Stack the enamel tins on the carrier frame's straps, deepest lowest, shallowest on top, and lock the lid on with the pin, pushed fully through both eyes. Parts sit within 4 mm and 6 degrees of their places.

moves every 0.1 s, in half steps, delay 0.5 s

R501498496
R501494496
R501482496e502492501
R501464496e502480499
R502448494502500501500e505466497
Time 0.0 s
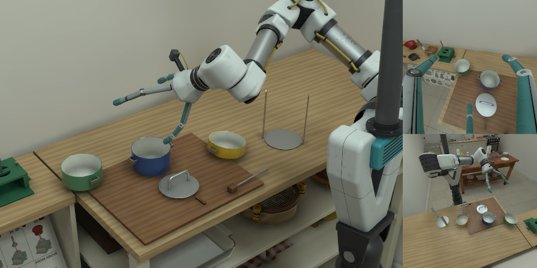C533 R473721622437564544577543547175t500404700i583548700m417548700e570667666

R502434494e507456496
R502434494e507454496
R501438498e507454498
R501442498e507452498
R501442498e506452500
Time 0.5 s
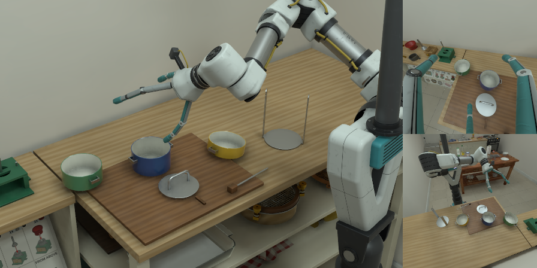C533 R473717622437564544577543547175t500404700i583548700m417548700e571664666

R499442498e506450500
R499442498e504450499
R499442498e504448499
R499442498e504450501
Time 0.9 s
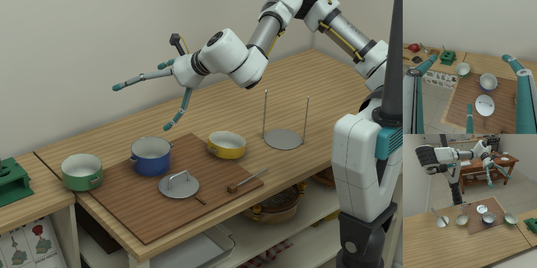C533 R474708622437564544577543547175t500404700i583548700m417548700e572657665

R499442498e502450501
R499442498e502450501
R499448496e499454502
R499458496e497460503
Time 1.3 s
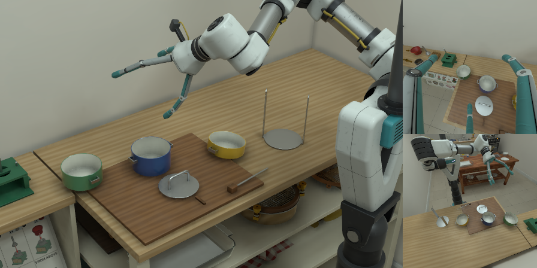C533 R473699622437564544577543547175t500404700i583548700m417548700e573649664

hold
R501486498500500500500
hold
R501496498
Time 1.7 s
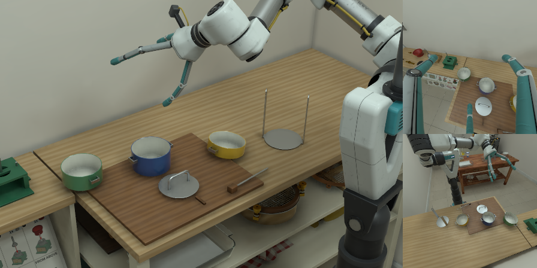C533 R473690622437564544577543547175t500404700i583548700m417548700e573641664

hold
hold
B499503500
B497511500
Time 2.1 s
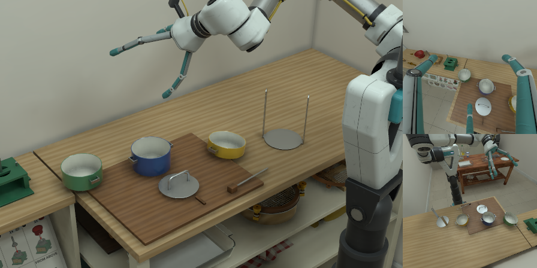C533 R473686622437564544577543547175t500404700i583548700m417548700e573638664

B493525500
B488539499
B485550499
B483557500
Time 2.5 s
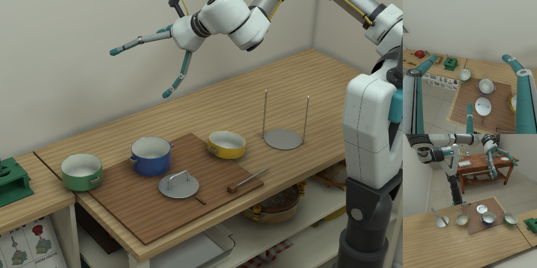C533 R473686623437564544577543547175t500404700i583548700m417548700e572638664

B482561500
B482560499
B483554499
B485546500
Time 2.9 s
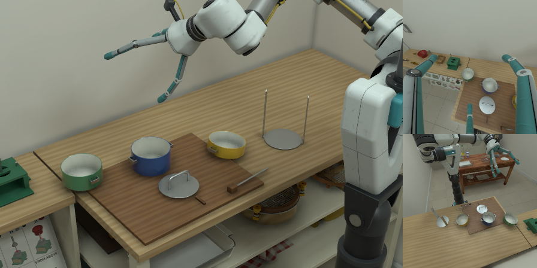C533 R468686610437564544577543547175t500404700i583548700m417548700e565638649

B488536500
B493524500
hold
hold
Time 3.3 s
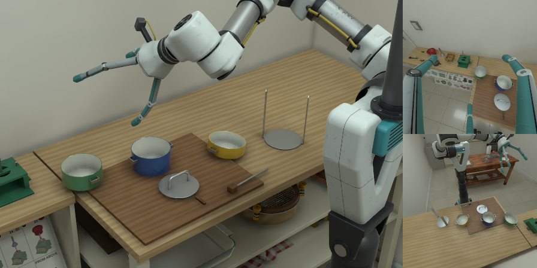C533 R454687584438564545577542547175t500404700i583548700m417548700e554638626

hold
hold
hold
hold
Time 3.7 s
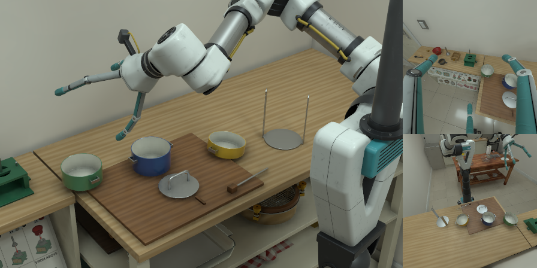C533 R449686574438564545577542547175t500404700i583548700m417548700e550638618

hold
hold
hold
hold
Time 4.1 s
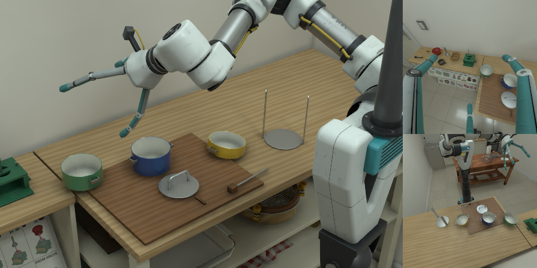C533 R451686577437564544577543546175t500404700i583548700m417548700e550638618

hold
R503506511498502501500t500505500i495497500m505497500
R509514527494504500500t500511500i491495500m509495500
R516530556487510501500t500512500i490494500m510494500
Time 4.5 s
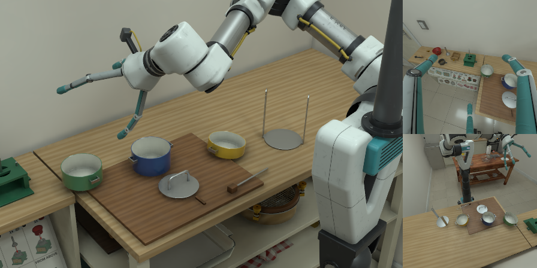C533 R450686576437564545577543547175t500404700i583548700m417548700e549638617

R522540579481514503500t500511500i491495500m509495500
R527552600472520503500t500508501i490494502m510494502
R530560612468524504500t500501500i500500499m500500499
R530566618464528503500t500503500i497498500m503498500
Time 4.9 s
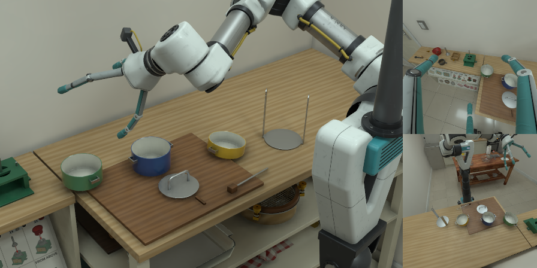C533 R450687577438564544577544546167t500410700i578545700m422545700e550638619

R530570618462532504500t500515501i482490501m518490501
R531572614462534504500t500500499i500500499m500500499
R528572611462534502500i505503499m495503499
R527570607463534500500
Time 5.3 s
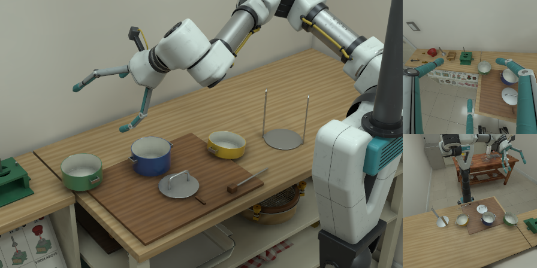C533 R454695591441569541580550533143t500421700i567539701m433539701e557645630

R526570604463536500500t500498500
R525572600465536501500
R525574598465538501500
R526578596465538499500
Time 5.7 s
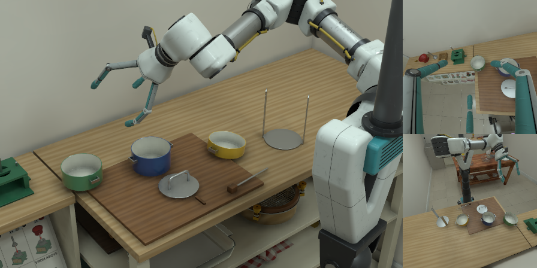C533 R459706609446576536583556508138t500423700i565537700m435537700e567656643

R524582596466540497500
R524588594468540497500
R522592593468540497500
R523600591469540498500e533554517
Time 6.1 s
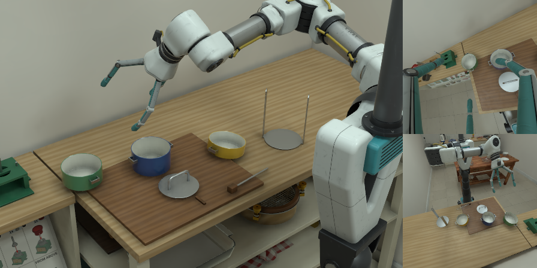C533 R463718625452582530582555481145t500421700i568539700m432539700e576665650

R522606587470540496500e532552513
R519612576474536495500
R516610564476534496500
R512604547481528495500
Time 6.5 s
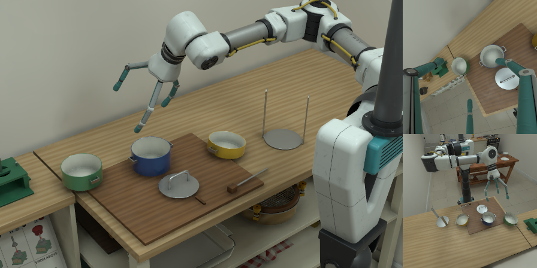C533 R467731639459588524576548455145t500421700i568539700m432539700e583674654

R508590531485524496500
R505570518490516497500
R502550507494512498500
R502530501
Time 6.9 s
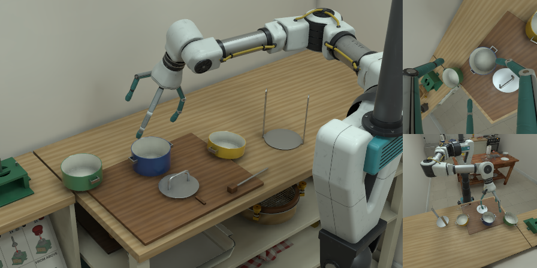C533 R471748652465592518566538434145t500421700i568539700m432539700e586682656

R501514498
hold
hold
hold
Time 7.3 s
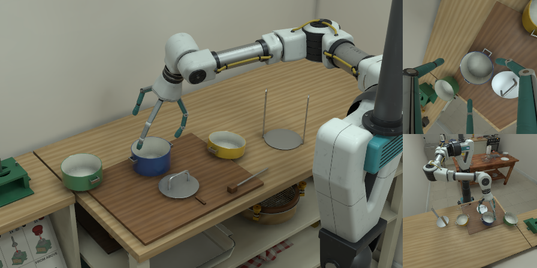C533 R472761656469594515559531425145t500421700i568539700m432539700e586688655

hold
hold
R499496496
R500494494
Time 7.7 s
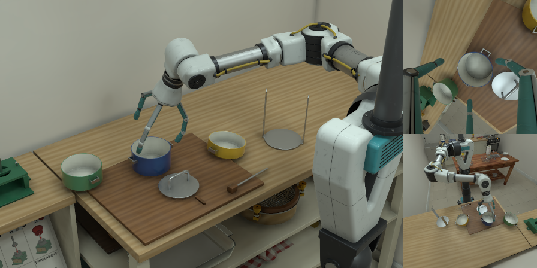C533 R472763656469594515558531424145t500421700i568539700m432539700e586690655

hold
R500496494
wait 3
R501510502t500504500i497498500m503498500
R502526507t500505500i496498500m504498500
R504548509t500505500i496498500m504498500
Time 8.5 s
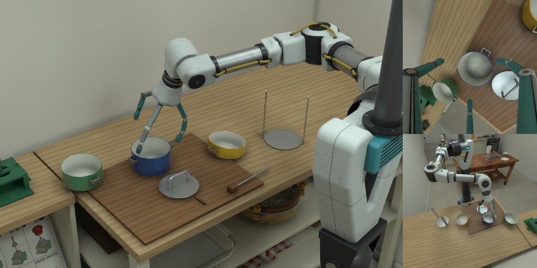C533 R472763656469594515558531424145t500421700i568539700m432539700e586689655

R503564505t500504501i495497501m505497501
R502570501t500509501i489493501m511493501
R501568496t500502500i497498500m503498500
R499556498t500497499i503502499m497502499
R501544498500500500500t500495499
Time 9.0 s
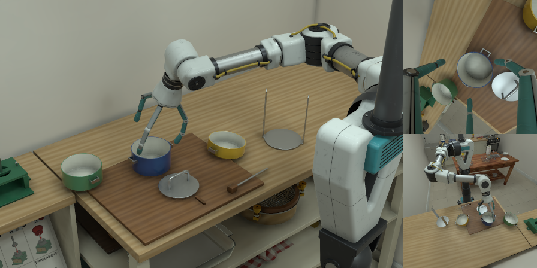C533 R472766657469594515557531424137t500426699i565538700m435538700e586691655

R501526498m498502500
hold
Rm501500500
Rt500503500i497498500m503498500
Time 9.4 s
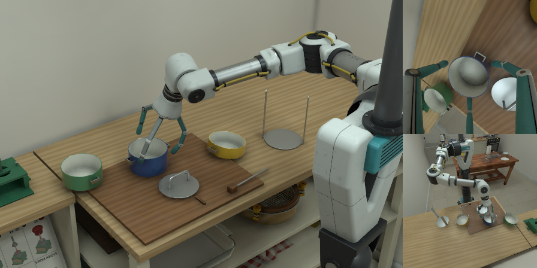C533 R472777657469594514558530424128t500429700i560534700m437536700e585697654

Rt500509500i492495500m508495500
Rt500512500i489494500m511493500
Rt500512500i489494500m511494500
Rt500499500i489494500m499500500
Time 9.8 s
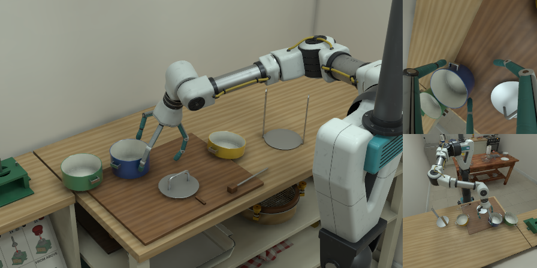C533 R472781657469594514558530424134t500427699i563537699m435537699e585698653

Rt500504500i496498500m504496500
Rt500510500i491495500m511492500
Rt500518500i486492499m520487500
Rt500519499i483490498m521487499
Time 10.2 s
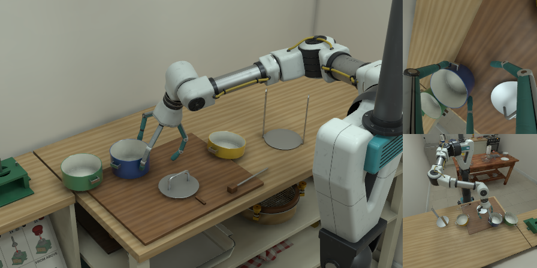C533 R472780657469594514558531424113t500437699i553531699m444534699e585698653

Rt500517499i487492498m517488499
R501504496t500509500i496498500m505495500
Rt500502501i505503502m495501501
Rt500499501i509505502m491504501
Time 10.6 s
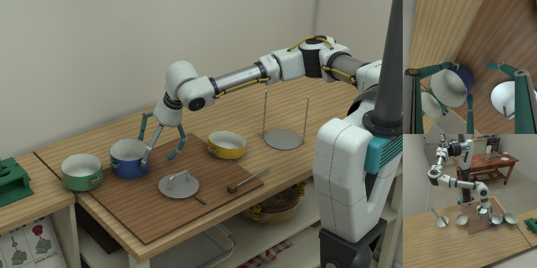C533 R472780657469594515558531424095t500442699i541524699m453530699e585698653

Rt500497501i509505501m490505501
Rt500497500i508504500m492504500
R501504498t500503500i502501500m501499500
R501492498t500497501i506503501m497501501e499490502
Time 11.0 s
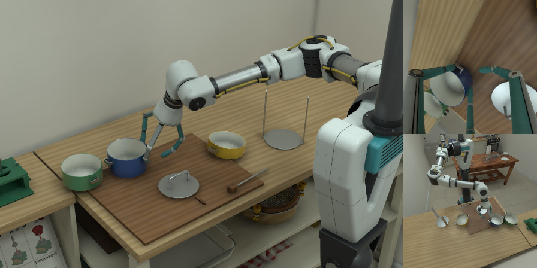C533 R472780657468594515557532424070t500451699i531518698m467520699e586698653

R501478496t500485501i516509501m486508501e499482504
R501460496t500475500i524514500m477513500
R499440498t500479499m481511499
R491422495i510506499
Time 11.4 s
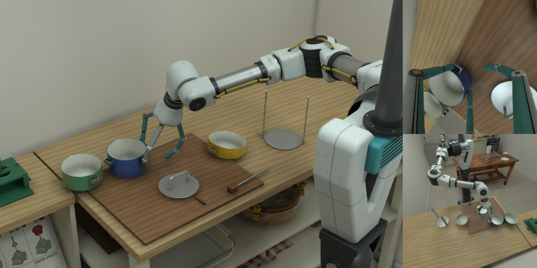C533 R472780657468594515557532424086t500449699i541524699m457525700e586698653

R479412494500498500500t500497500
R455424492
R433442488
R423468485498498499500
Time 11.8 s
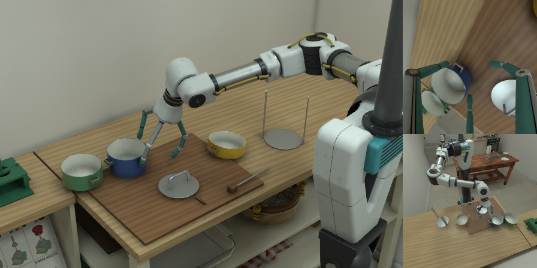C533 R472776657469594515557531424133t500426699i563536700m438536700e586695654

R423486485
R439498488
R455504492t500498500i503502500m497502500
Rt500497500
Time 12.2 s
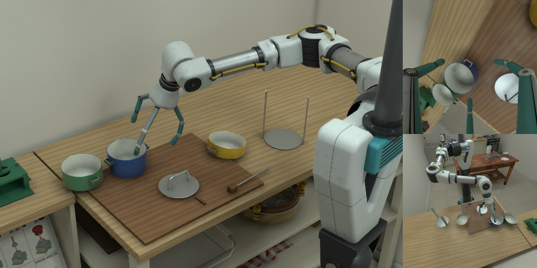C533 R467764657469594514558531425139t500423699i565538700m435538700e581690653

Rt500498500
hold
R499498496
hold
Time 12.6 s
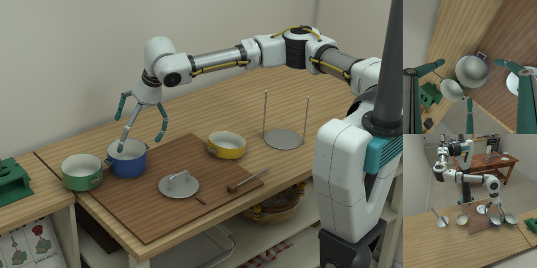C533 R456763655469594513559530425140t500423699i566538700m434538700e571690648

hold
R499514498t500505500i496498500m503498500
R499530498
R499552498t500505500i496498500m504498500
R501564498t500503500i497498500m503498500e498530493
R501568498t500508501i490494501m510494501e500532492
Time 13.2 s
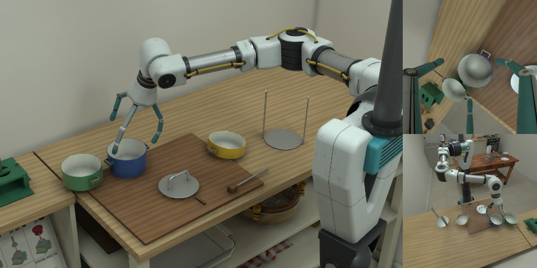C533 R455764655469594513558530425145t500421699i568539700m432539700e570690647

R501566498t500502500i498499500m501499500e500530492
R501554498t500498500i502501500
R501542496
R501524496
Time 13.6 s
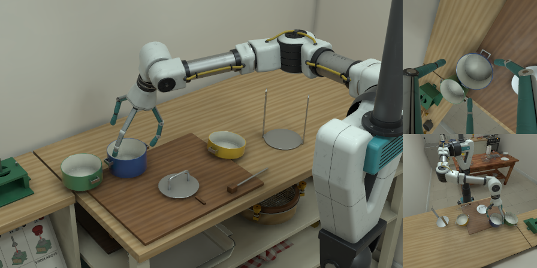C533 R455769655469594513559530425135t500426699i564537700m435537700e569693647

R499510496m499501500
hold
Rt500502500i499499500m502499500
Rt500508500i494496500m507496500
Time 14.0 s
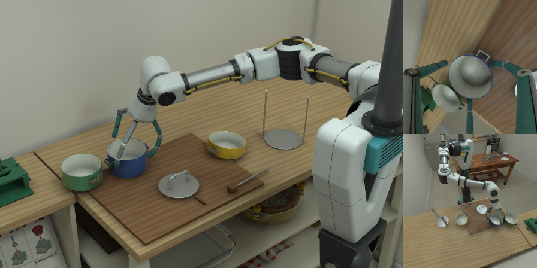C533 R455779655469594513559530425130t500428700i562536700m438536700e569697646

Rt500511500i491495500m510494500
Rt500511500i490495500m510494500
Rt500498500i490495500m510494500
Rt500503500i496498500m504498500
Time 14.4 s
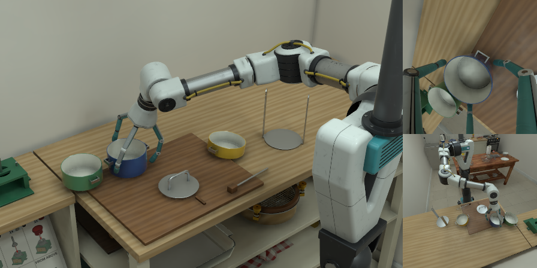C533 R455781655469594513558530425133t500427700i563536700m437537700e568698645

Rt500509500i490494500m511494500
Rt500518500i483491500m517491500
Ri482490500m519489500
hold
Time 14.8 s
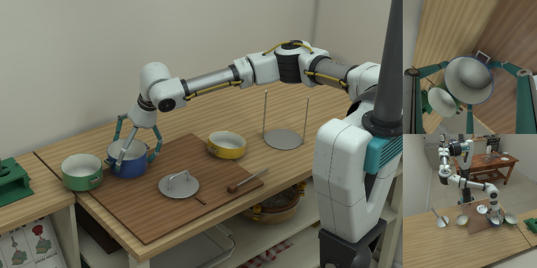C533 R455781655469594513559530425116t500434700i556532700m445531700e568698645

Ri482489500m519488500
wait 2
R501482496
R503462497
R510430501
R521404506
R546388514501504502500t500513500i481490500
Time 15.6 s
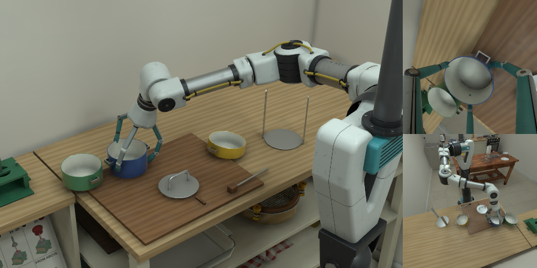C533 R455781655469594513559530425114t500437699i555532700m445532700e568698645

R573388522500510500500
R595396530500518500500e589448547
R611406534500522500500e600454546
R621420537500526500500e607460541
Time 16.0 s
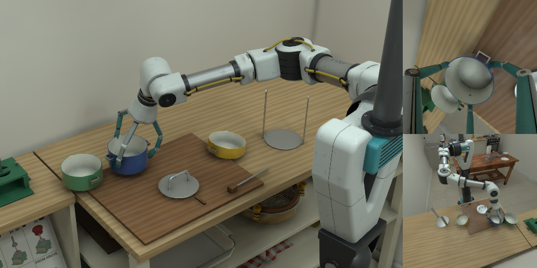C533 R456774655469594513558530425114t500438699i555532700m445533700e570695647

R624428540500530500500e610464536
R630438541499532498500
R632444542499534498500
R634450542499534498500
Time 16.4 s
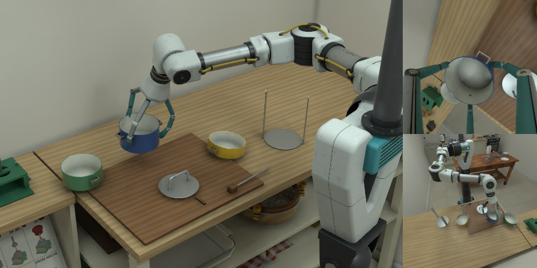C533 R468758660469594516553531421114t500438699i555532700m445533700e583687654

R634454542501536498500
R636458543501536498500
R636462543501538498500
R636464543498538499500
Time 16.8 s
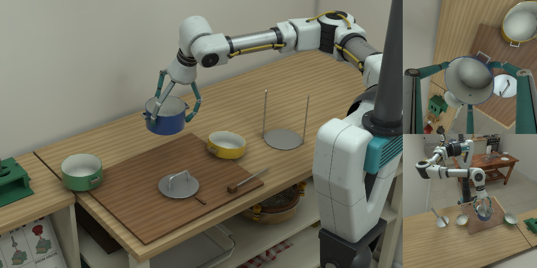C533 R488748667472594520539531413114t500438699i555532700m445533700e600682659

R637466543498538499500e614484493
R639470544499538498500
R639472544501538498500
R639476546501536498500
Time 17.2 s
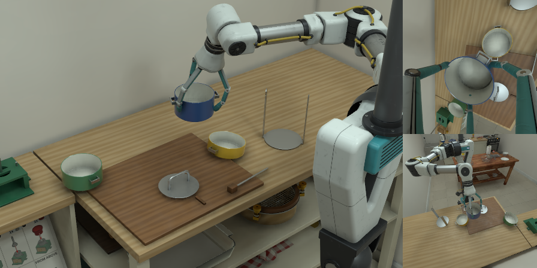C533 R508742675476594525522531407114t500438699i555532700m445533700e617680661

R637478545500536500500
R639482546498534499500
R637486545498532499500
R632488542501528498500i481490499m519487499
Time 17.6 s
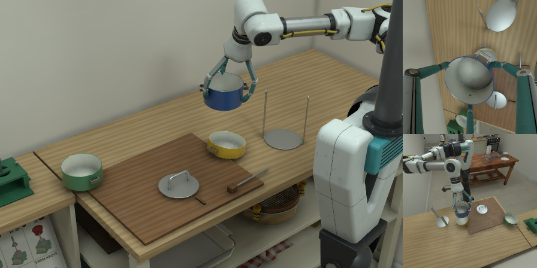C533 R530738682482594529503530405114t500438699i555532700m445533700e634678660

R624492540501526498500
R607498533501522498500
R588504528501518498500
R563510519
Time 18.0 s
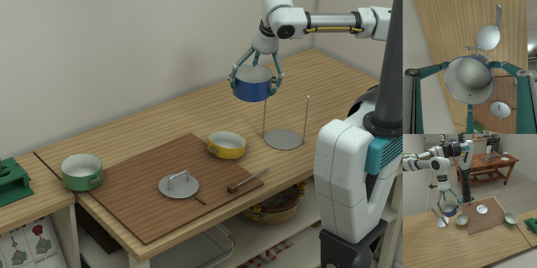C533 R551735690487594531485529406114t500438699i555532700m445533700e651678655

R541512511501508498500
R522510504
hold
hold
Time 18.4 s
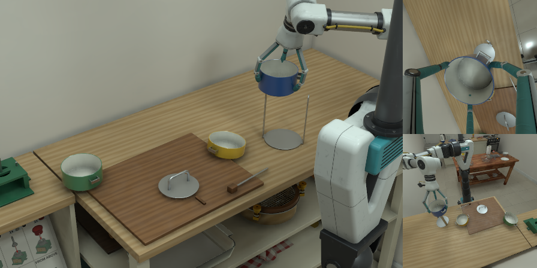C533 R569735696492594533474530408113t500438699i554533700m445532700e663679650

hold
hold
R503510497501500504500i481490500m519488500
R505526497502500507500
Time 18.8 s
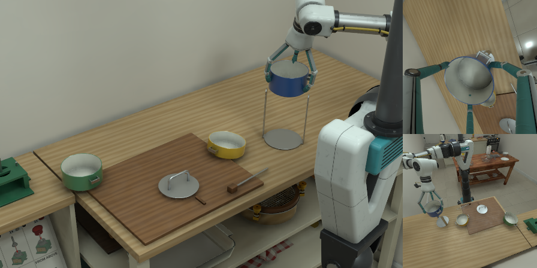C533 R575737698494594533471530409113t500438699i554533700m445532700e666680648

R507546498503500511500
R507558496503498513500
R505556495503498513500
R503548495
R499534496
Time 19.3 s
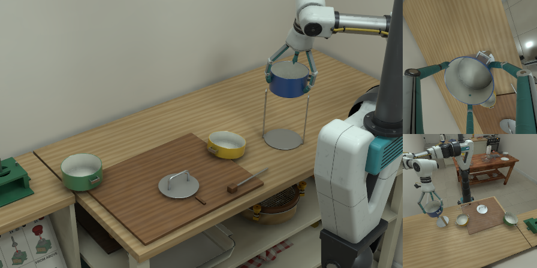C533 R575739698492594533470530409114t500438699i554533700m445532700e668680647

R497526497
R494516498500500500500m520488499
R492514498499500498500
R494512498499500496500
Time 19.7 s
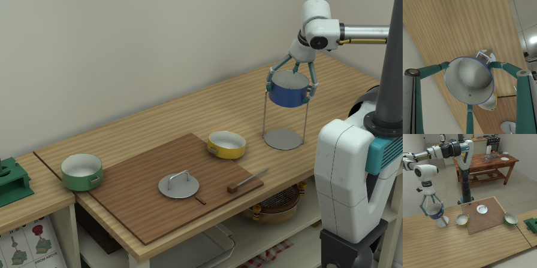C533 R575748699486593534469529409114t500438699i554533700m445532700e672682645

R497514497500500494500
R499522498498500491500e485500510
R499534496498500491500e482500512
R501554496498502491500
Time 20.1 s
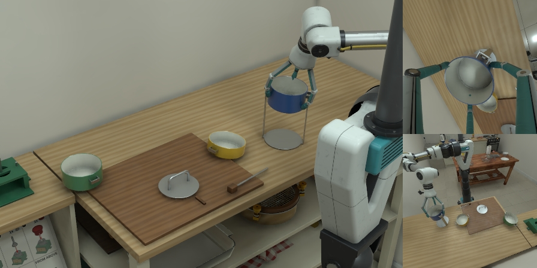C533 R575752699486593534469529409114t500438699i554533700m445533700e672682645

R501572496498502493500
R501588496499500496500m520489499
R501594496
R501590496
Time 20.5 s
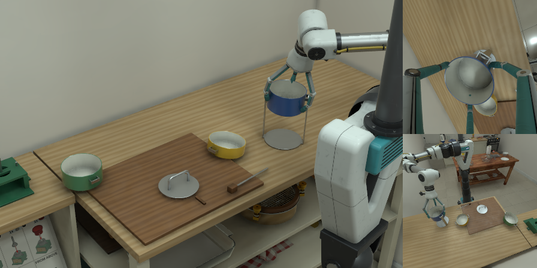C533 R575756699490594533470529409114t500438699i554533700m445533700e669683646

R501580496
R499560496
R499544496
R499530496
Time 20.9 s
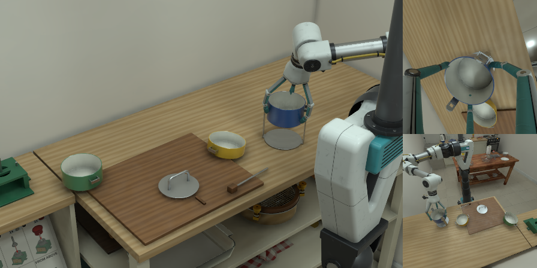C533 R575768699493594532471529409113t500438699i555533700m445533700e666685648

R501522496
hold
hold
hold
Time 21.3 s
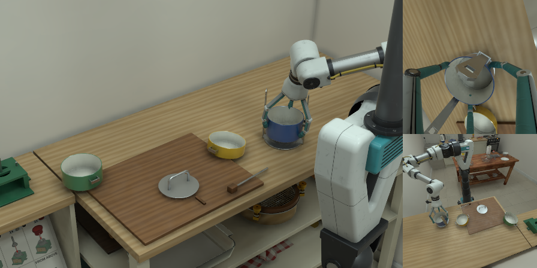C533 R575780699493594532471529409113t500438699i555533700m445533700e665687649

hold
R499500498t500506500i490495500m510494500
Rt500501500i500500501m500501500
Rt500499500i501501500m499501500
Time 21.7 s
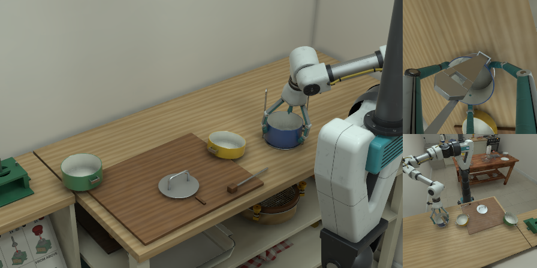C533 R575783699493594532471529409114t500438699i555533700m445533700e664688649

Rt500499500i501501500m499501500
Rt500498500i501501500m498501500
Rt500498500i502501500m498501500
Rt500490500i507504500m493503500
Rt500491500i506503500m494502500
Rt500494500i504501500m496501500
hold
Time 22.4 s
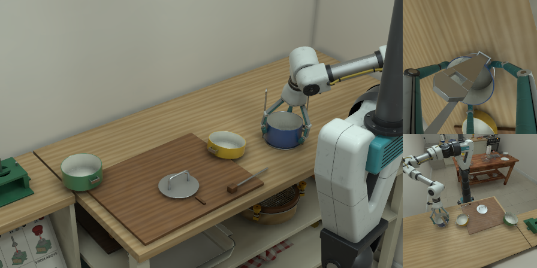C533 R575783699493594532471529409118t500436699i557534700m443534699e664688649

hold
hold
R501480496
R501462496
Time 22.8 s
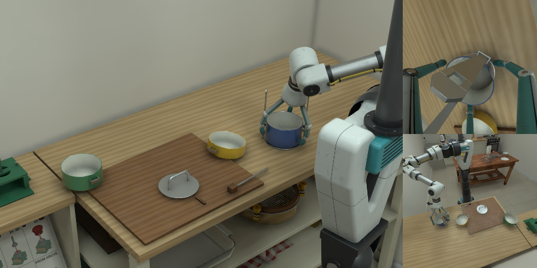C533 R575783699493594533471529409134t500427699i563537700m437537700e664688649

R501432498
R501406498
R501384498
R499366496
R501360496
R501358496
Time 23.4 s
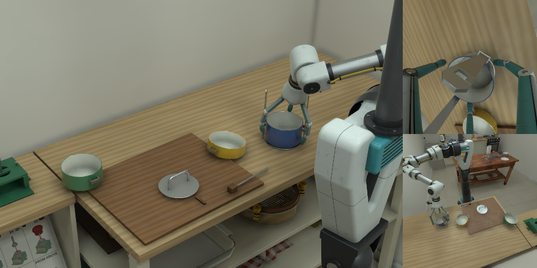C533 R575779699492594533471529409134t500427699i563537700m437537700e665687649

R501370496e504474501
R501384496e499476502
R501410496e499482502
R499434496e499488502
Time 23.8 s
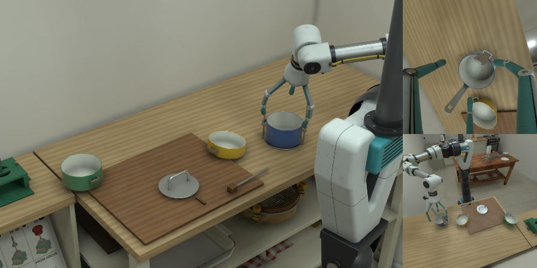C533 R575761699492594533471529409133t500427699i563537700m437537700e667684647

R499460496
R499478496
hold
hold
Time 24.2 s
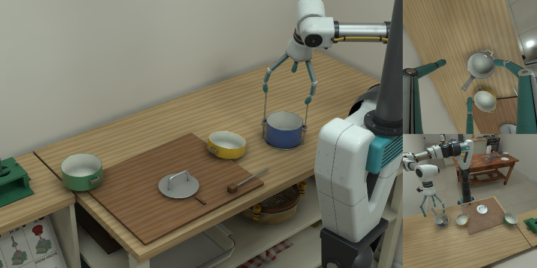C533 R575742699492594533471529409133t500427699i563537700m437536700e668680647

hold
hold
B504501500
B515501500
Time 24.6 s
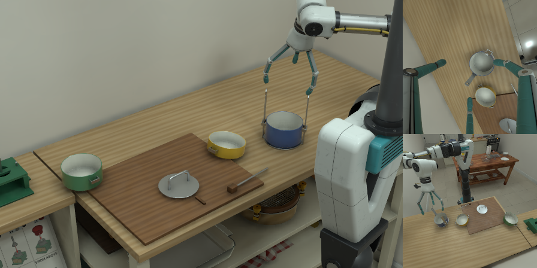C533 R575738699493594533471529409133t500427699i563537700m437536700e667679648

B525500500
B527500500
B518500500
R506494493
hold
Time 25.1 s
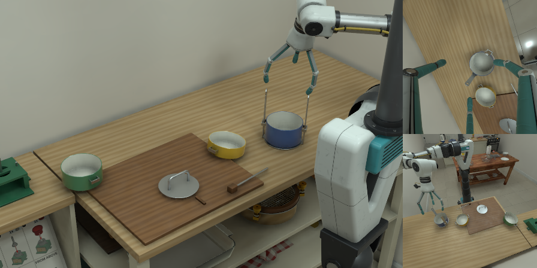C533 R574737699492594533471529409133t500427699i563537700m437537700e665679649

hold
hold
R483492493i501501500m499501500
R470484481500498500500t500496501i504502500m496502500
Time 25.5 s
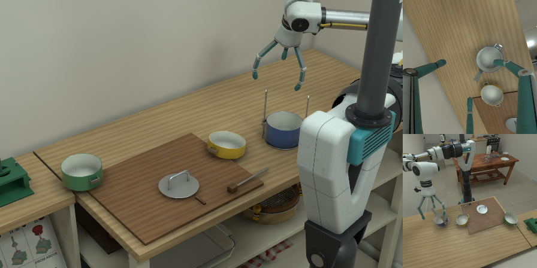C533 R567738706493594532471529409133t500427699i563537700m437536700e660679654

R439480467500496500500
R410484457498494499500t500497500
R384488446498492499500
R370494438496490499500
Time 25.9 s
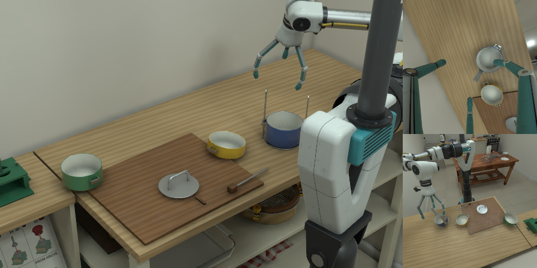C533 R567738705493594533471529409134t500427699i563537700m437537700e660679654

R363496434496490499500e390494541
R359500433496488499500e382490537
R359502433496488499500
R359504433496486501500
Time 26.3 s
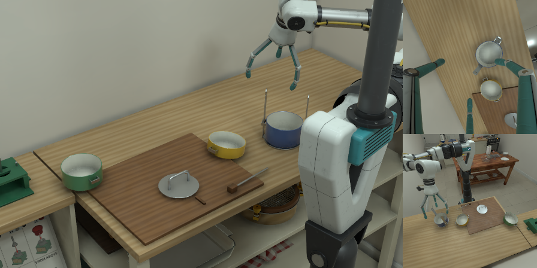C533 R558735701492594532473529408141t500423700i567538700m433538700e651679659

R359506433496486501500
R359508433498486501500
R359510433498486501500
R359512433498486501500
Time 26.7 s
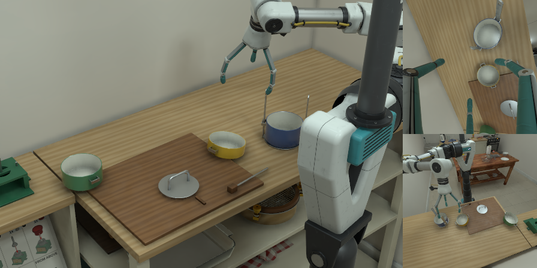C533 R537735692491595530478527406142t500423699i567538700m433538700e632677665

R359514433496486501500e372502490
R359516433496486501500
R359518433498484501500
R359520433498484501500
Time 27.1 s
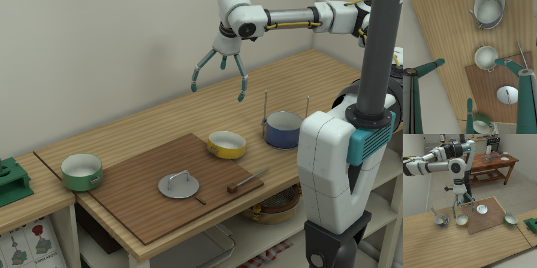C533 R515737682489596527485525404142t500423699i567538700m433538700e611677668

R361522433498484501500
R361524433497486503500
R361526433497486503500e377512448
R363530434497486503500e379512440
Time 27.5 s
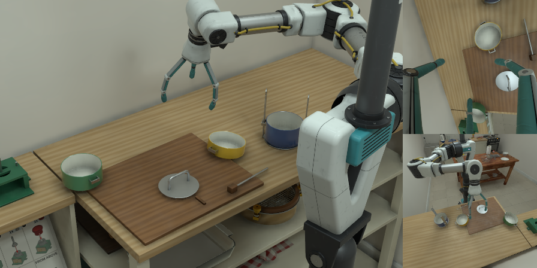C533 R494740672488596524492523403142t500423699i567538700m433538700e590678665

R364534434498486501500
R364536436498486501500
R364542434499486504500
R368550437499488504500
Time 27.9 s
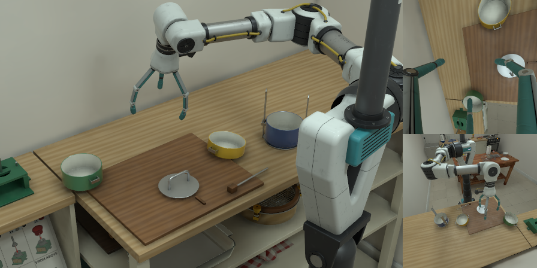C533 R472743662486597521500521402142t500423699i567538700m433538700e571680659

R376556439499488504500
R387562444499490504500
R407566454499492502500
R429566464501494502500
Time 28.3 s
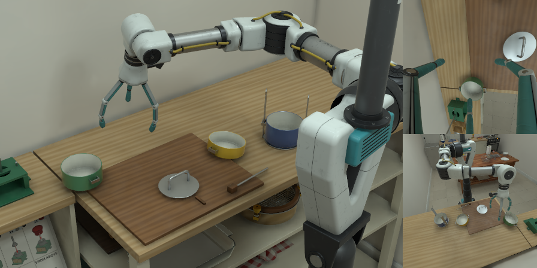C533 R451749652484597518507519402142t500423699i567538700m433538700e551682647

R456560478501496502500
R475546485501496502500
R489530493
hold
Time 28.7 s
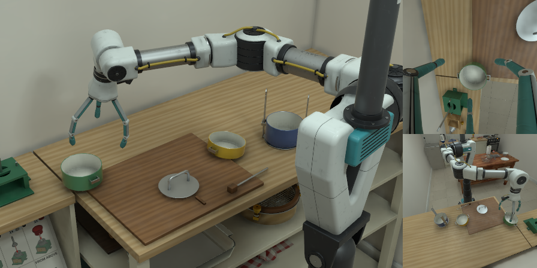C533 R431758643482597515513518402142t500423699i567538700m433538700e535687630

hold
hold
hold
hold
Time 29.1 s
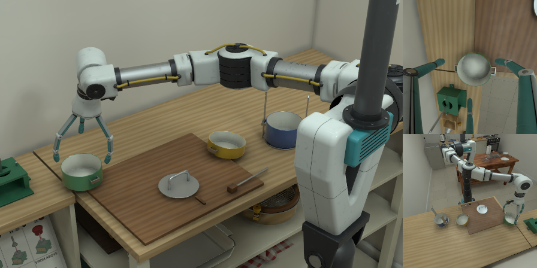C533 R424767640481597515516518403142t500423699i567538700m433538700e529692622

hold
R502498499
R504498499
hold
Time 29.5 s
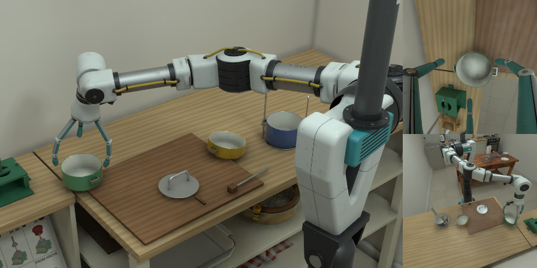C533 R423768640481597515516518403142t500423699i567538700m433538700e529692621

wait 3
R502510494t500503500i499499500m502499500
R503524495501500502500t500505500i497498500m504498500e498510499
R503542495t500505500m504498500e499520496
R503554495i497498500m503498500e496526491
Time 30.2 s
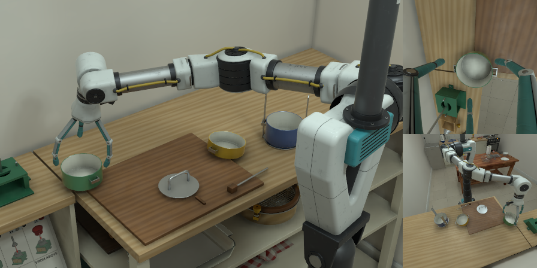C533 R423768640481597515516518403142t500423699i567538700m433538700e530692622

R503558497t500504500i497498500m504498500
R501552496t500509501i490495501m510494501
R501542496t500501500i499500500m501499500
R501532496t500497500m497502500
R503518497
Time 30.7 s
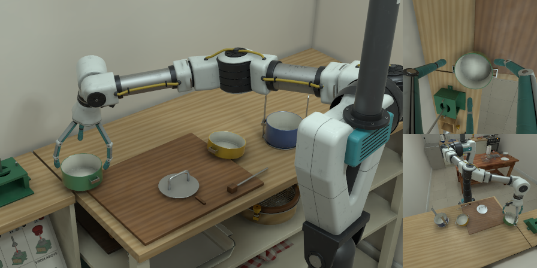C533 R424772640480597515516518403134t500428699i564537700m437537700e530694622

hold
hold
R501500496t500503500i499499500m502499500
Rt500508500i494496500m507496500
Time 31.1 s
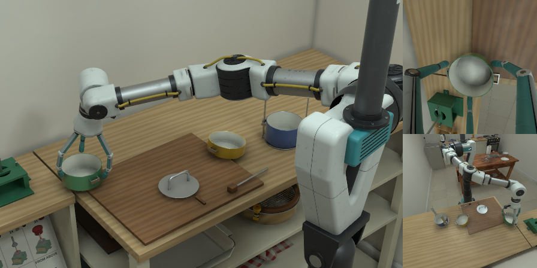C533 R424781640480597515516518403122t500432700i559534700m442533700e530698620

Rt500512500i491495500m510494500
Rt500512500i490495500m510494500
Rt500503500i490495500m499500500
Rt500504500i494497500m506496500
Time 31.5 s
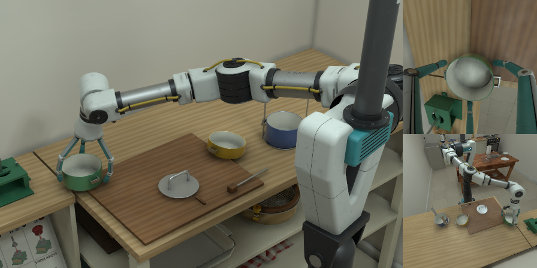C533 R424783640480597515516519403130t500429700i562536700m438536700e530699620

Rt500510500i488492500m514492500
Rt500515500i483488500m523488500
Rm521489500
Ri482489500
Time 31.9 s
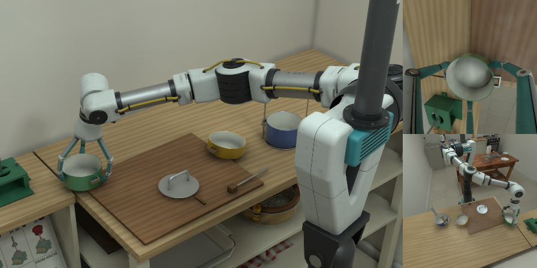C533 R424783640480597515516518403114t500438699i555532700m444532700e529699619

hold
hold
R503478497
R504458499
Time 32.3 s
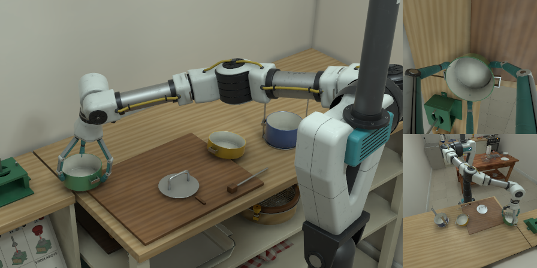C533 R423783640480597515516518403112t500439699i555531700m445532700e529699619

R516426502
R533404509
R561392521500498500500e559444595
R589394532500496500500
R611404540501492498500
R626416547498490499500i480490500m518488500
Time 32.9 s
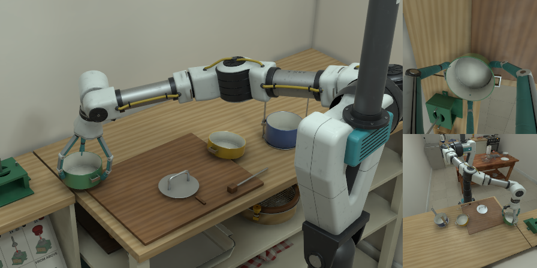C533 R424779640480597515516518403112t500439699i555531700m445533700e531697622

R634428549499486498500
R640436550498486499500
R642444551499484498500e639476585
R644450551499484498500e637474574
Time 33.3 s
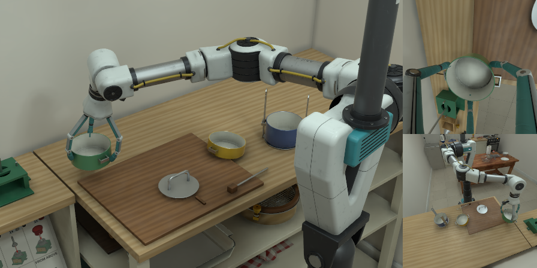C533 R435763644479597516517519403112t500439699i555532700m446533700e542689638

R644452551501482498500
R644458551501482498500
R646462552498482499500
R645464554498480499500
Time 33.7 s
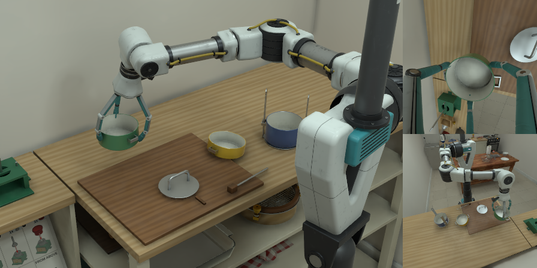C533 R455753652478597514524519405112t500439699i554532700m445532700e563685655

R645466554498480499500i482489500m520489500
R645468554501480498500e653488517
R645470554501480498500e651486508
R645472554501480498500e648486498
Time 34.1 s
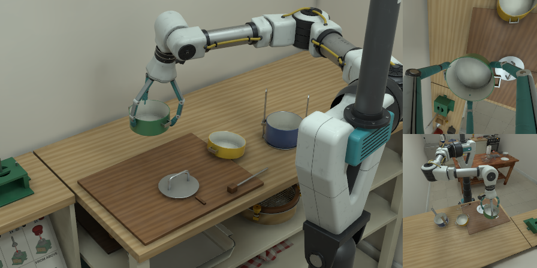C533 R477747661477597512533519407112t500439699i554532700m445532700e585682664

R647476552499480498500
R647476554498482499500
R647480554498482499500
R647480554500482500500
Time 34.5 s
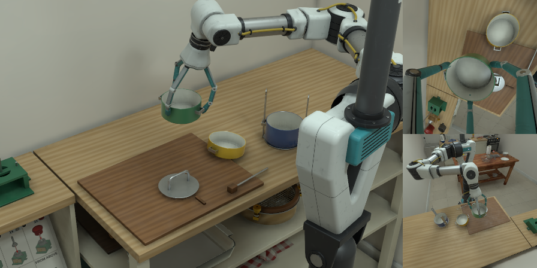C533 R499742670476597509542519411112t500440699i555532700m445533700e608680668

R647482554501482498500
R647484554501482498500i480490499
R647486554501484498500
R645488554500484500500
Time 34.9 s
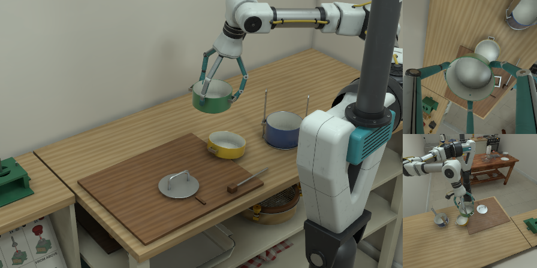C533 R521739678475597506551518416112t500440699i555532700m445533700e631679666

R639492552500486500500
R633496546500486500500
R615500542501490498500
R596502534501492498500
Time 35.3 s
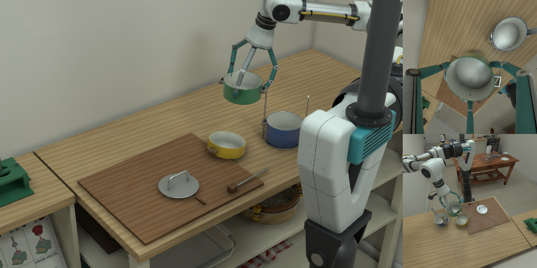C533 R544737687475597503559518421112t500440699i555532700m445533700e650679659

R570508523
R546512514501496498500
R525512507
hold
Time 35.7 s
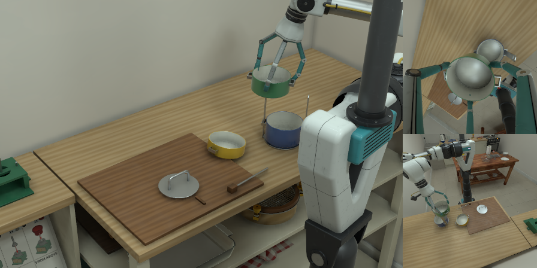C533 R565737695474597502564519426112t500440699i555532700m445532700e664679652

hold
hold
hold
hold
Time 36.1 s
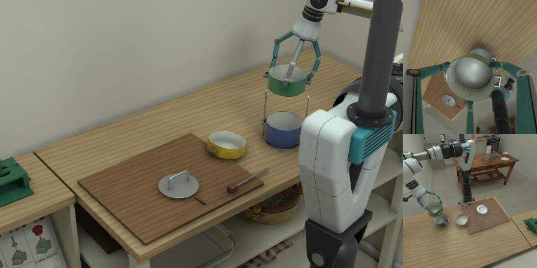C533 R574739699475597501567518428112t500440699i555532700m445532700e669679648

hold
R499494496
hold
R497494495
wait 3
R501508496
R501522496
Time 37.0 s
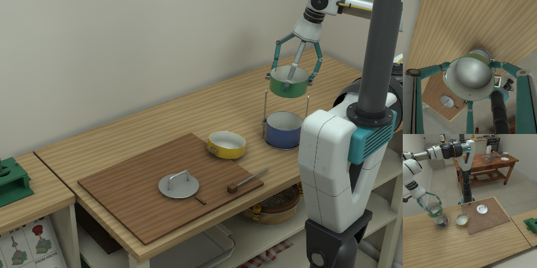C533 R574740699475597501567518428112t500440699i555532700m445532700e669679648

R501540496
R501548496
R501550496502500501500
R501548496
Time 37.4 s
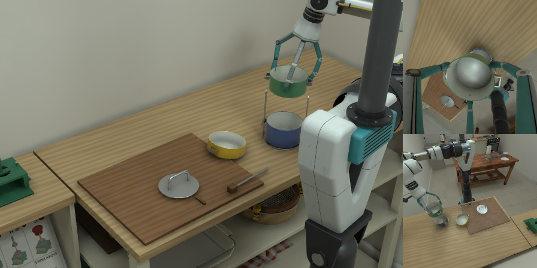C533 R574740699475597501567518428112t500440699i555532700m445532700e669679648

R501548496
R501552496
R501558498
R501566498
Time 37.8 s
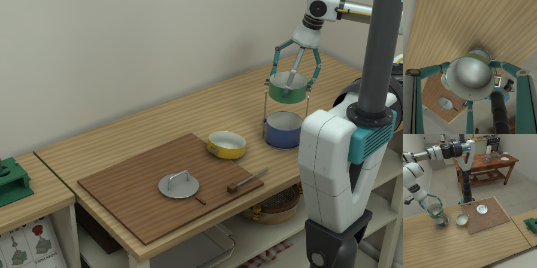C533 R574747699475597501567518428112t500440699i555532700m445532700e669679648

R499566496
R499560496
R499546496
R501534496
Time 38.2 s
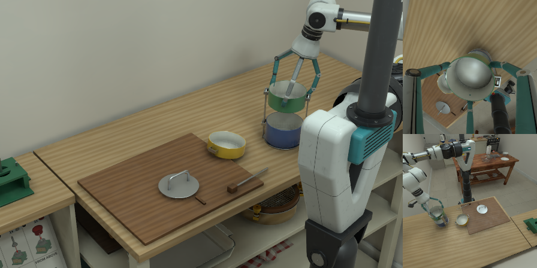C533 R574755699475597502567518428112t500440699i555532700m445532700e670680648

R501524496
R501516496
R499510496
hold
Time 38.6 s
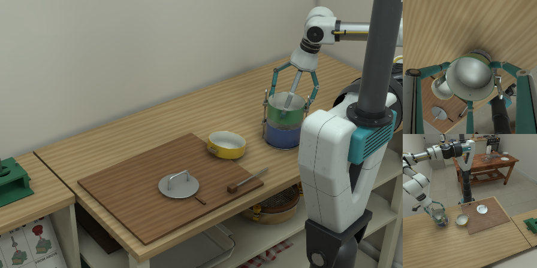C533 R574765699475597501567518428112t500440699i555532700m445532700e669681648

hold
hold
Rt500507500i490495500m510494500
Rt500501500i500500501m500501500
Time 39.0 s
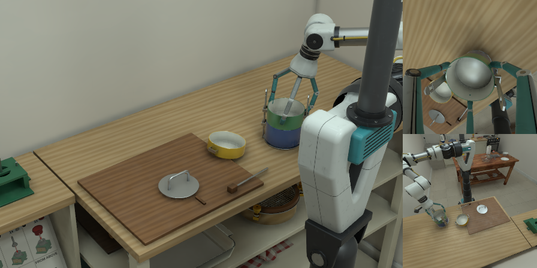C533 R574769699475597502567518428112t500440699i555532700m445532700e669682648

Rt500499500i501500500m499501500
Rt500498500i501501500m499501500
Rt500498500i501501500m498501500
Rt500497500i502501500m498501500
Rt500491500i506503500m494503500
Rt500492500m495502500
Ri503501500m497501500
hold
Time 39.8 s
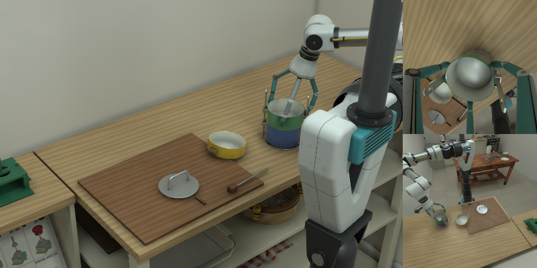C533 R574769699475597502567518428117t500437699i557533700m443534700e668682649

hold
hold
R501480498
R501458498
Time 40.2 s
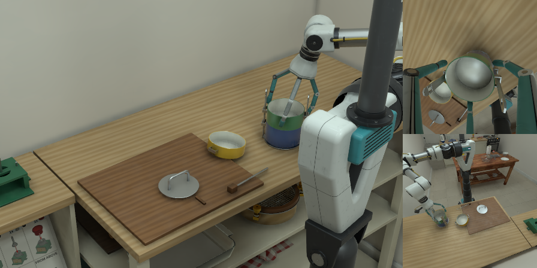C533 R574769699475597502567519428130t500428699i562536700m438536700e669682648

R499426498
R499400496t500497500i502502500m497501500
R499376496t500495500i504502500m496502500
R495366495t500496500
R463386482
R426422468498498499500
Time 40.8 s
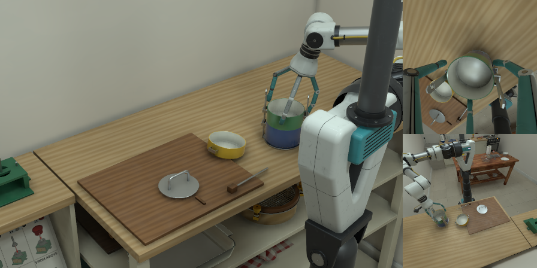C533 R574765699475597502567519428130t500428699i562536700m438536700e669681648

R390468454496496499500
R371504449497494497500
R368532446497494497500e414518551
R370552444
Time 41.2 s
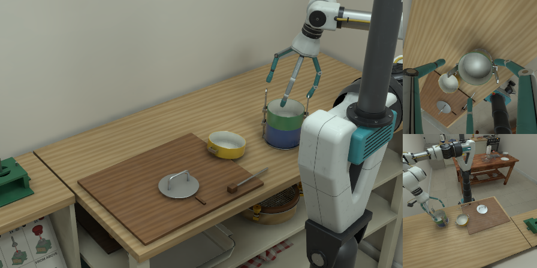C533 R573746699475597502566519428139t500424699i566538700m434538700e669679648

R377568448498494499500
R387582451498494499500
R402596457498494499500
R419602464498496501500
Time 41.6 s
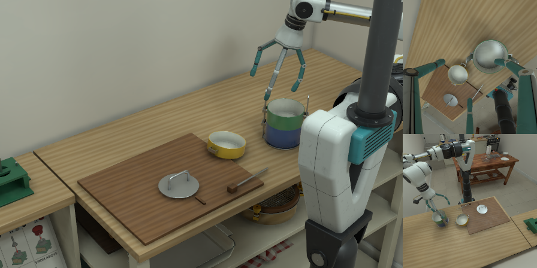C533 R556744692476597500568517429139t500424699i566538700m434538700e657682656

R443600472498496501500
R462590481
R478572488
R489554493
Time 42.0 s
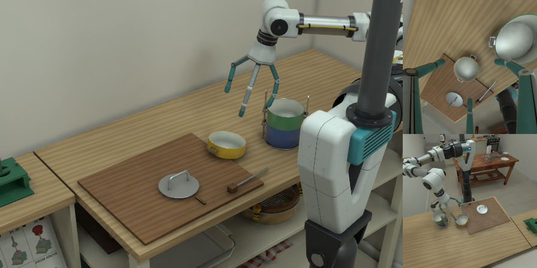C533 R538756685477597498571515431139t500424699i566538700m434538700e643686662

R497532495
hold
hold
hold
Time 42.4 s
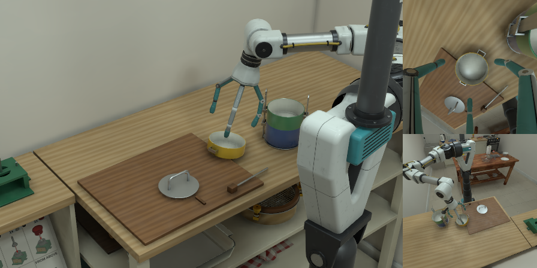C533 R530771681477597496572514432139t500424699i566538700m434538700e636692664

hold
hold
hold
R497512495t500505500i496498500m504498500
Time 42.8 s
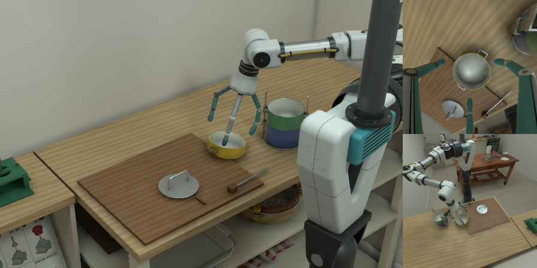C533 R529775681476597496572515432139t500424699i566538700m434538700e636693663

R496526493501500502500e498504499
R494544492t500505500i496498500
R494550492t500503500i497498500m503498500
R494546492t500508501i490495501m510494501
R496536493t500500501i499500500m501499500
R495522495t500498500
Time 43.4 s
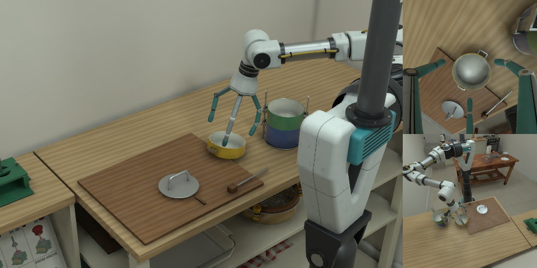C533 R529777681476597496572515432132t500428699i563536700m437536700e635694663

R499512496m495503499
hold
Rt500502500i498499500m502499500
Rt500507500i493496500m508496500
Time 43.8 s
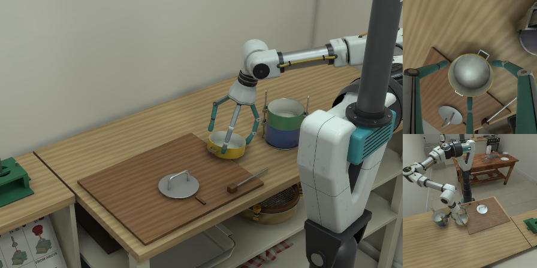C533 R528784680475597496572516432117t500434700i556533700m444532700e634696663

Rt500511500i490494500m511494500
Rt500511500i490494500m510494500
Rt500500499i499500500m501499500
Rt500505500i492495500m508495500
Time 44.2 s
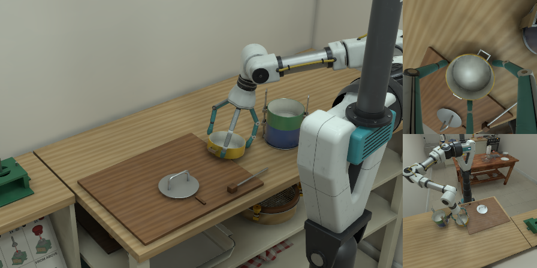C533 R528786680475597496572516432126t500430700i560535700m440535699e634697663

Rt500511500i485491500m516491500
Rt500515500i481489499m520488499
hold
Ri481489499
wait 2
R499478496
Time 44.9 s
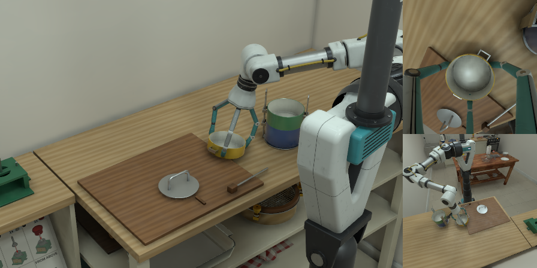C533 R528786680475597496572516432110t500438699i553531699m447531699e634697663

R501456496
R502422499500504500500
R509396498501510498500
R516376500501522496500
R526368505503536495500
R537372508502546492500
R546382513502550492500e528456495
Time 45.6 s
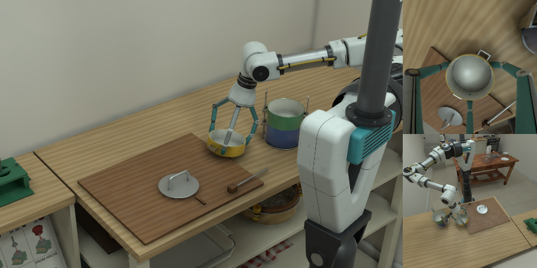C533 R528781680475597497571516432110t500438699i553531699m447531699e635695663

R554394517502552492500
R557404518502552492500
R563414521502554492500
R568422523501554490500
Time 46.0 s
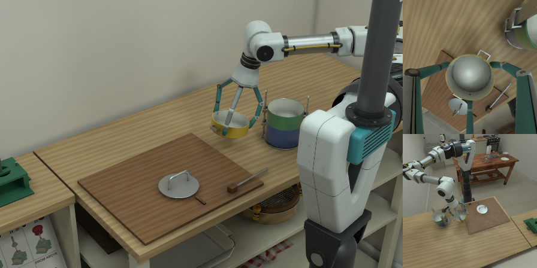C533 R531763681477597501561515422110t500438699i553531699m447531699e638689663

R574432526501554490500i481490499m520489499
R580438528501554490500
R585446529498554491500
R591454533498552491500
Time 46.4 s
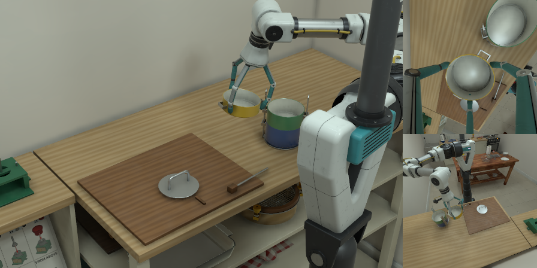C533 R540748685482598508537514408110t500438699i553531699m447531699e643684662

R596468536498550491500
R596482536498548491500
R587504532498542493500
R572522526497536495500
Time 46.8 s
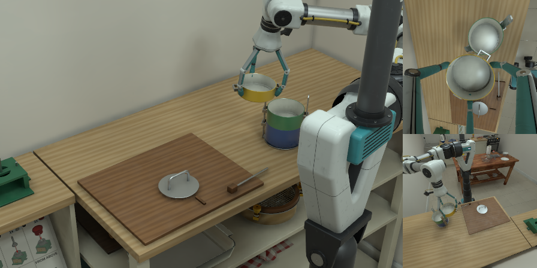C533 R553739690490599512510513401110t500438699i553531699m447531699e648681660

R549532517499526496500
R527534507499518496500
R512524501
hold
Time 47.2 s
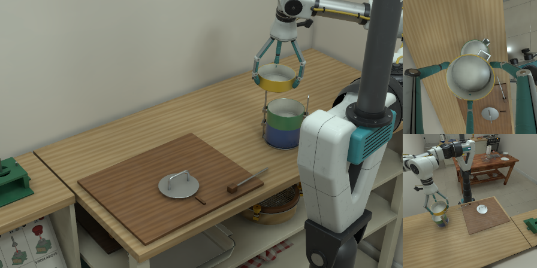C533 R567735696497599513485512402110t500438699i553531699m447531699e655680657

hold
R501498496502500501500
hold
hold
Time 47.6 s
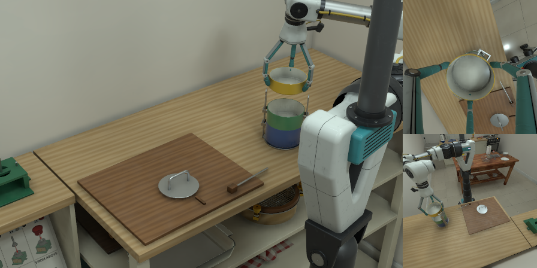C533 R574741698501599512474511404110t500438699i553531699m447531699e658680655

R499508496
R499522496499500502500
R499534496
R501540498
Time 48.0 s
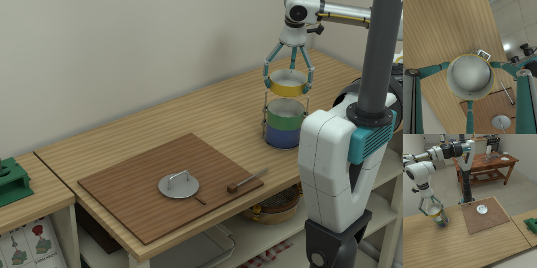C533 R574742699501599512473512404110t500438699i553531699m447531699e658681655

R501542498
R501544496
R501546496
R501546496
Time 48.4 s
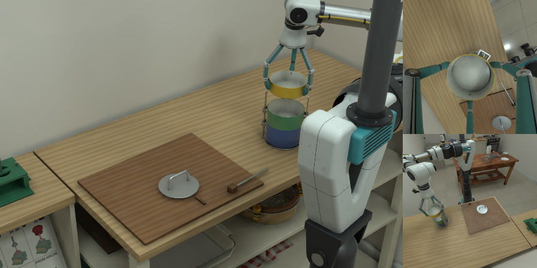C533 R574745698500599512473512404110t500438699i553531699m447531699e658681655

R499540496
R499530498
R499522496
R499516496
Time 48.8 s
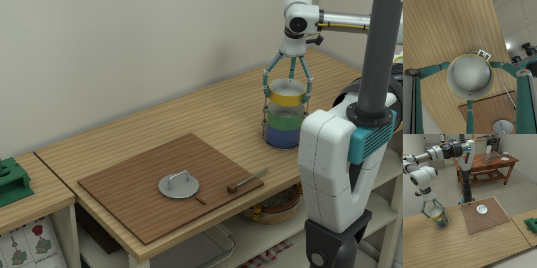C533 R574752699500599512473511404110t500438699i553531699m447531699e659682655

R501510496
hold
hold
hold
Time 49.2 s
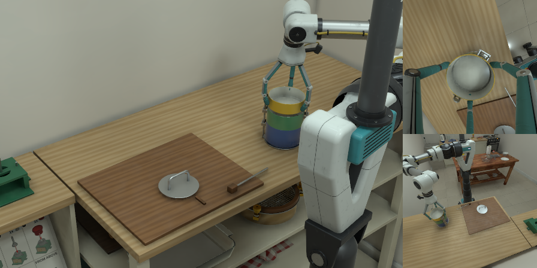C533 R574758699500599512473512404110t500438699i553531699m447531699e659683655

hold
Ri480491499m520490499
Rt500507500i490495500m510495500
Rt500499500i500499500m500499500
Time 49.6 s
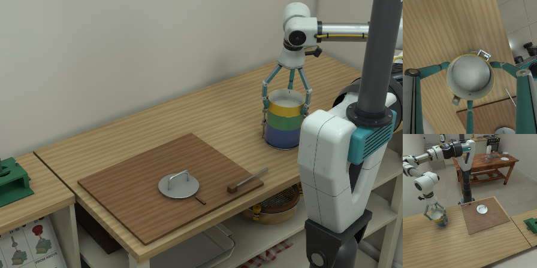C533 R574759699500599512473512404111t500439699i553531699m447532699e659684655

Ri501500500m499500500
Rt500498500i501501500m499500500
Rt500498500i502501500m499501500
Rt500497500i502501500m498501500
Rt500493500i506503500m494504500
Rm495503500
Rt500497500
Ri501500500
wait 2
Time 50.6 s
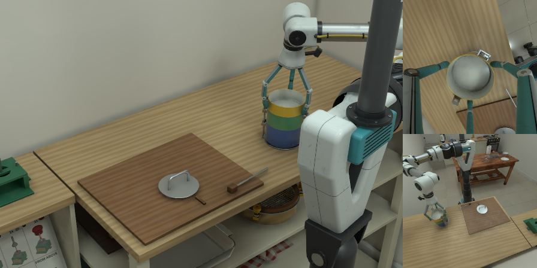C533 R574759699500599512473512404118t500434699i556533699m444533699e659684655

R499480496
R499460496t500504500i497499500m503498500
R499426496t500510500i492496500m508495500
R492406490502502501500t500513500i489494500m511493500
R467412462503512505500t500513500i489494500m511493500e492480508
R439438428504520507500t500513500i490494500m511494500
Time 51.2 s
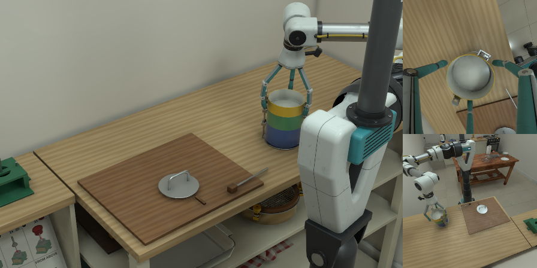C533 R574759699500599512473512404127t500430699i561535699m440535699e659684655

R415464402506530510500t500513500i490494500m511494500
R404484389505536512500t500512500i490494500m511494500
R398496385504540516500t500512500i490494500m510494500
R397504383504542518500t500512500i490494500m510494500
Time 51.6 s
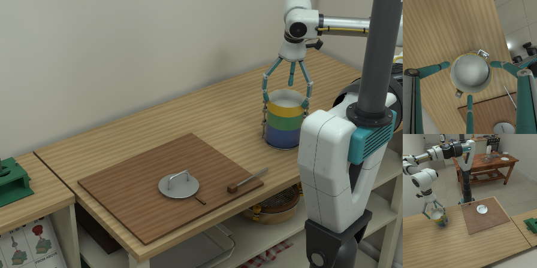C533 R573749698500599513472512405106t500441699i552530699m449530699e659682655

R397508383505544520500t500512500i490494500m510494500
R397512383504546522500t500511500i490494500m510494500
R396516385503548521500t500504500i490494500m510494500e418522528
R398518385502548523500t500504500i496498500m504498500e408522525
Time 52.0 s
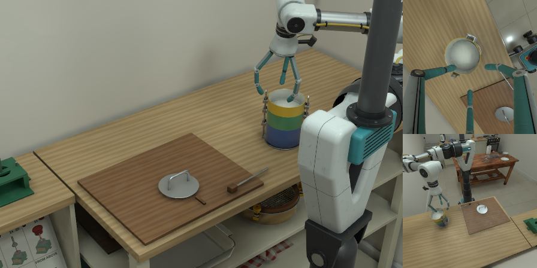C533 R561744685497599516457513410075t500458699i539523699m462522699e652681658

R398522387502548523500t500503500i496498500m504498500e394526523
R398526387501548525500t500502500i497498500
R395528391500548525500t500506499i491495498m509495498
R394532393500548525500t500499500i499500500m500499500
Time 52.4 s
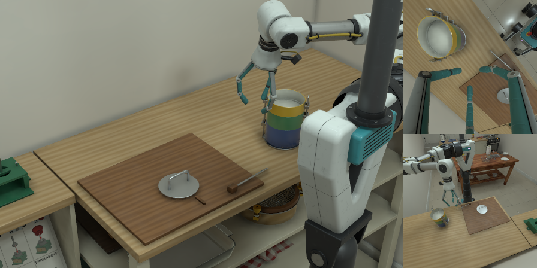C533 R545745668491598520437510423046t500473699i527516700m474515699e639685663

R392536394500546525500t500505499i494497498m506497498
R393544397500544525500t500498501i503501501m496502501
R397550406498540524500i502501501
R403558416498534522500e392560471
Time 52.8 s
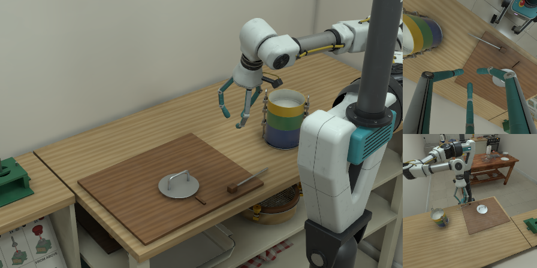C533 R529749651485596525419502442035t500476699i521512699m480512699e621689667

R416562436499528518500
R431560455500522516500
R453554475499516512500
R472542488500512508500
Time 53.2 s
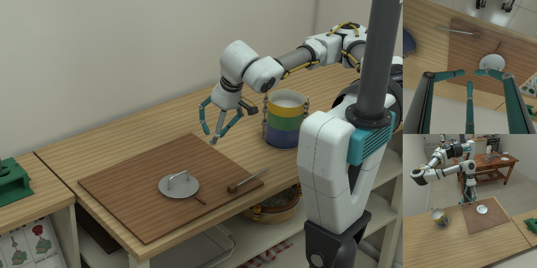C533 R512755636480594529407491463029t500478699i518510699m483510698e599698665

R485528496
hold
R497506497499500502500
R501500498
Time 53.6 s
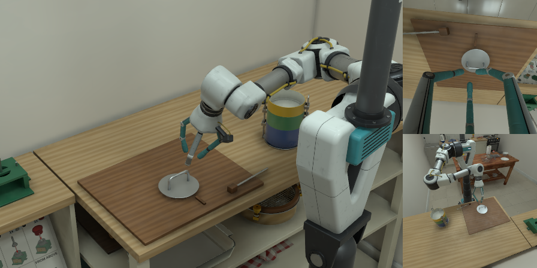C533 R499764627476592531404482478034t500476700i520512700m480512699e586706661

hold
hold
R496510499
R493524504t500503500i497498500m502499500
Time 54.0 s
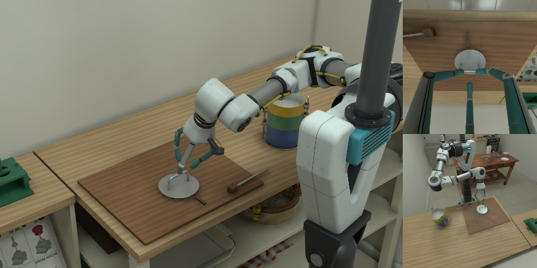C533 R496769627475591532404480482034t500476700i520512700m480512699e585709659

R489542509t500503499i497498499
R486552515t500507498i491495497m509495498
R485554517t500502500i499499500m502499500
R486552515t500503500i496497499m504498499
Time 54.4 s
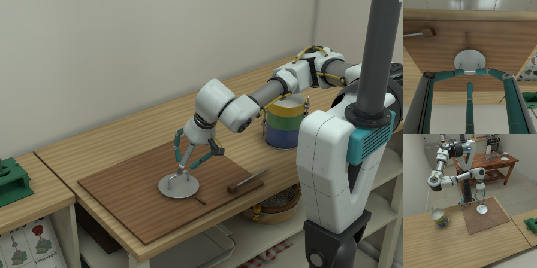C533 R496769627474591532404479481034t500476700i520512700m480512699e586709660

R489542511t500498501i503502501m497502501
R492530508i502501501m498501501
R495518505
hold
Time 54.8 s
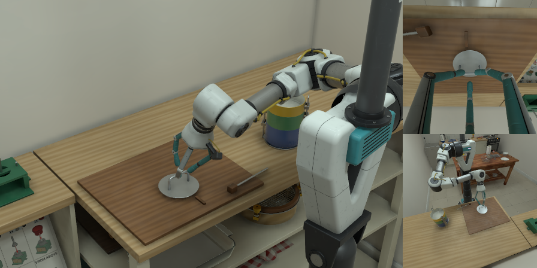C533 R494775629474591532404479482022t500482698i514508698m485509698e586712659

hold
Rt500502500i498499500m502499500
Rt500504500i496498500m504498500
Ri496498500
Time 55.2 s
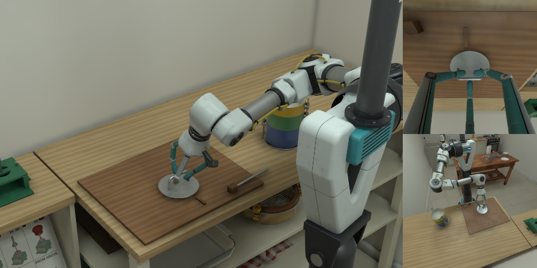C533 R492782631474591532404479482025t500481699i516509699m484510699e587715658

Rt500504500i496498500m504498500
Rt500504500i496498500m504498500
Rt500504500i496498500m504497500
Rt500504500i496498500m504497500
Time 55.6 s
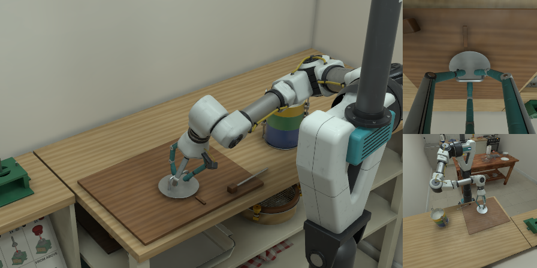C533 R492783631474591532404479481022t500482699i515509699m485509699e587715658

Rt500504500i496498500m504497500
Rt500504500i496498500m504498500
Rt500504500i496497500m504498500
Rt500504500i496497500m504498500
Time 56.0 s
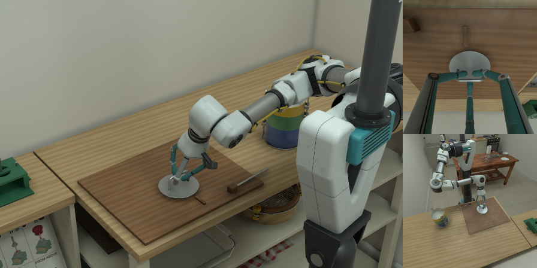C533 R492783631474591532404479481011t500488699i510506699m490506699e587715658

Rt500504500i496498500m504498500
Rt500501500i498499499m502499499
Rt500505498i493496497m507496497
Ri492495497m508496497
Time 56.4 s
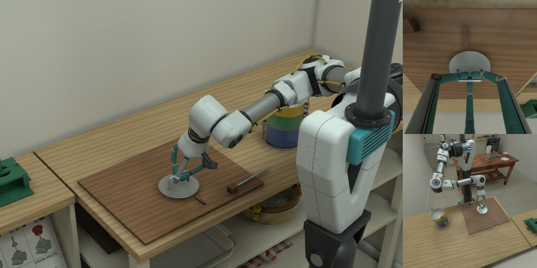C533 R492783631474591532404479481001t500493699i506503700m494503700e587715658

hold
Ri493496497
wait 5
R501500498
hold
hold
R501482496m507496497
R502462499e500476508
R506430502
R514408510t500507498i491495496m509495496
R533392523500496500500t500511496i486492493m514492493
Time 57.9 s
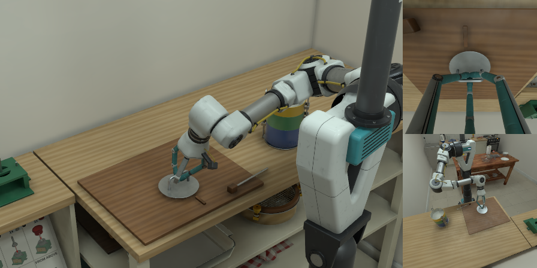C533 R492783631474591532404479481000t500494699i505503700m495503700e587715658

R554388539501492498500t500512496i484491493m516491493
R574392557500486500500t500513495i483490492m518490492
R587402567500482500500t500514494i481489491m519489491
R598416576500478500500e651432524
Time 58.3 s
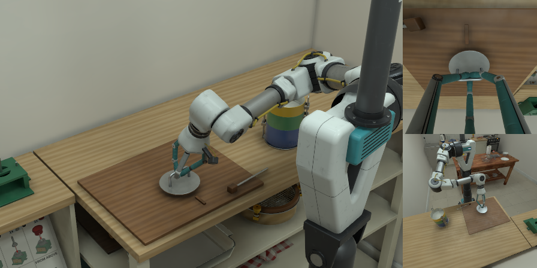C533 R493775632474591532404479481000t500494699i505502700m495502700e587711659

R601426579501478498500
R606434583501476498500
R608440583500474500500
R609446586500474500500
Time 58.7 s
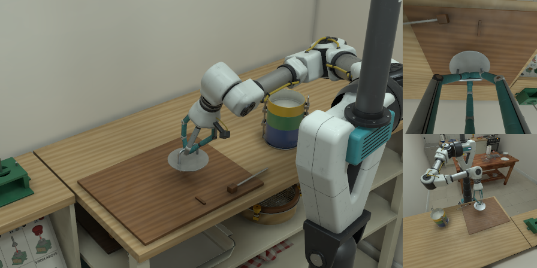C533 R502759639472591530405479476000t500495699i504502700m496502700e600701664

R611452588500474500500
R611456588500474500500
R613460589500472500500
R612464590500472500500
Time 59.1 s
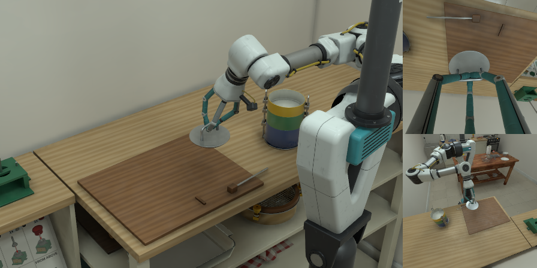C533 R518749652469591526409479464000t500495699i504502700m496502700e625692666

R614468591502472501500
R614472593502474499500
R612476590502476501500
R609480587500478500500
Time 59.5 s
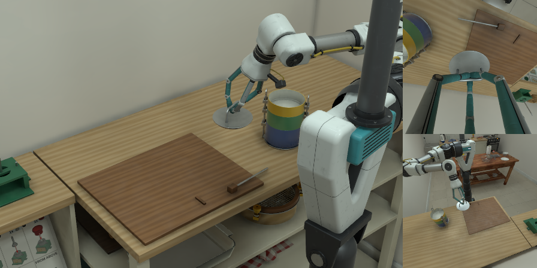C533 R534743666465591521415479452000t500495699i504502700m496502700e650685659

R602484582500480500500
R592490573500482500500
R580494563502486499500
R567498551502488499500
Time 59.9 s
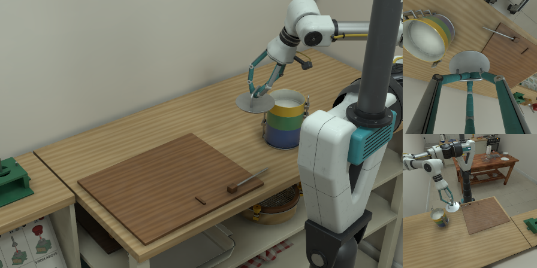C533 R552739680463591516423479440000t500495699i504502700m496502700e668680649

R555504542
R538510529500494500500
R524514517500496500500
R512512508
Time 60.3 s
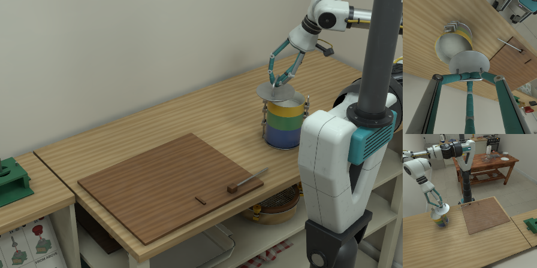C533 R566737692461591512429479433000t500495699i504502700m496502700e676677642

hold
hold
hold
R501496496
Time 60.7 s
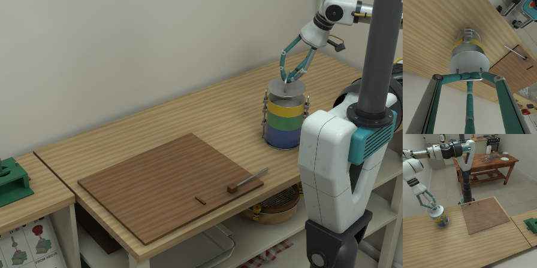C533 R573739698461591511432479430000t500495699i504502700m496502700e679676639

hold
hold
hold
hold
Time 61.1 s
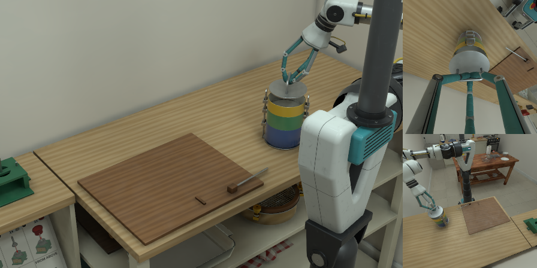C533 R574740699460591511432479429000t500495699i504502700m496502700e679676639

R499494496
hold
hold
R497506495500502500500
R498516493500504500500
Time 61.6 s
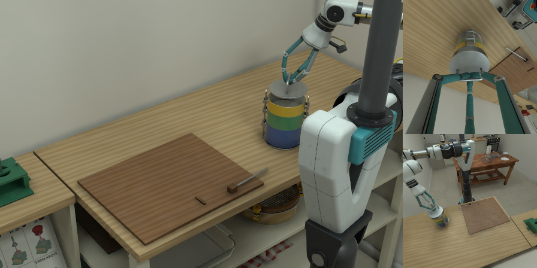C533 R574740699461591511432479429000t500495699i504502700m496502700e679676639

R498524493
R500528494500504500500
R499526496e502506499
R501526496e504508499
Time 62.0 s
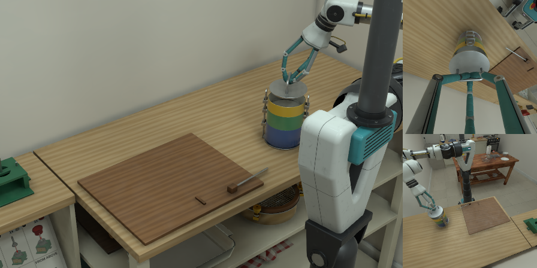C533 R574740699461591511432479429000t500495699i504502700m496502700e679676639

R499522498
R499518498
hold
hold
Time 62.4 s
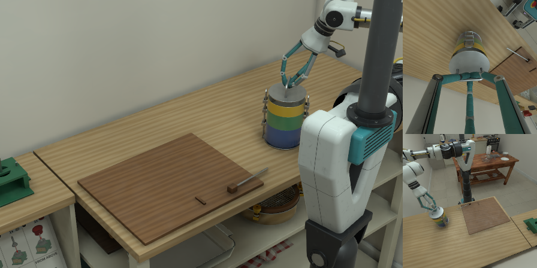C533 R574744698461591511431479431000t500495699i504502700m496502700e679676639

hold
hold
R501498496t500510497i487492494m513493494
Rt500502499i496498498m504498498
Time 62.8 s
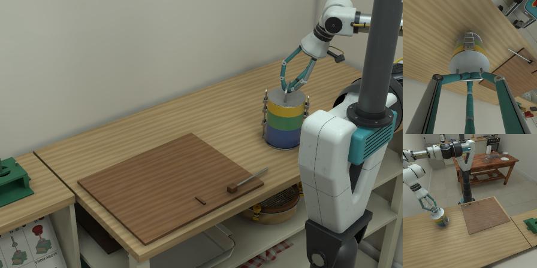C533 R574748698461591512431479431000t500495699i504502700m496502700e679677639

Rt500496501i503502500m497502500
Rt500490501i508504500m493504500
Rt500486501i512506500m489507500
Rt500489500i510506500m490506500
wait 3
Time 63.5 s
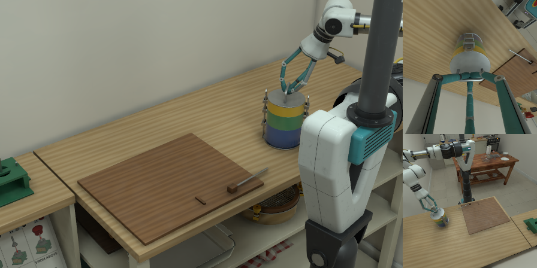C533 R574748698461591512431479431001t500493699i506504700m494503700e679677639

hold
R505482495t500495500i505502500m495502500
R509464490t500493500i507504500m493504500
R507446475503496497500i506503500
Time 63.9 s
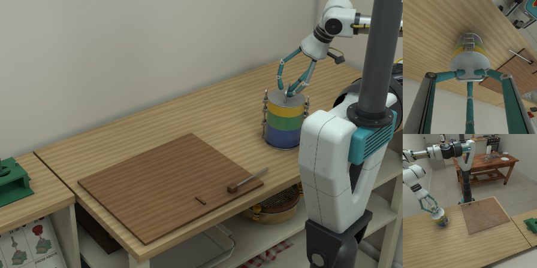C533 R574748698461591512431479431027t500480700i517510700m483510700e679677639

R494438455504490493500
R466448427508482486500
R439462403510474480500
R418482389511468474500
R410494382510464470500
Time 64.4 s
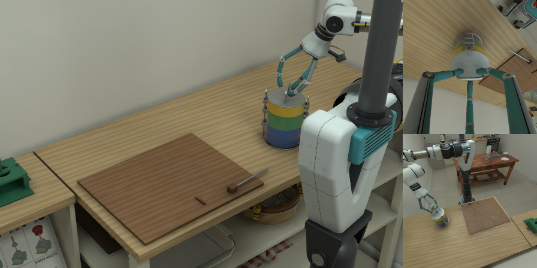C533 R575745698461591512431479431040t500473700i523513700m477513700e680677638

R409502386510462470500
R412508389508460469500
R415512392508458469500e378522575
R419516395506458469500e369518570
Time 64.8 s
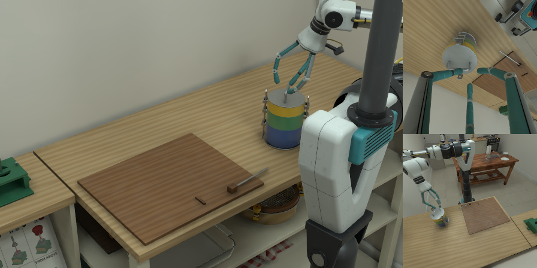C533 R569739685468594512438488423042t500473700i524514700m476514700e676677642

R420520398506458469500e361516564
R421524400504458468500e354516556
R423530401503458468500
R423534401500458469500
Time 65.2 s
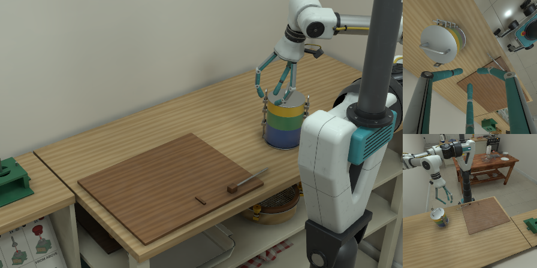C533 R556740668481598511454502411042t500473700i524514700m476514700e659681654

R425542401500458469500
R425550401498458470500e341514513
R430562400496458470500e342506503
R433574403496460470500e346496494
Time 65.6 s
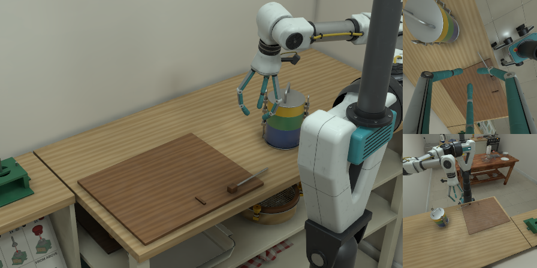C533 R544744653495599511476510403042t500473700i524514700m476514700e636684664

R447590413493462471500e366496489
R459598429495466474500
R478598451494470478500
R492590469494476484500
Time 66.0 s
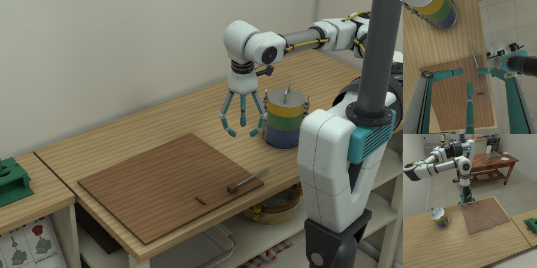C533 R534751639509599511500511401042t500473700i524514700m476514700e610687667

R500572484495482488500
R506554491496488493500
R505532497
hold
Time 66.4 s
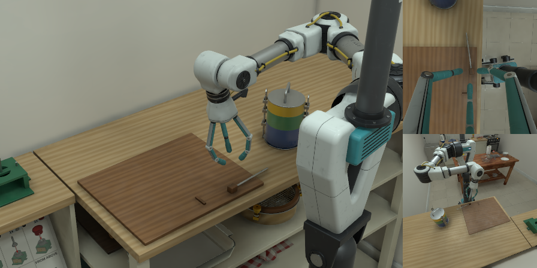C533 R527766627522597511520506402042t500473700i524514700m476514700e590688665

hold
hold
R501498496
hold
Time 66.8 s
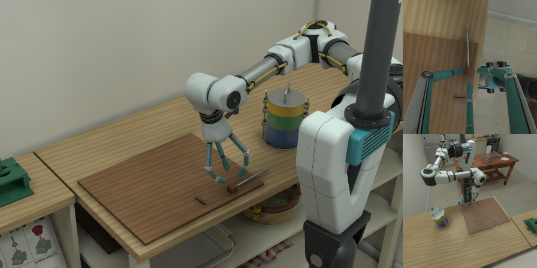C533 R528776625527596511528502404042t500473700i524514700m476514700e586693664

hold
hold
R501498498
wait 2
R506512502t500501500i499499500m502499500
R510528503t500506498i493496498m507496498
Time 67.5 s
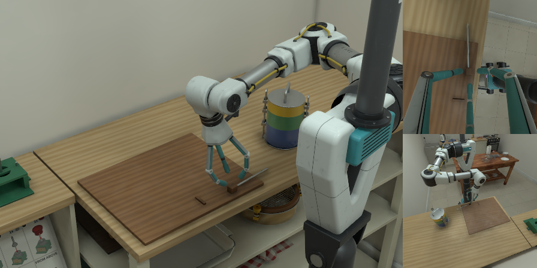C533 R528776626527596510529502404042t500473700i524514700m476514700e587693664

R512544503t500503500i498499500m502499500
R508552500t500502499i497499499m503498499
R504548499t500505499i494497498m507496498
R501538498t500500501i500500501m500500501
R501524498t500499501i502501501m498501501
R501512498
hold
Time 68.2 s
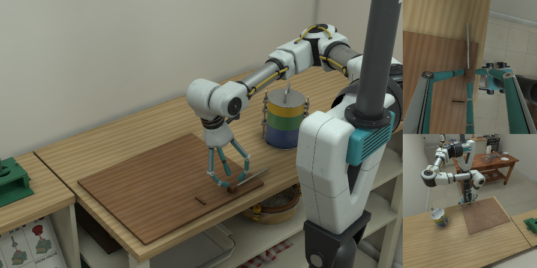C533 R529781626527596510529502404034t500477699i520511699m480512699e588696664

Rt500503500i498499500m502499500
Rt500505500i496498500m503498500
hold
Rt500505500i496498500m503498500
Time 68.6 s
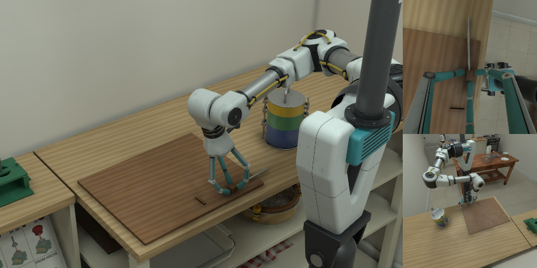C533 R530787626527596510529502404032t500477700i520511699m481511699e588699663

Rt500505500i496498500m503498500
Rt500501500i496498500
Rt500502499i498498499
Rt500506497i493495497m507496497
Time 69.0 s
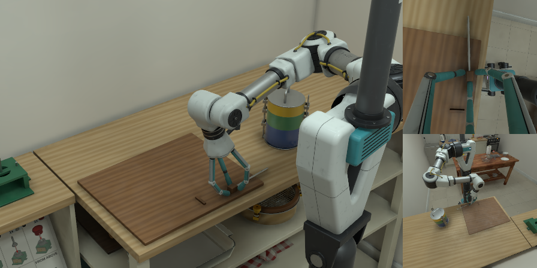C533 R530787626527596510529502404026t500481699i517510699m483510699e588699663

Rt500511496i488492495m512493495
Rt500511496i487492495m513492495
hold
Rt500510497m511493496
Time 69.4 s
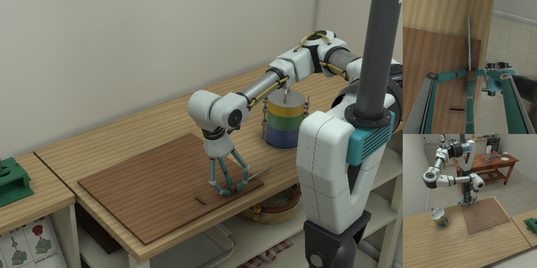C533 R530787626527596510529502404023t500483700i515509700m484509699e588699663

Ri487491495
hold
hold
R499478496
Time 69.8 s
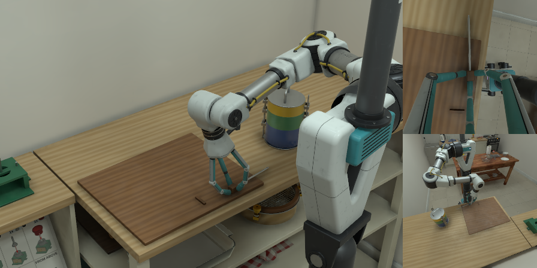C533 R530787627527596510529502404019t500485698i514509699m486508698e588699663

R499458498
R490426506502500501500
R481406518504502501500e498446508
R471400540509514506500e506440510
R467406560515526512500
R469422575522536518500
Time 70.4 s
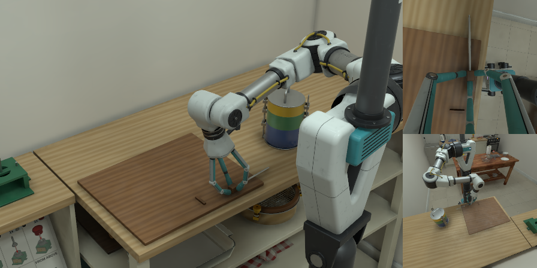C533 R530786626527596510529502404019t500485698i514509699m486508698e588698663

R474434582526540519500
R477448585528540520500
R478458583530542519500
R479466579531542517500
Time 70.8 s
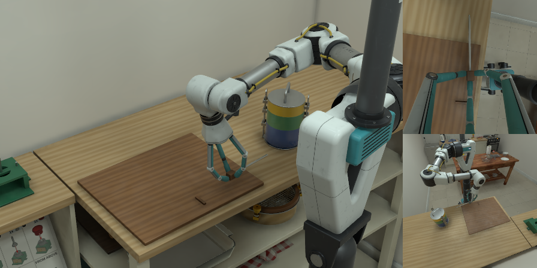C533 R527773630525596512526505403019t500485698i514509699m486508698e589690664

R481470578533542515500t500509498i488490495e502486501
R482474576534542511500e492466500
R482476576535542509500e480462497
R480478575535542507500e474458495
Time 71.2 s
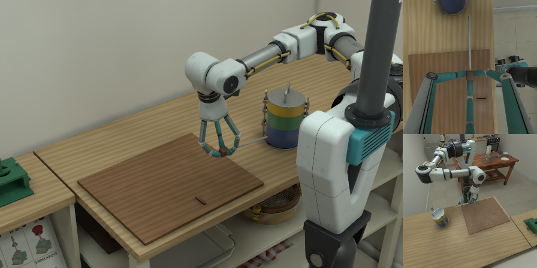C533 R522764644519596520504519402019t500485698i514509699m486508698e592686666

R480480575535542507500
R482482576536542504500e458458489
R481484578537542502500e448450484
R480484582537540500500e439454479
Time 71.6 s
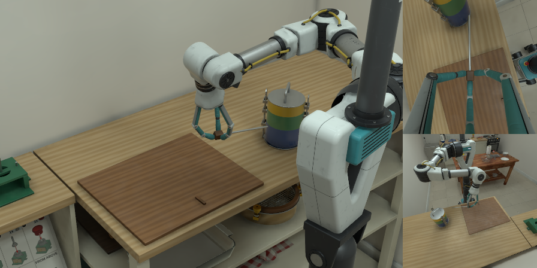C533 R519759657517593532481535408019t500484699i515508699m487508698e591682666

R479486584536540497500e436464476
R480486590536542495500e427470470
R480488596535542493500e422486466
R480488606534540490500
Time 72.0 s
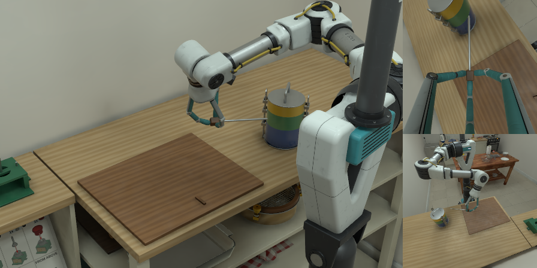C533 R516757670523587543460549423019t500484699i515508699m487508698e584676664

R479488615531538492500
R487490619522526494500
R494492614516516496500
R504496599
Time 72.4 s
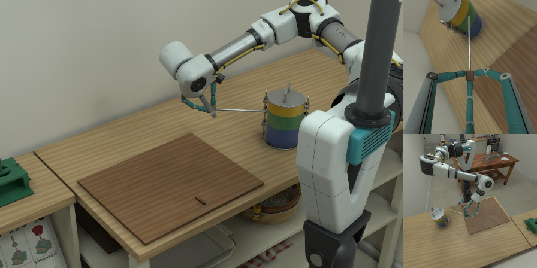C533 R514755684535577552446563444019t500484699i515508699m487508698e573670660

R516498579
R522500547502498501500
R528500520
R522498502
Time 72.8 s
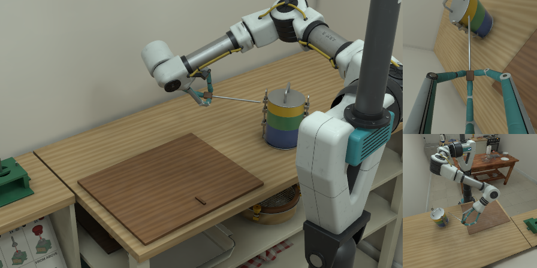C533 R512753702549568555441572464019t500484699i515508699m487508698e563674655

hold
hold
hold
hold
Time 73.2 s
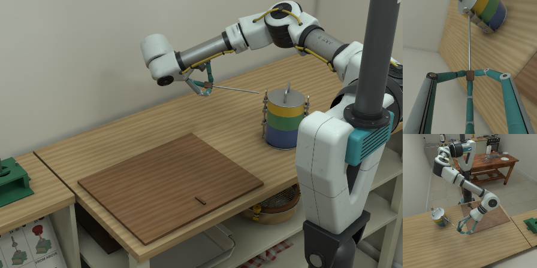C533 R514753714551566555440573467019t500484699i515508699m487508698e564676656

R503498497
R503498497502502501500
R505500495
R507498496e496498501
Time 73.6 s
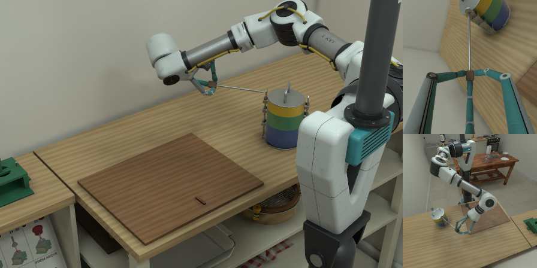C533 R516753714550566556440573467019t500484699i515508699m487508698e566675657

R510498494
R512496493
R515498492
R517498492
R514496493
Rm510494497
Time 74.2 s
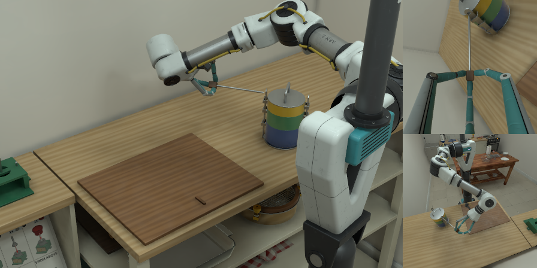C533 R517753714550566556440573468019t500484699i515508699m487508698e566675657

hold
hold
hold
R512496493
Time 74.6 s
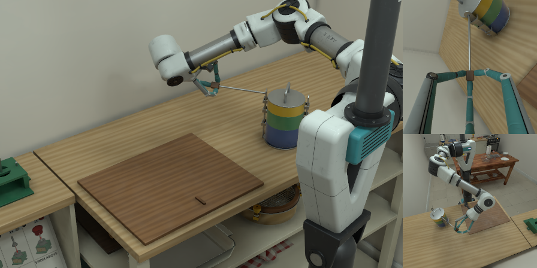C533 R519753714550566556440573468019t500484699i515508699m487508698e569674658

R528496489
R546496483
R563498480
R575498475
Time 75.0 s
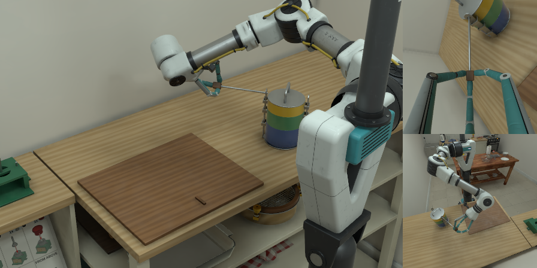C533 R520753713550566556440573468019t500484699i515508699m487508699e569674658

R584498473
R586496472t501510497m509494497e577488523
R584496473e578484519
R573496474i487490495
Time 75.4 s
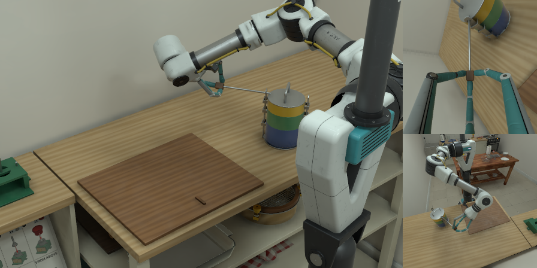C533 R524753712550566556440573468019t500484699i515508699m487508699e575673660

R562498477
R548498482
R535498487
R522496489
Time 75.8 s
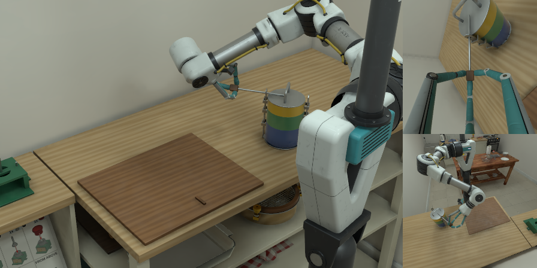C533 R536753709550566556440573468019t500484699i515508699m486508699e587670664

R512496493
hold
hold
hold
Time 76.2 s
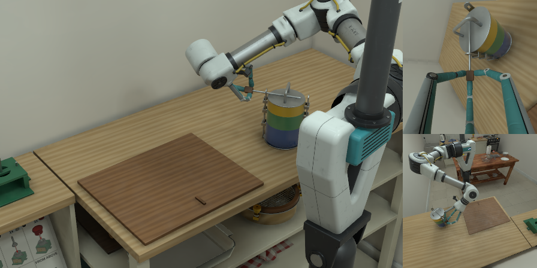C533 R546753706550566556440573467019t500484699i514508699m486508699e595669666

hold
R501496496500498500500
R502498494500496500500
R503498495
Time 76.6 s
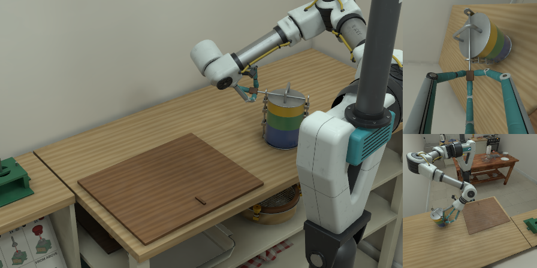C533 R548753705550566556440573468019t500484699i514508699m486508699e596669666

R503498495
R506496493
R510496494
R515496492
R519496493
hold
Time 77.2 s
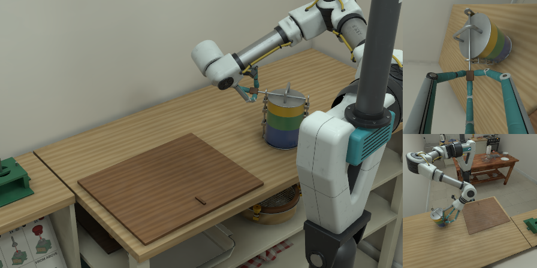C533 R548753705549566557440573467019t500484699i514508699m486508699e597669666

R510498494
hold
hold
hold
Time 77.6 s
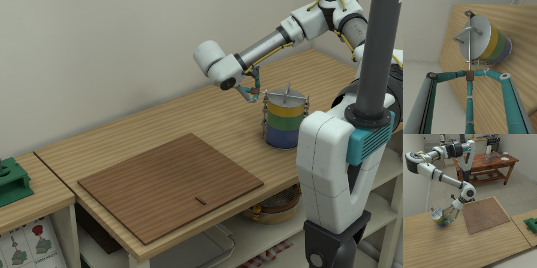C533 R550753705549566557440573467019t500484699i514508699m486508699e599669666

R502494499487500503500
R506490502473500507500
R507488504461500512500
R510488503457500513500
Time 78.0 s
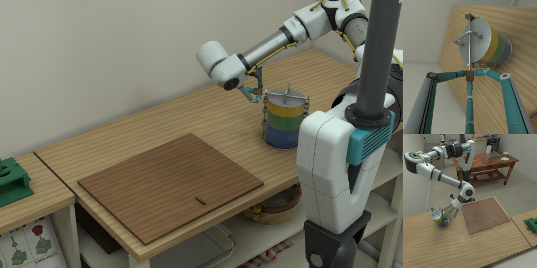C533 R551753704549566557440573467019t500484699i514508699m486508699e600669667

R512490503457500513500
R509490505457500513500e539492500
R509490506455500513500e535492499
R509490506455500515500t501510497i487489494e529494500
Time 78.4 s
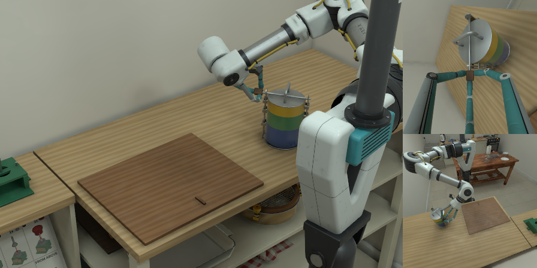C533 R552753704547573550439568459019t500484699i514508699m486508699e604668667

R509492506455500515500
R509494506455500515500
R507494506455500513500
R507494506455500513500
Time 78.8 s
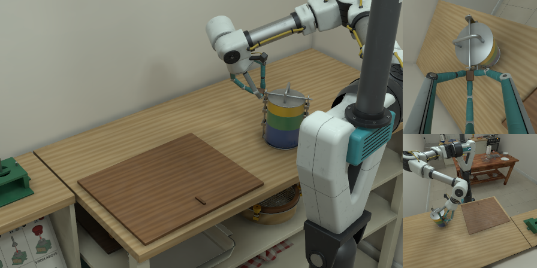C533 R553753704542585531435552445019t500484699i514508699m486508699e610667667

R505494505457500513500
R505494505459500514500
R503496503470500511500
R502496501482500505500
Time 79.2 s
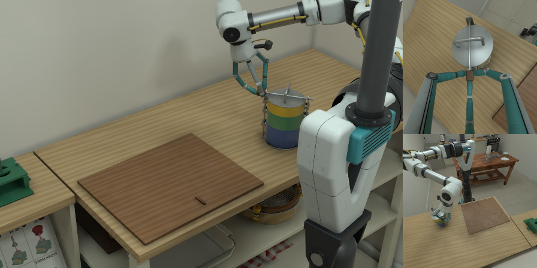C533 R554753704536593509431533435019t500484699i514508699m486508699e613667667

hold
R501496496
hold
hold
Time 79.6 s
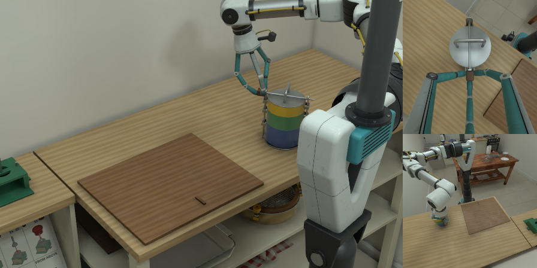C533 R554753704529595488430513430019t500484699i514508699m486508699e612669667

hold
hold
R503498497
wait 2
Rt500505499i494495498m505497499
Rt500499500i500499500m501500500
Ri501500500m499500500
Rt500498500i501500500m499501500
Rt500498500i502501500m498501500
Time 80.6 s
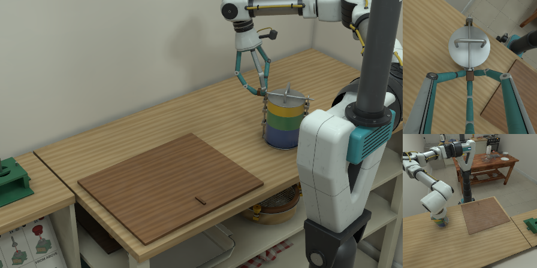C533 R554753704528595485430510430019t500484699i514508699m486508699e612669667

Rt500497500i503501500
R501496496m498501500
Rt500499500i501500500
R499490498t500496500i503502500m496502500
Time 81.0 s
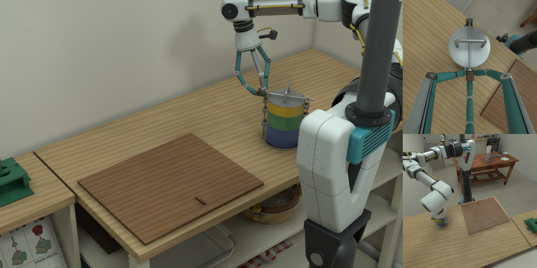C533 R554753704529595485430510430023t500482699i515509699m484509699e612669667

R496480499t500490500i508505500m491505500
R489466501t500488500i511506500m490506500
R482450504t500491500m492505500
R473436507e464476496
R464424511e450470495
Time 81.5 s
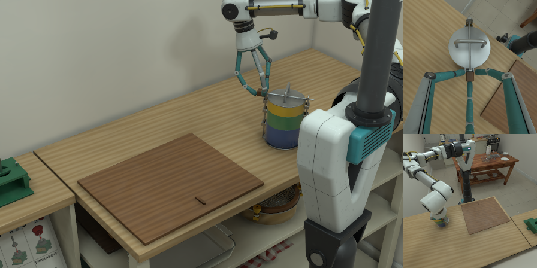C533 R555753704529595485430510430029t500479699i518510699m482510699e612669667

R457420513
R455422513
R460434510
R469448508
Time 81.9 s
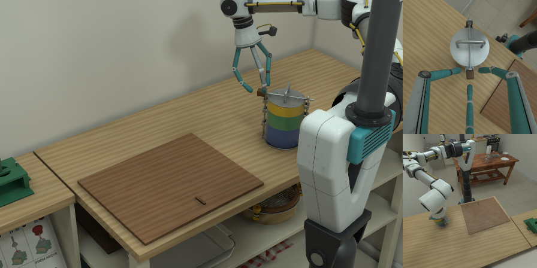C533 R553748705529595485430510430053t500467699i529516699m471516700e610667667

R480464505
R489478501
hold
R499494496
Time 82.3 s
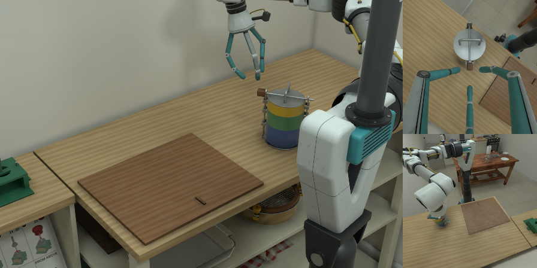C533 R547737707529595485430510430055t500466699i529517699m471517700e601662666

hold
hold
hold
hold
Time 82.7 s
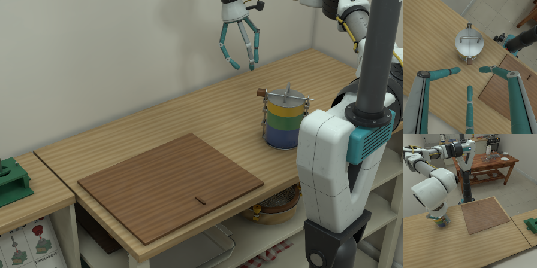C533 R543732709529595485430510430055t500466699i529517699m471517700e598661665

hold
hold
hold
hold
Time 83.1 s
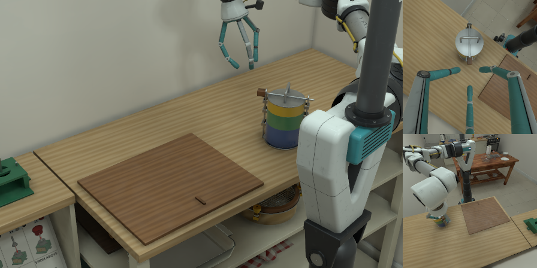C533 R543731709529595485430510430055t500466699i529517699m471517700e598661665

hold
hold
hold
hold
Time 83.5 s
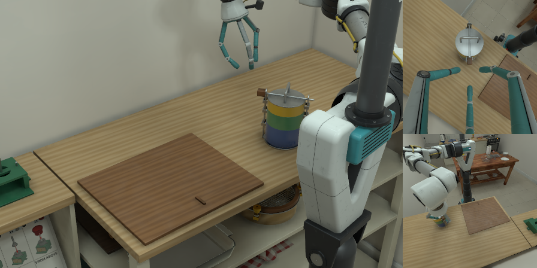C533 R543731709529595485430510430055t500466699i529517699m471517700e598661665

done
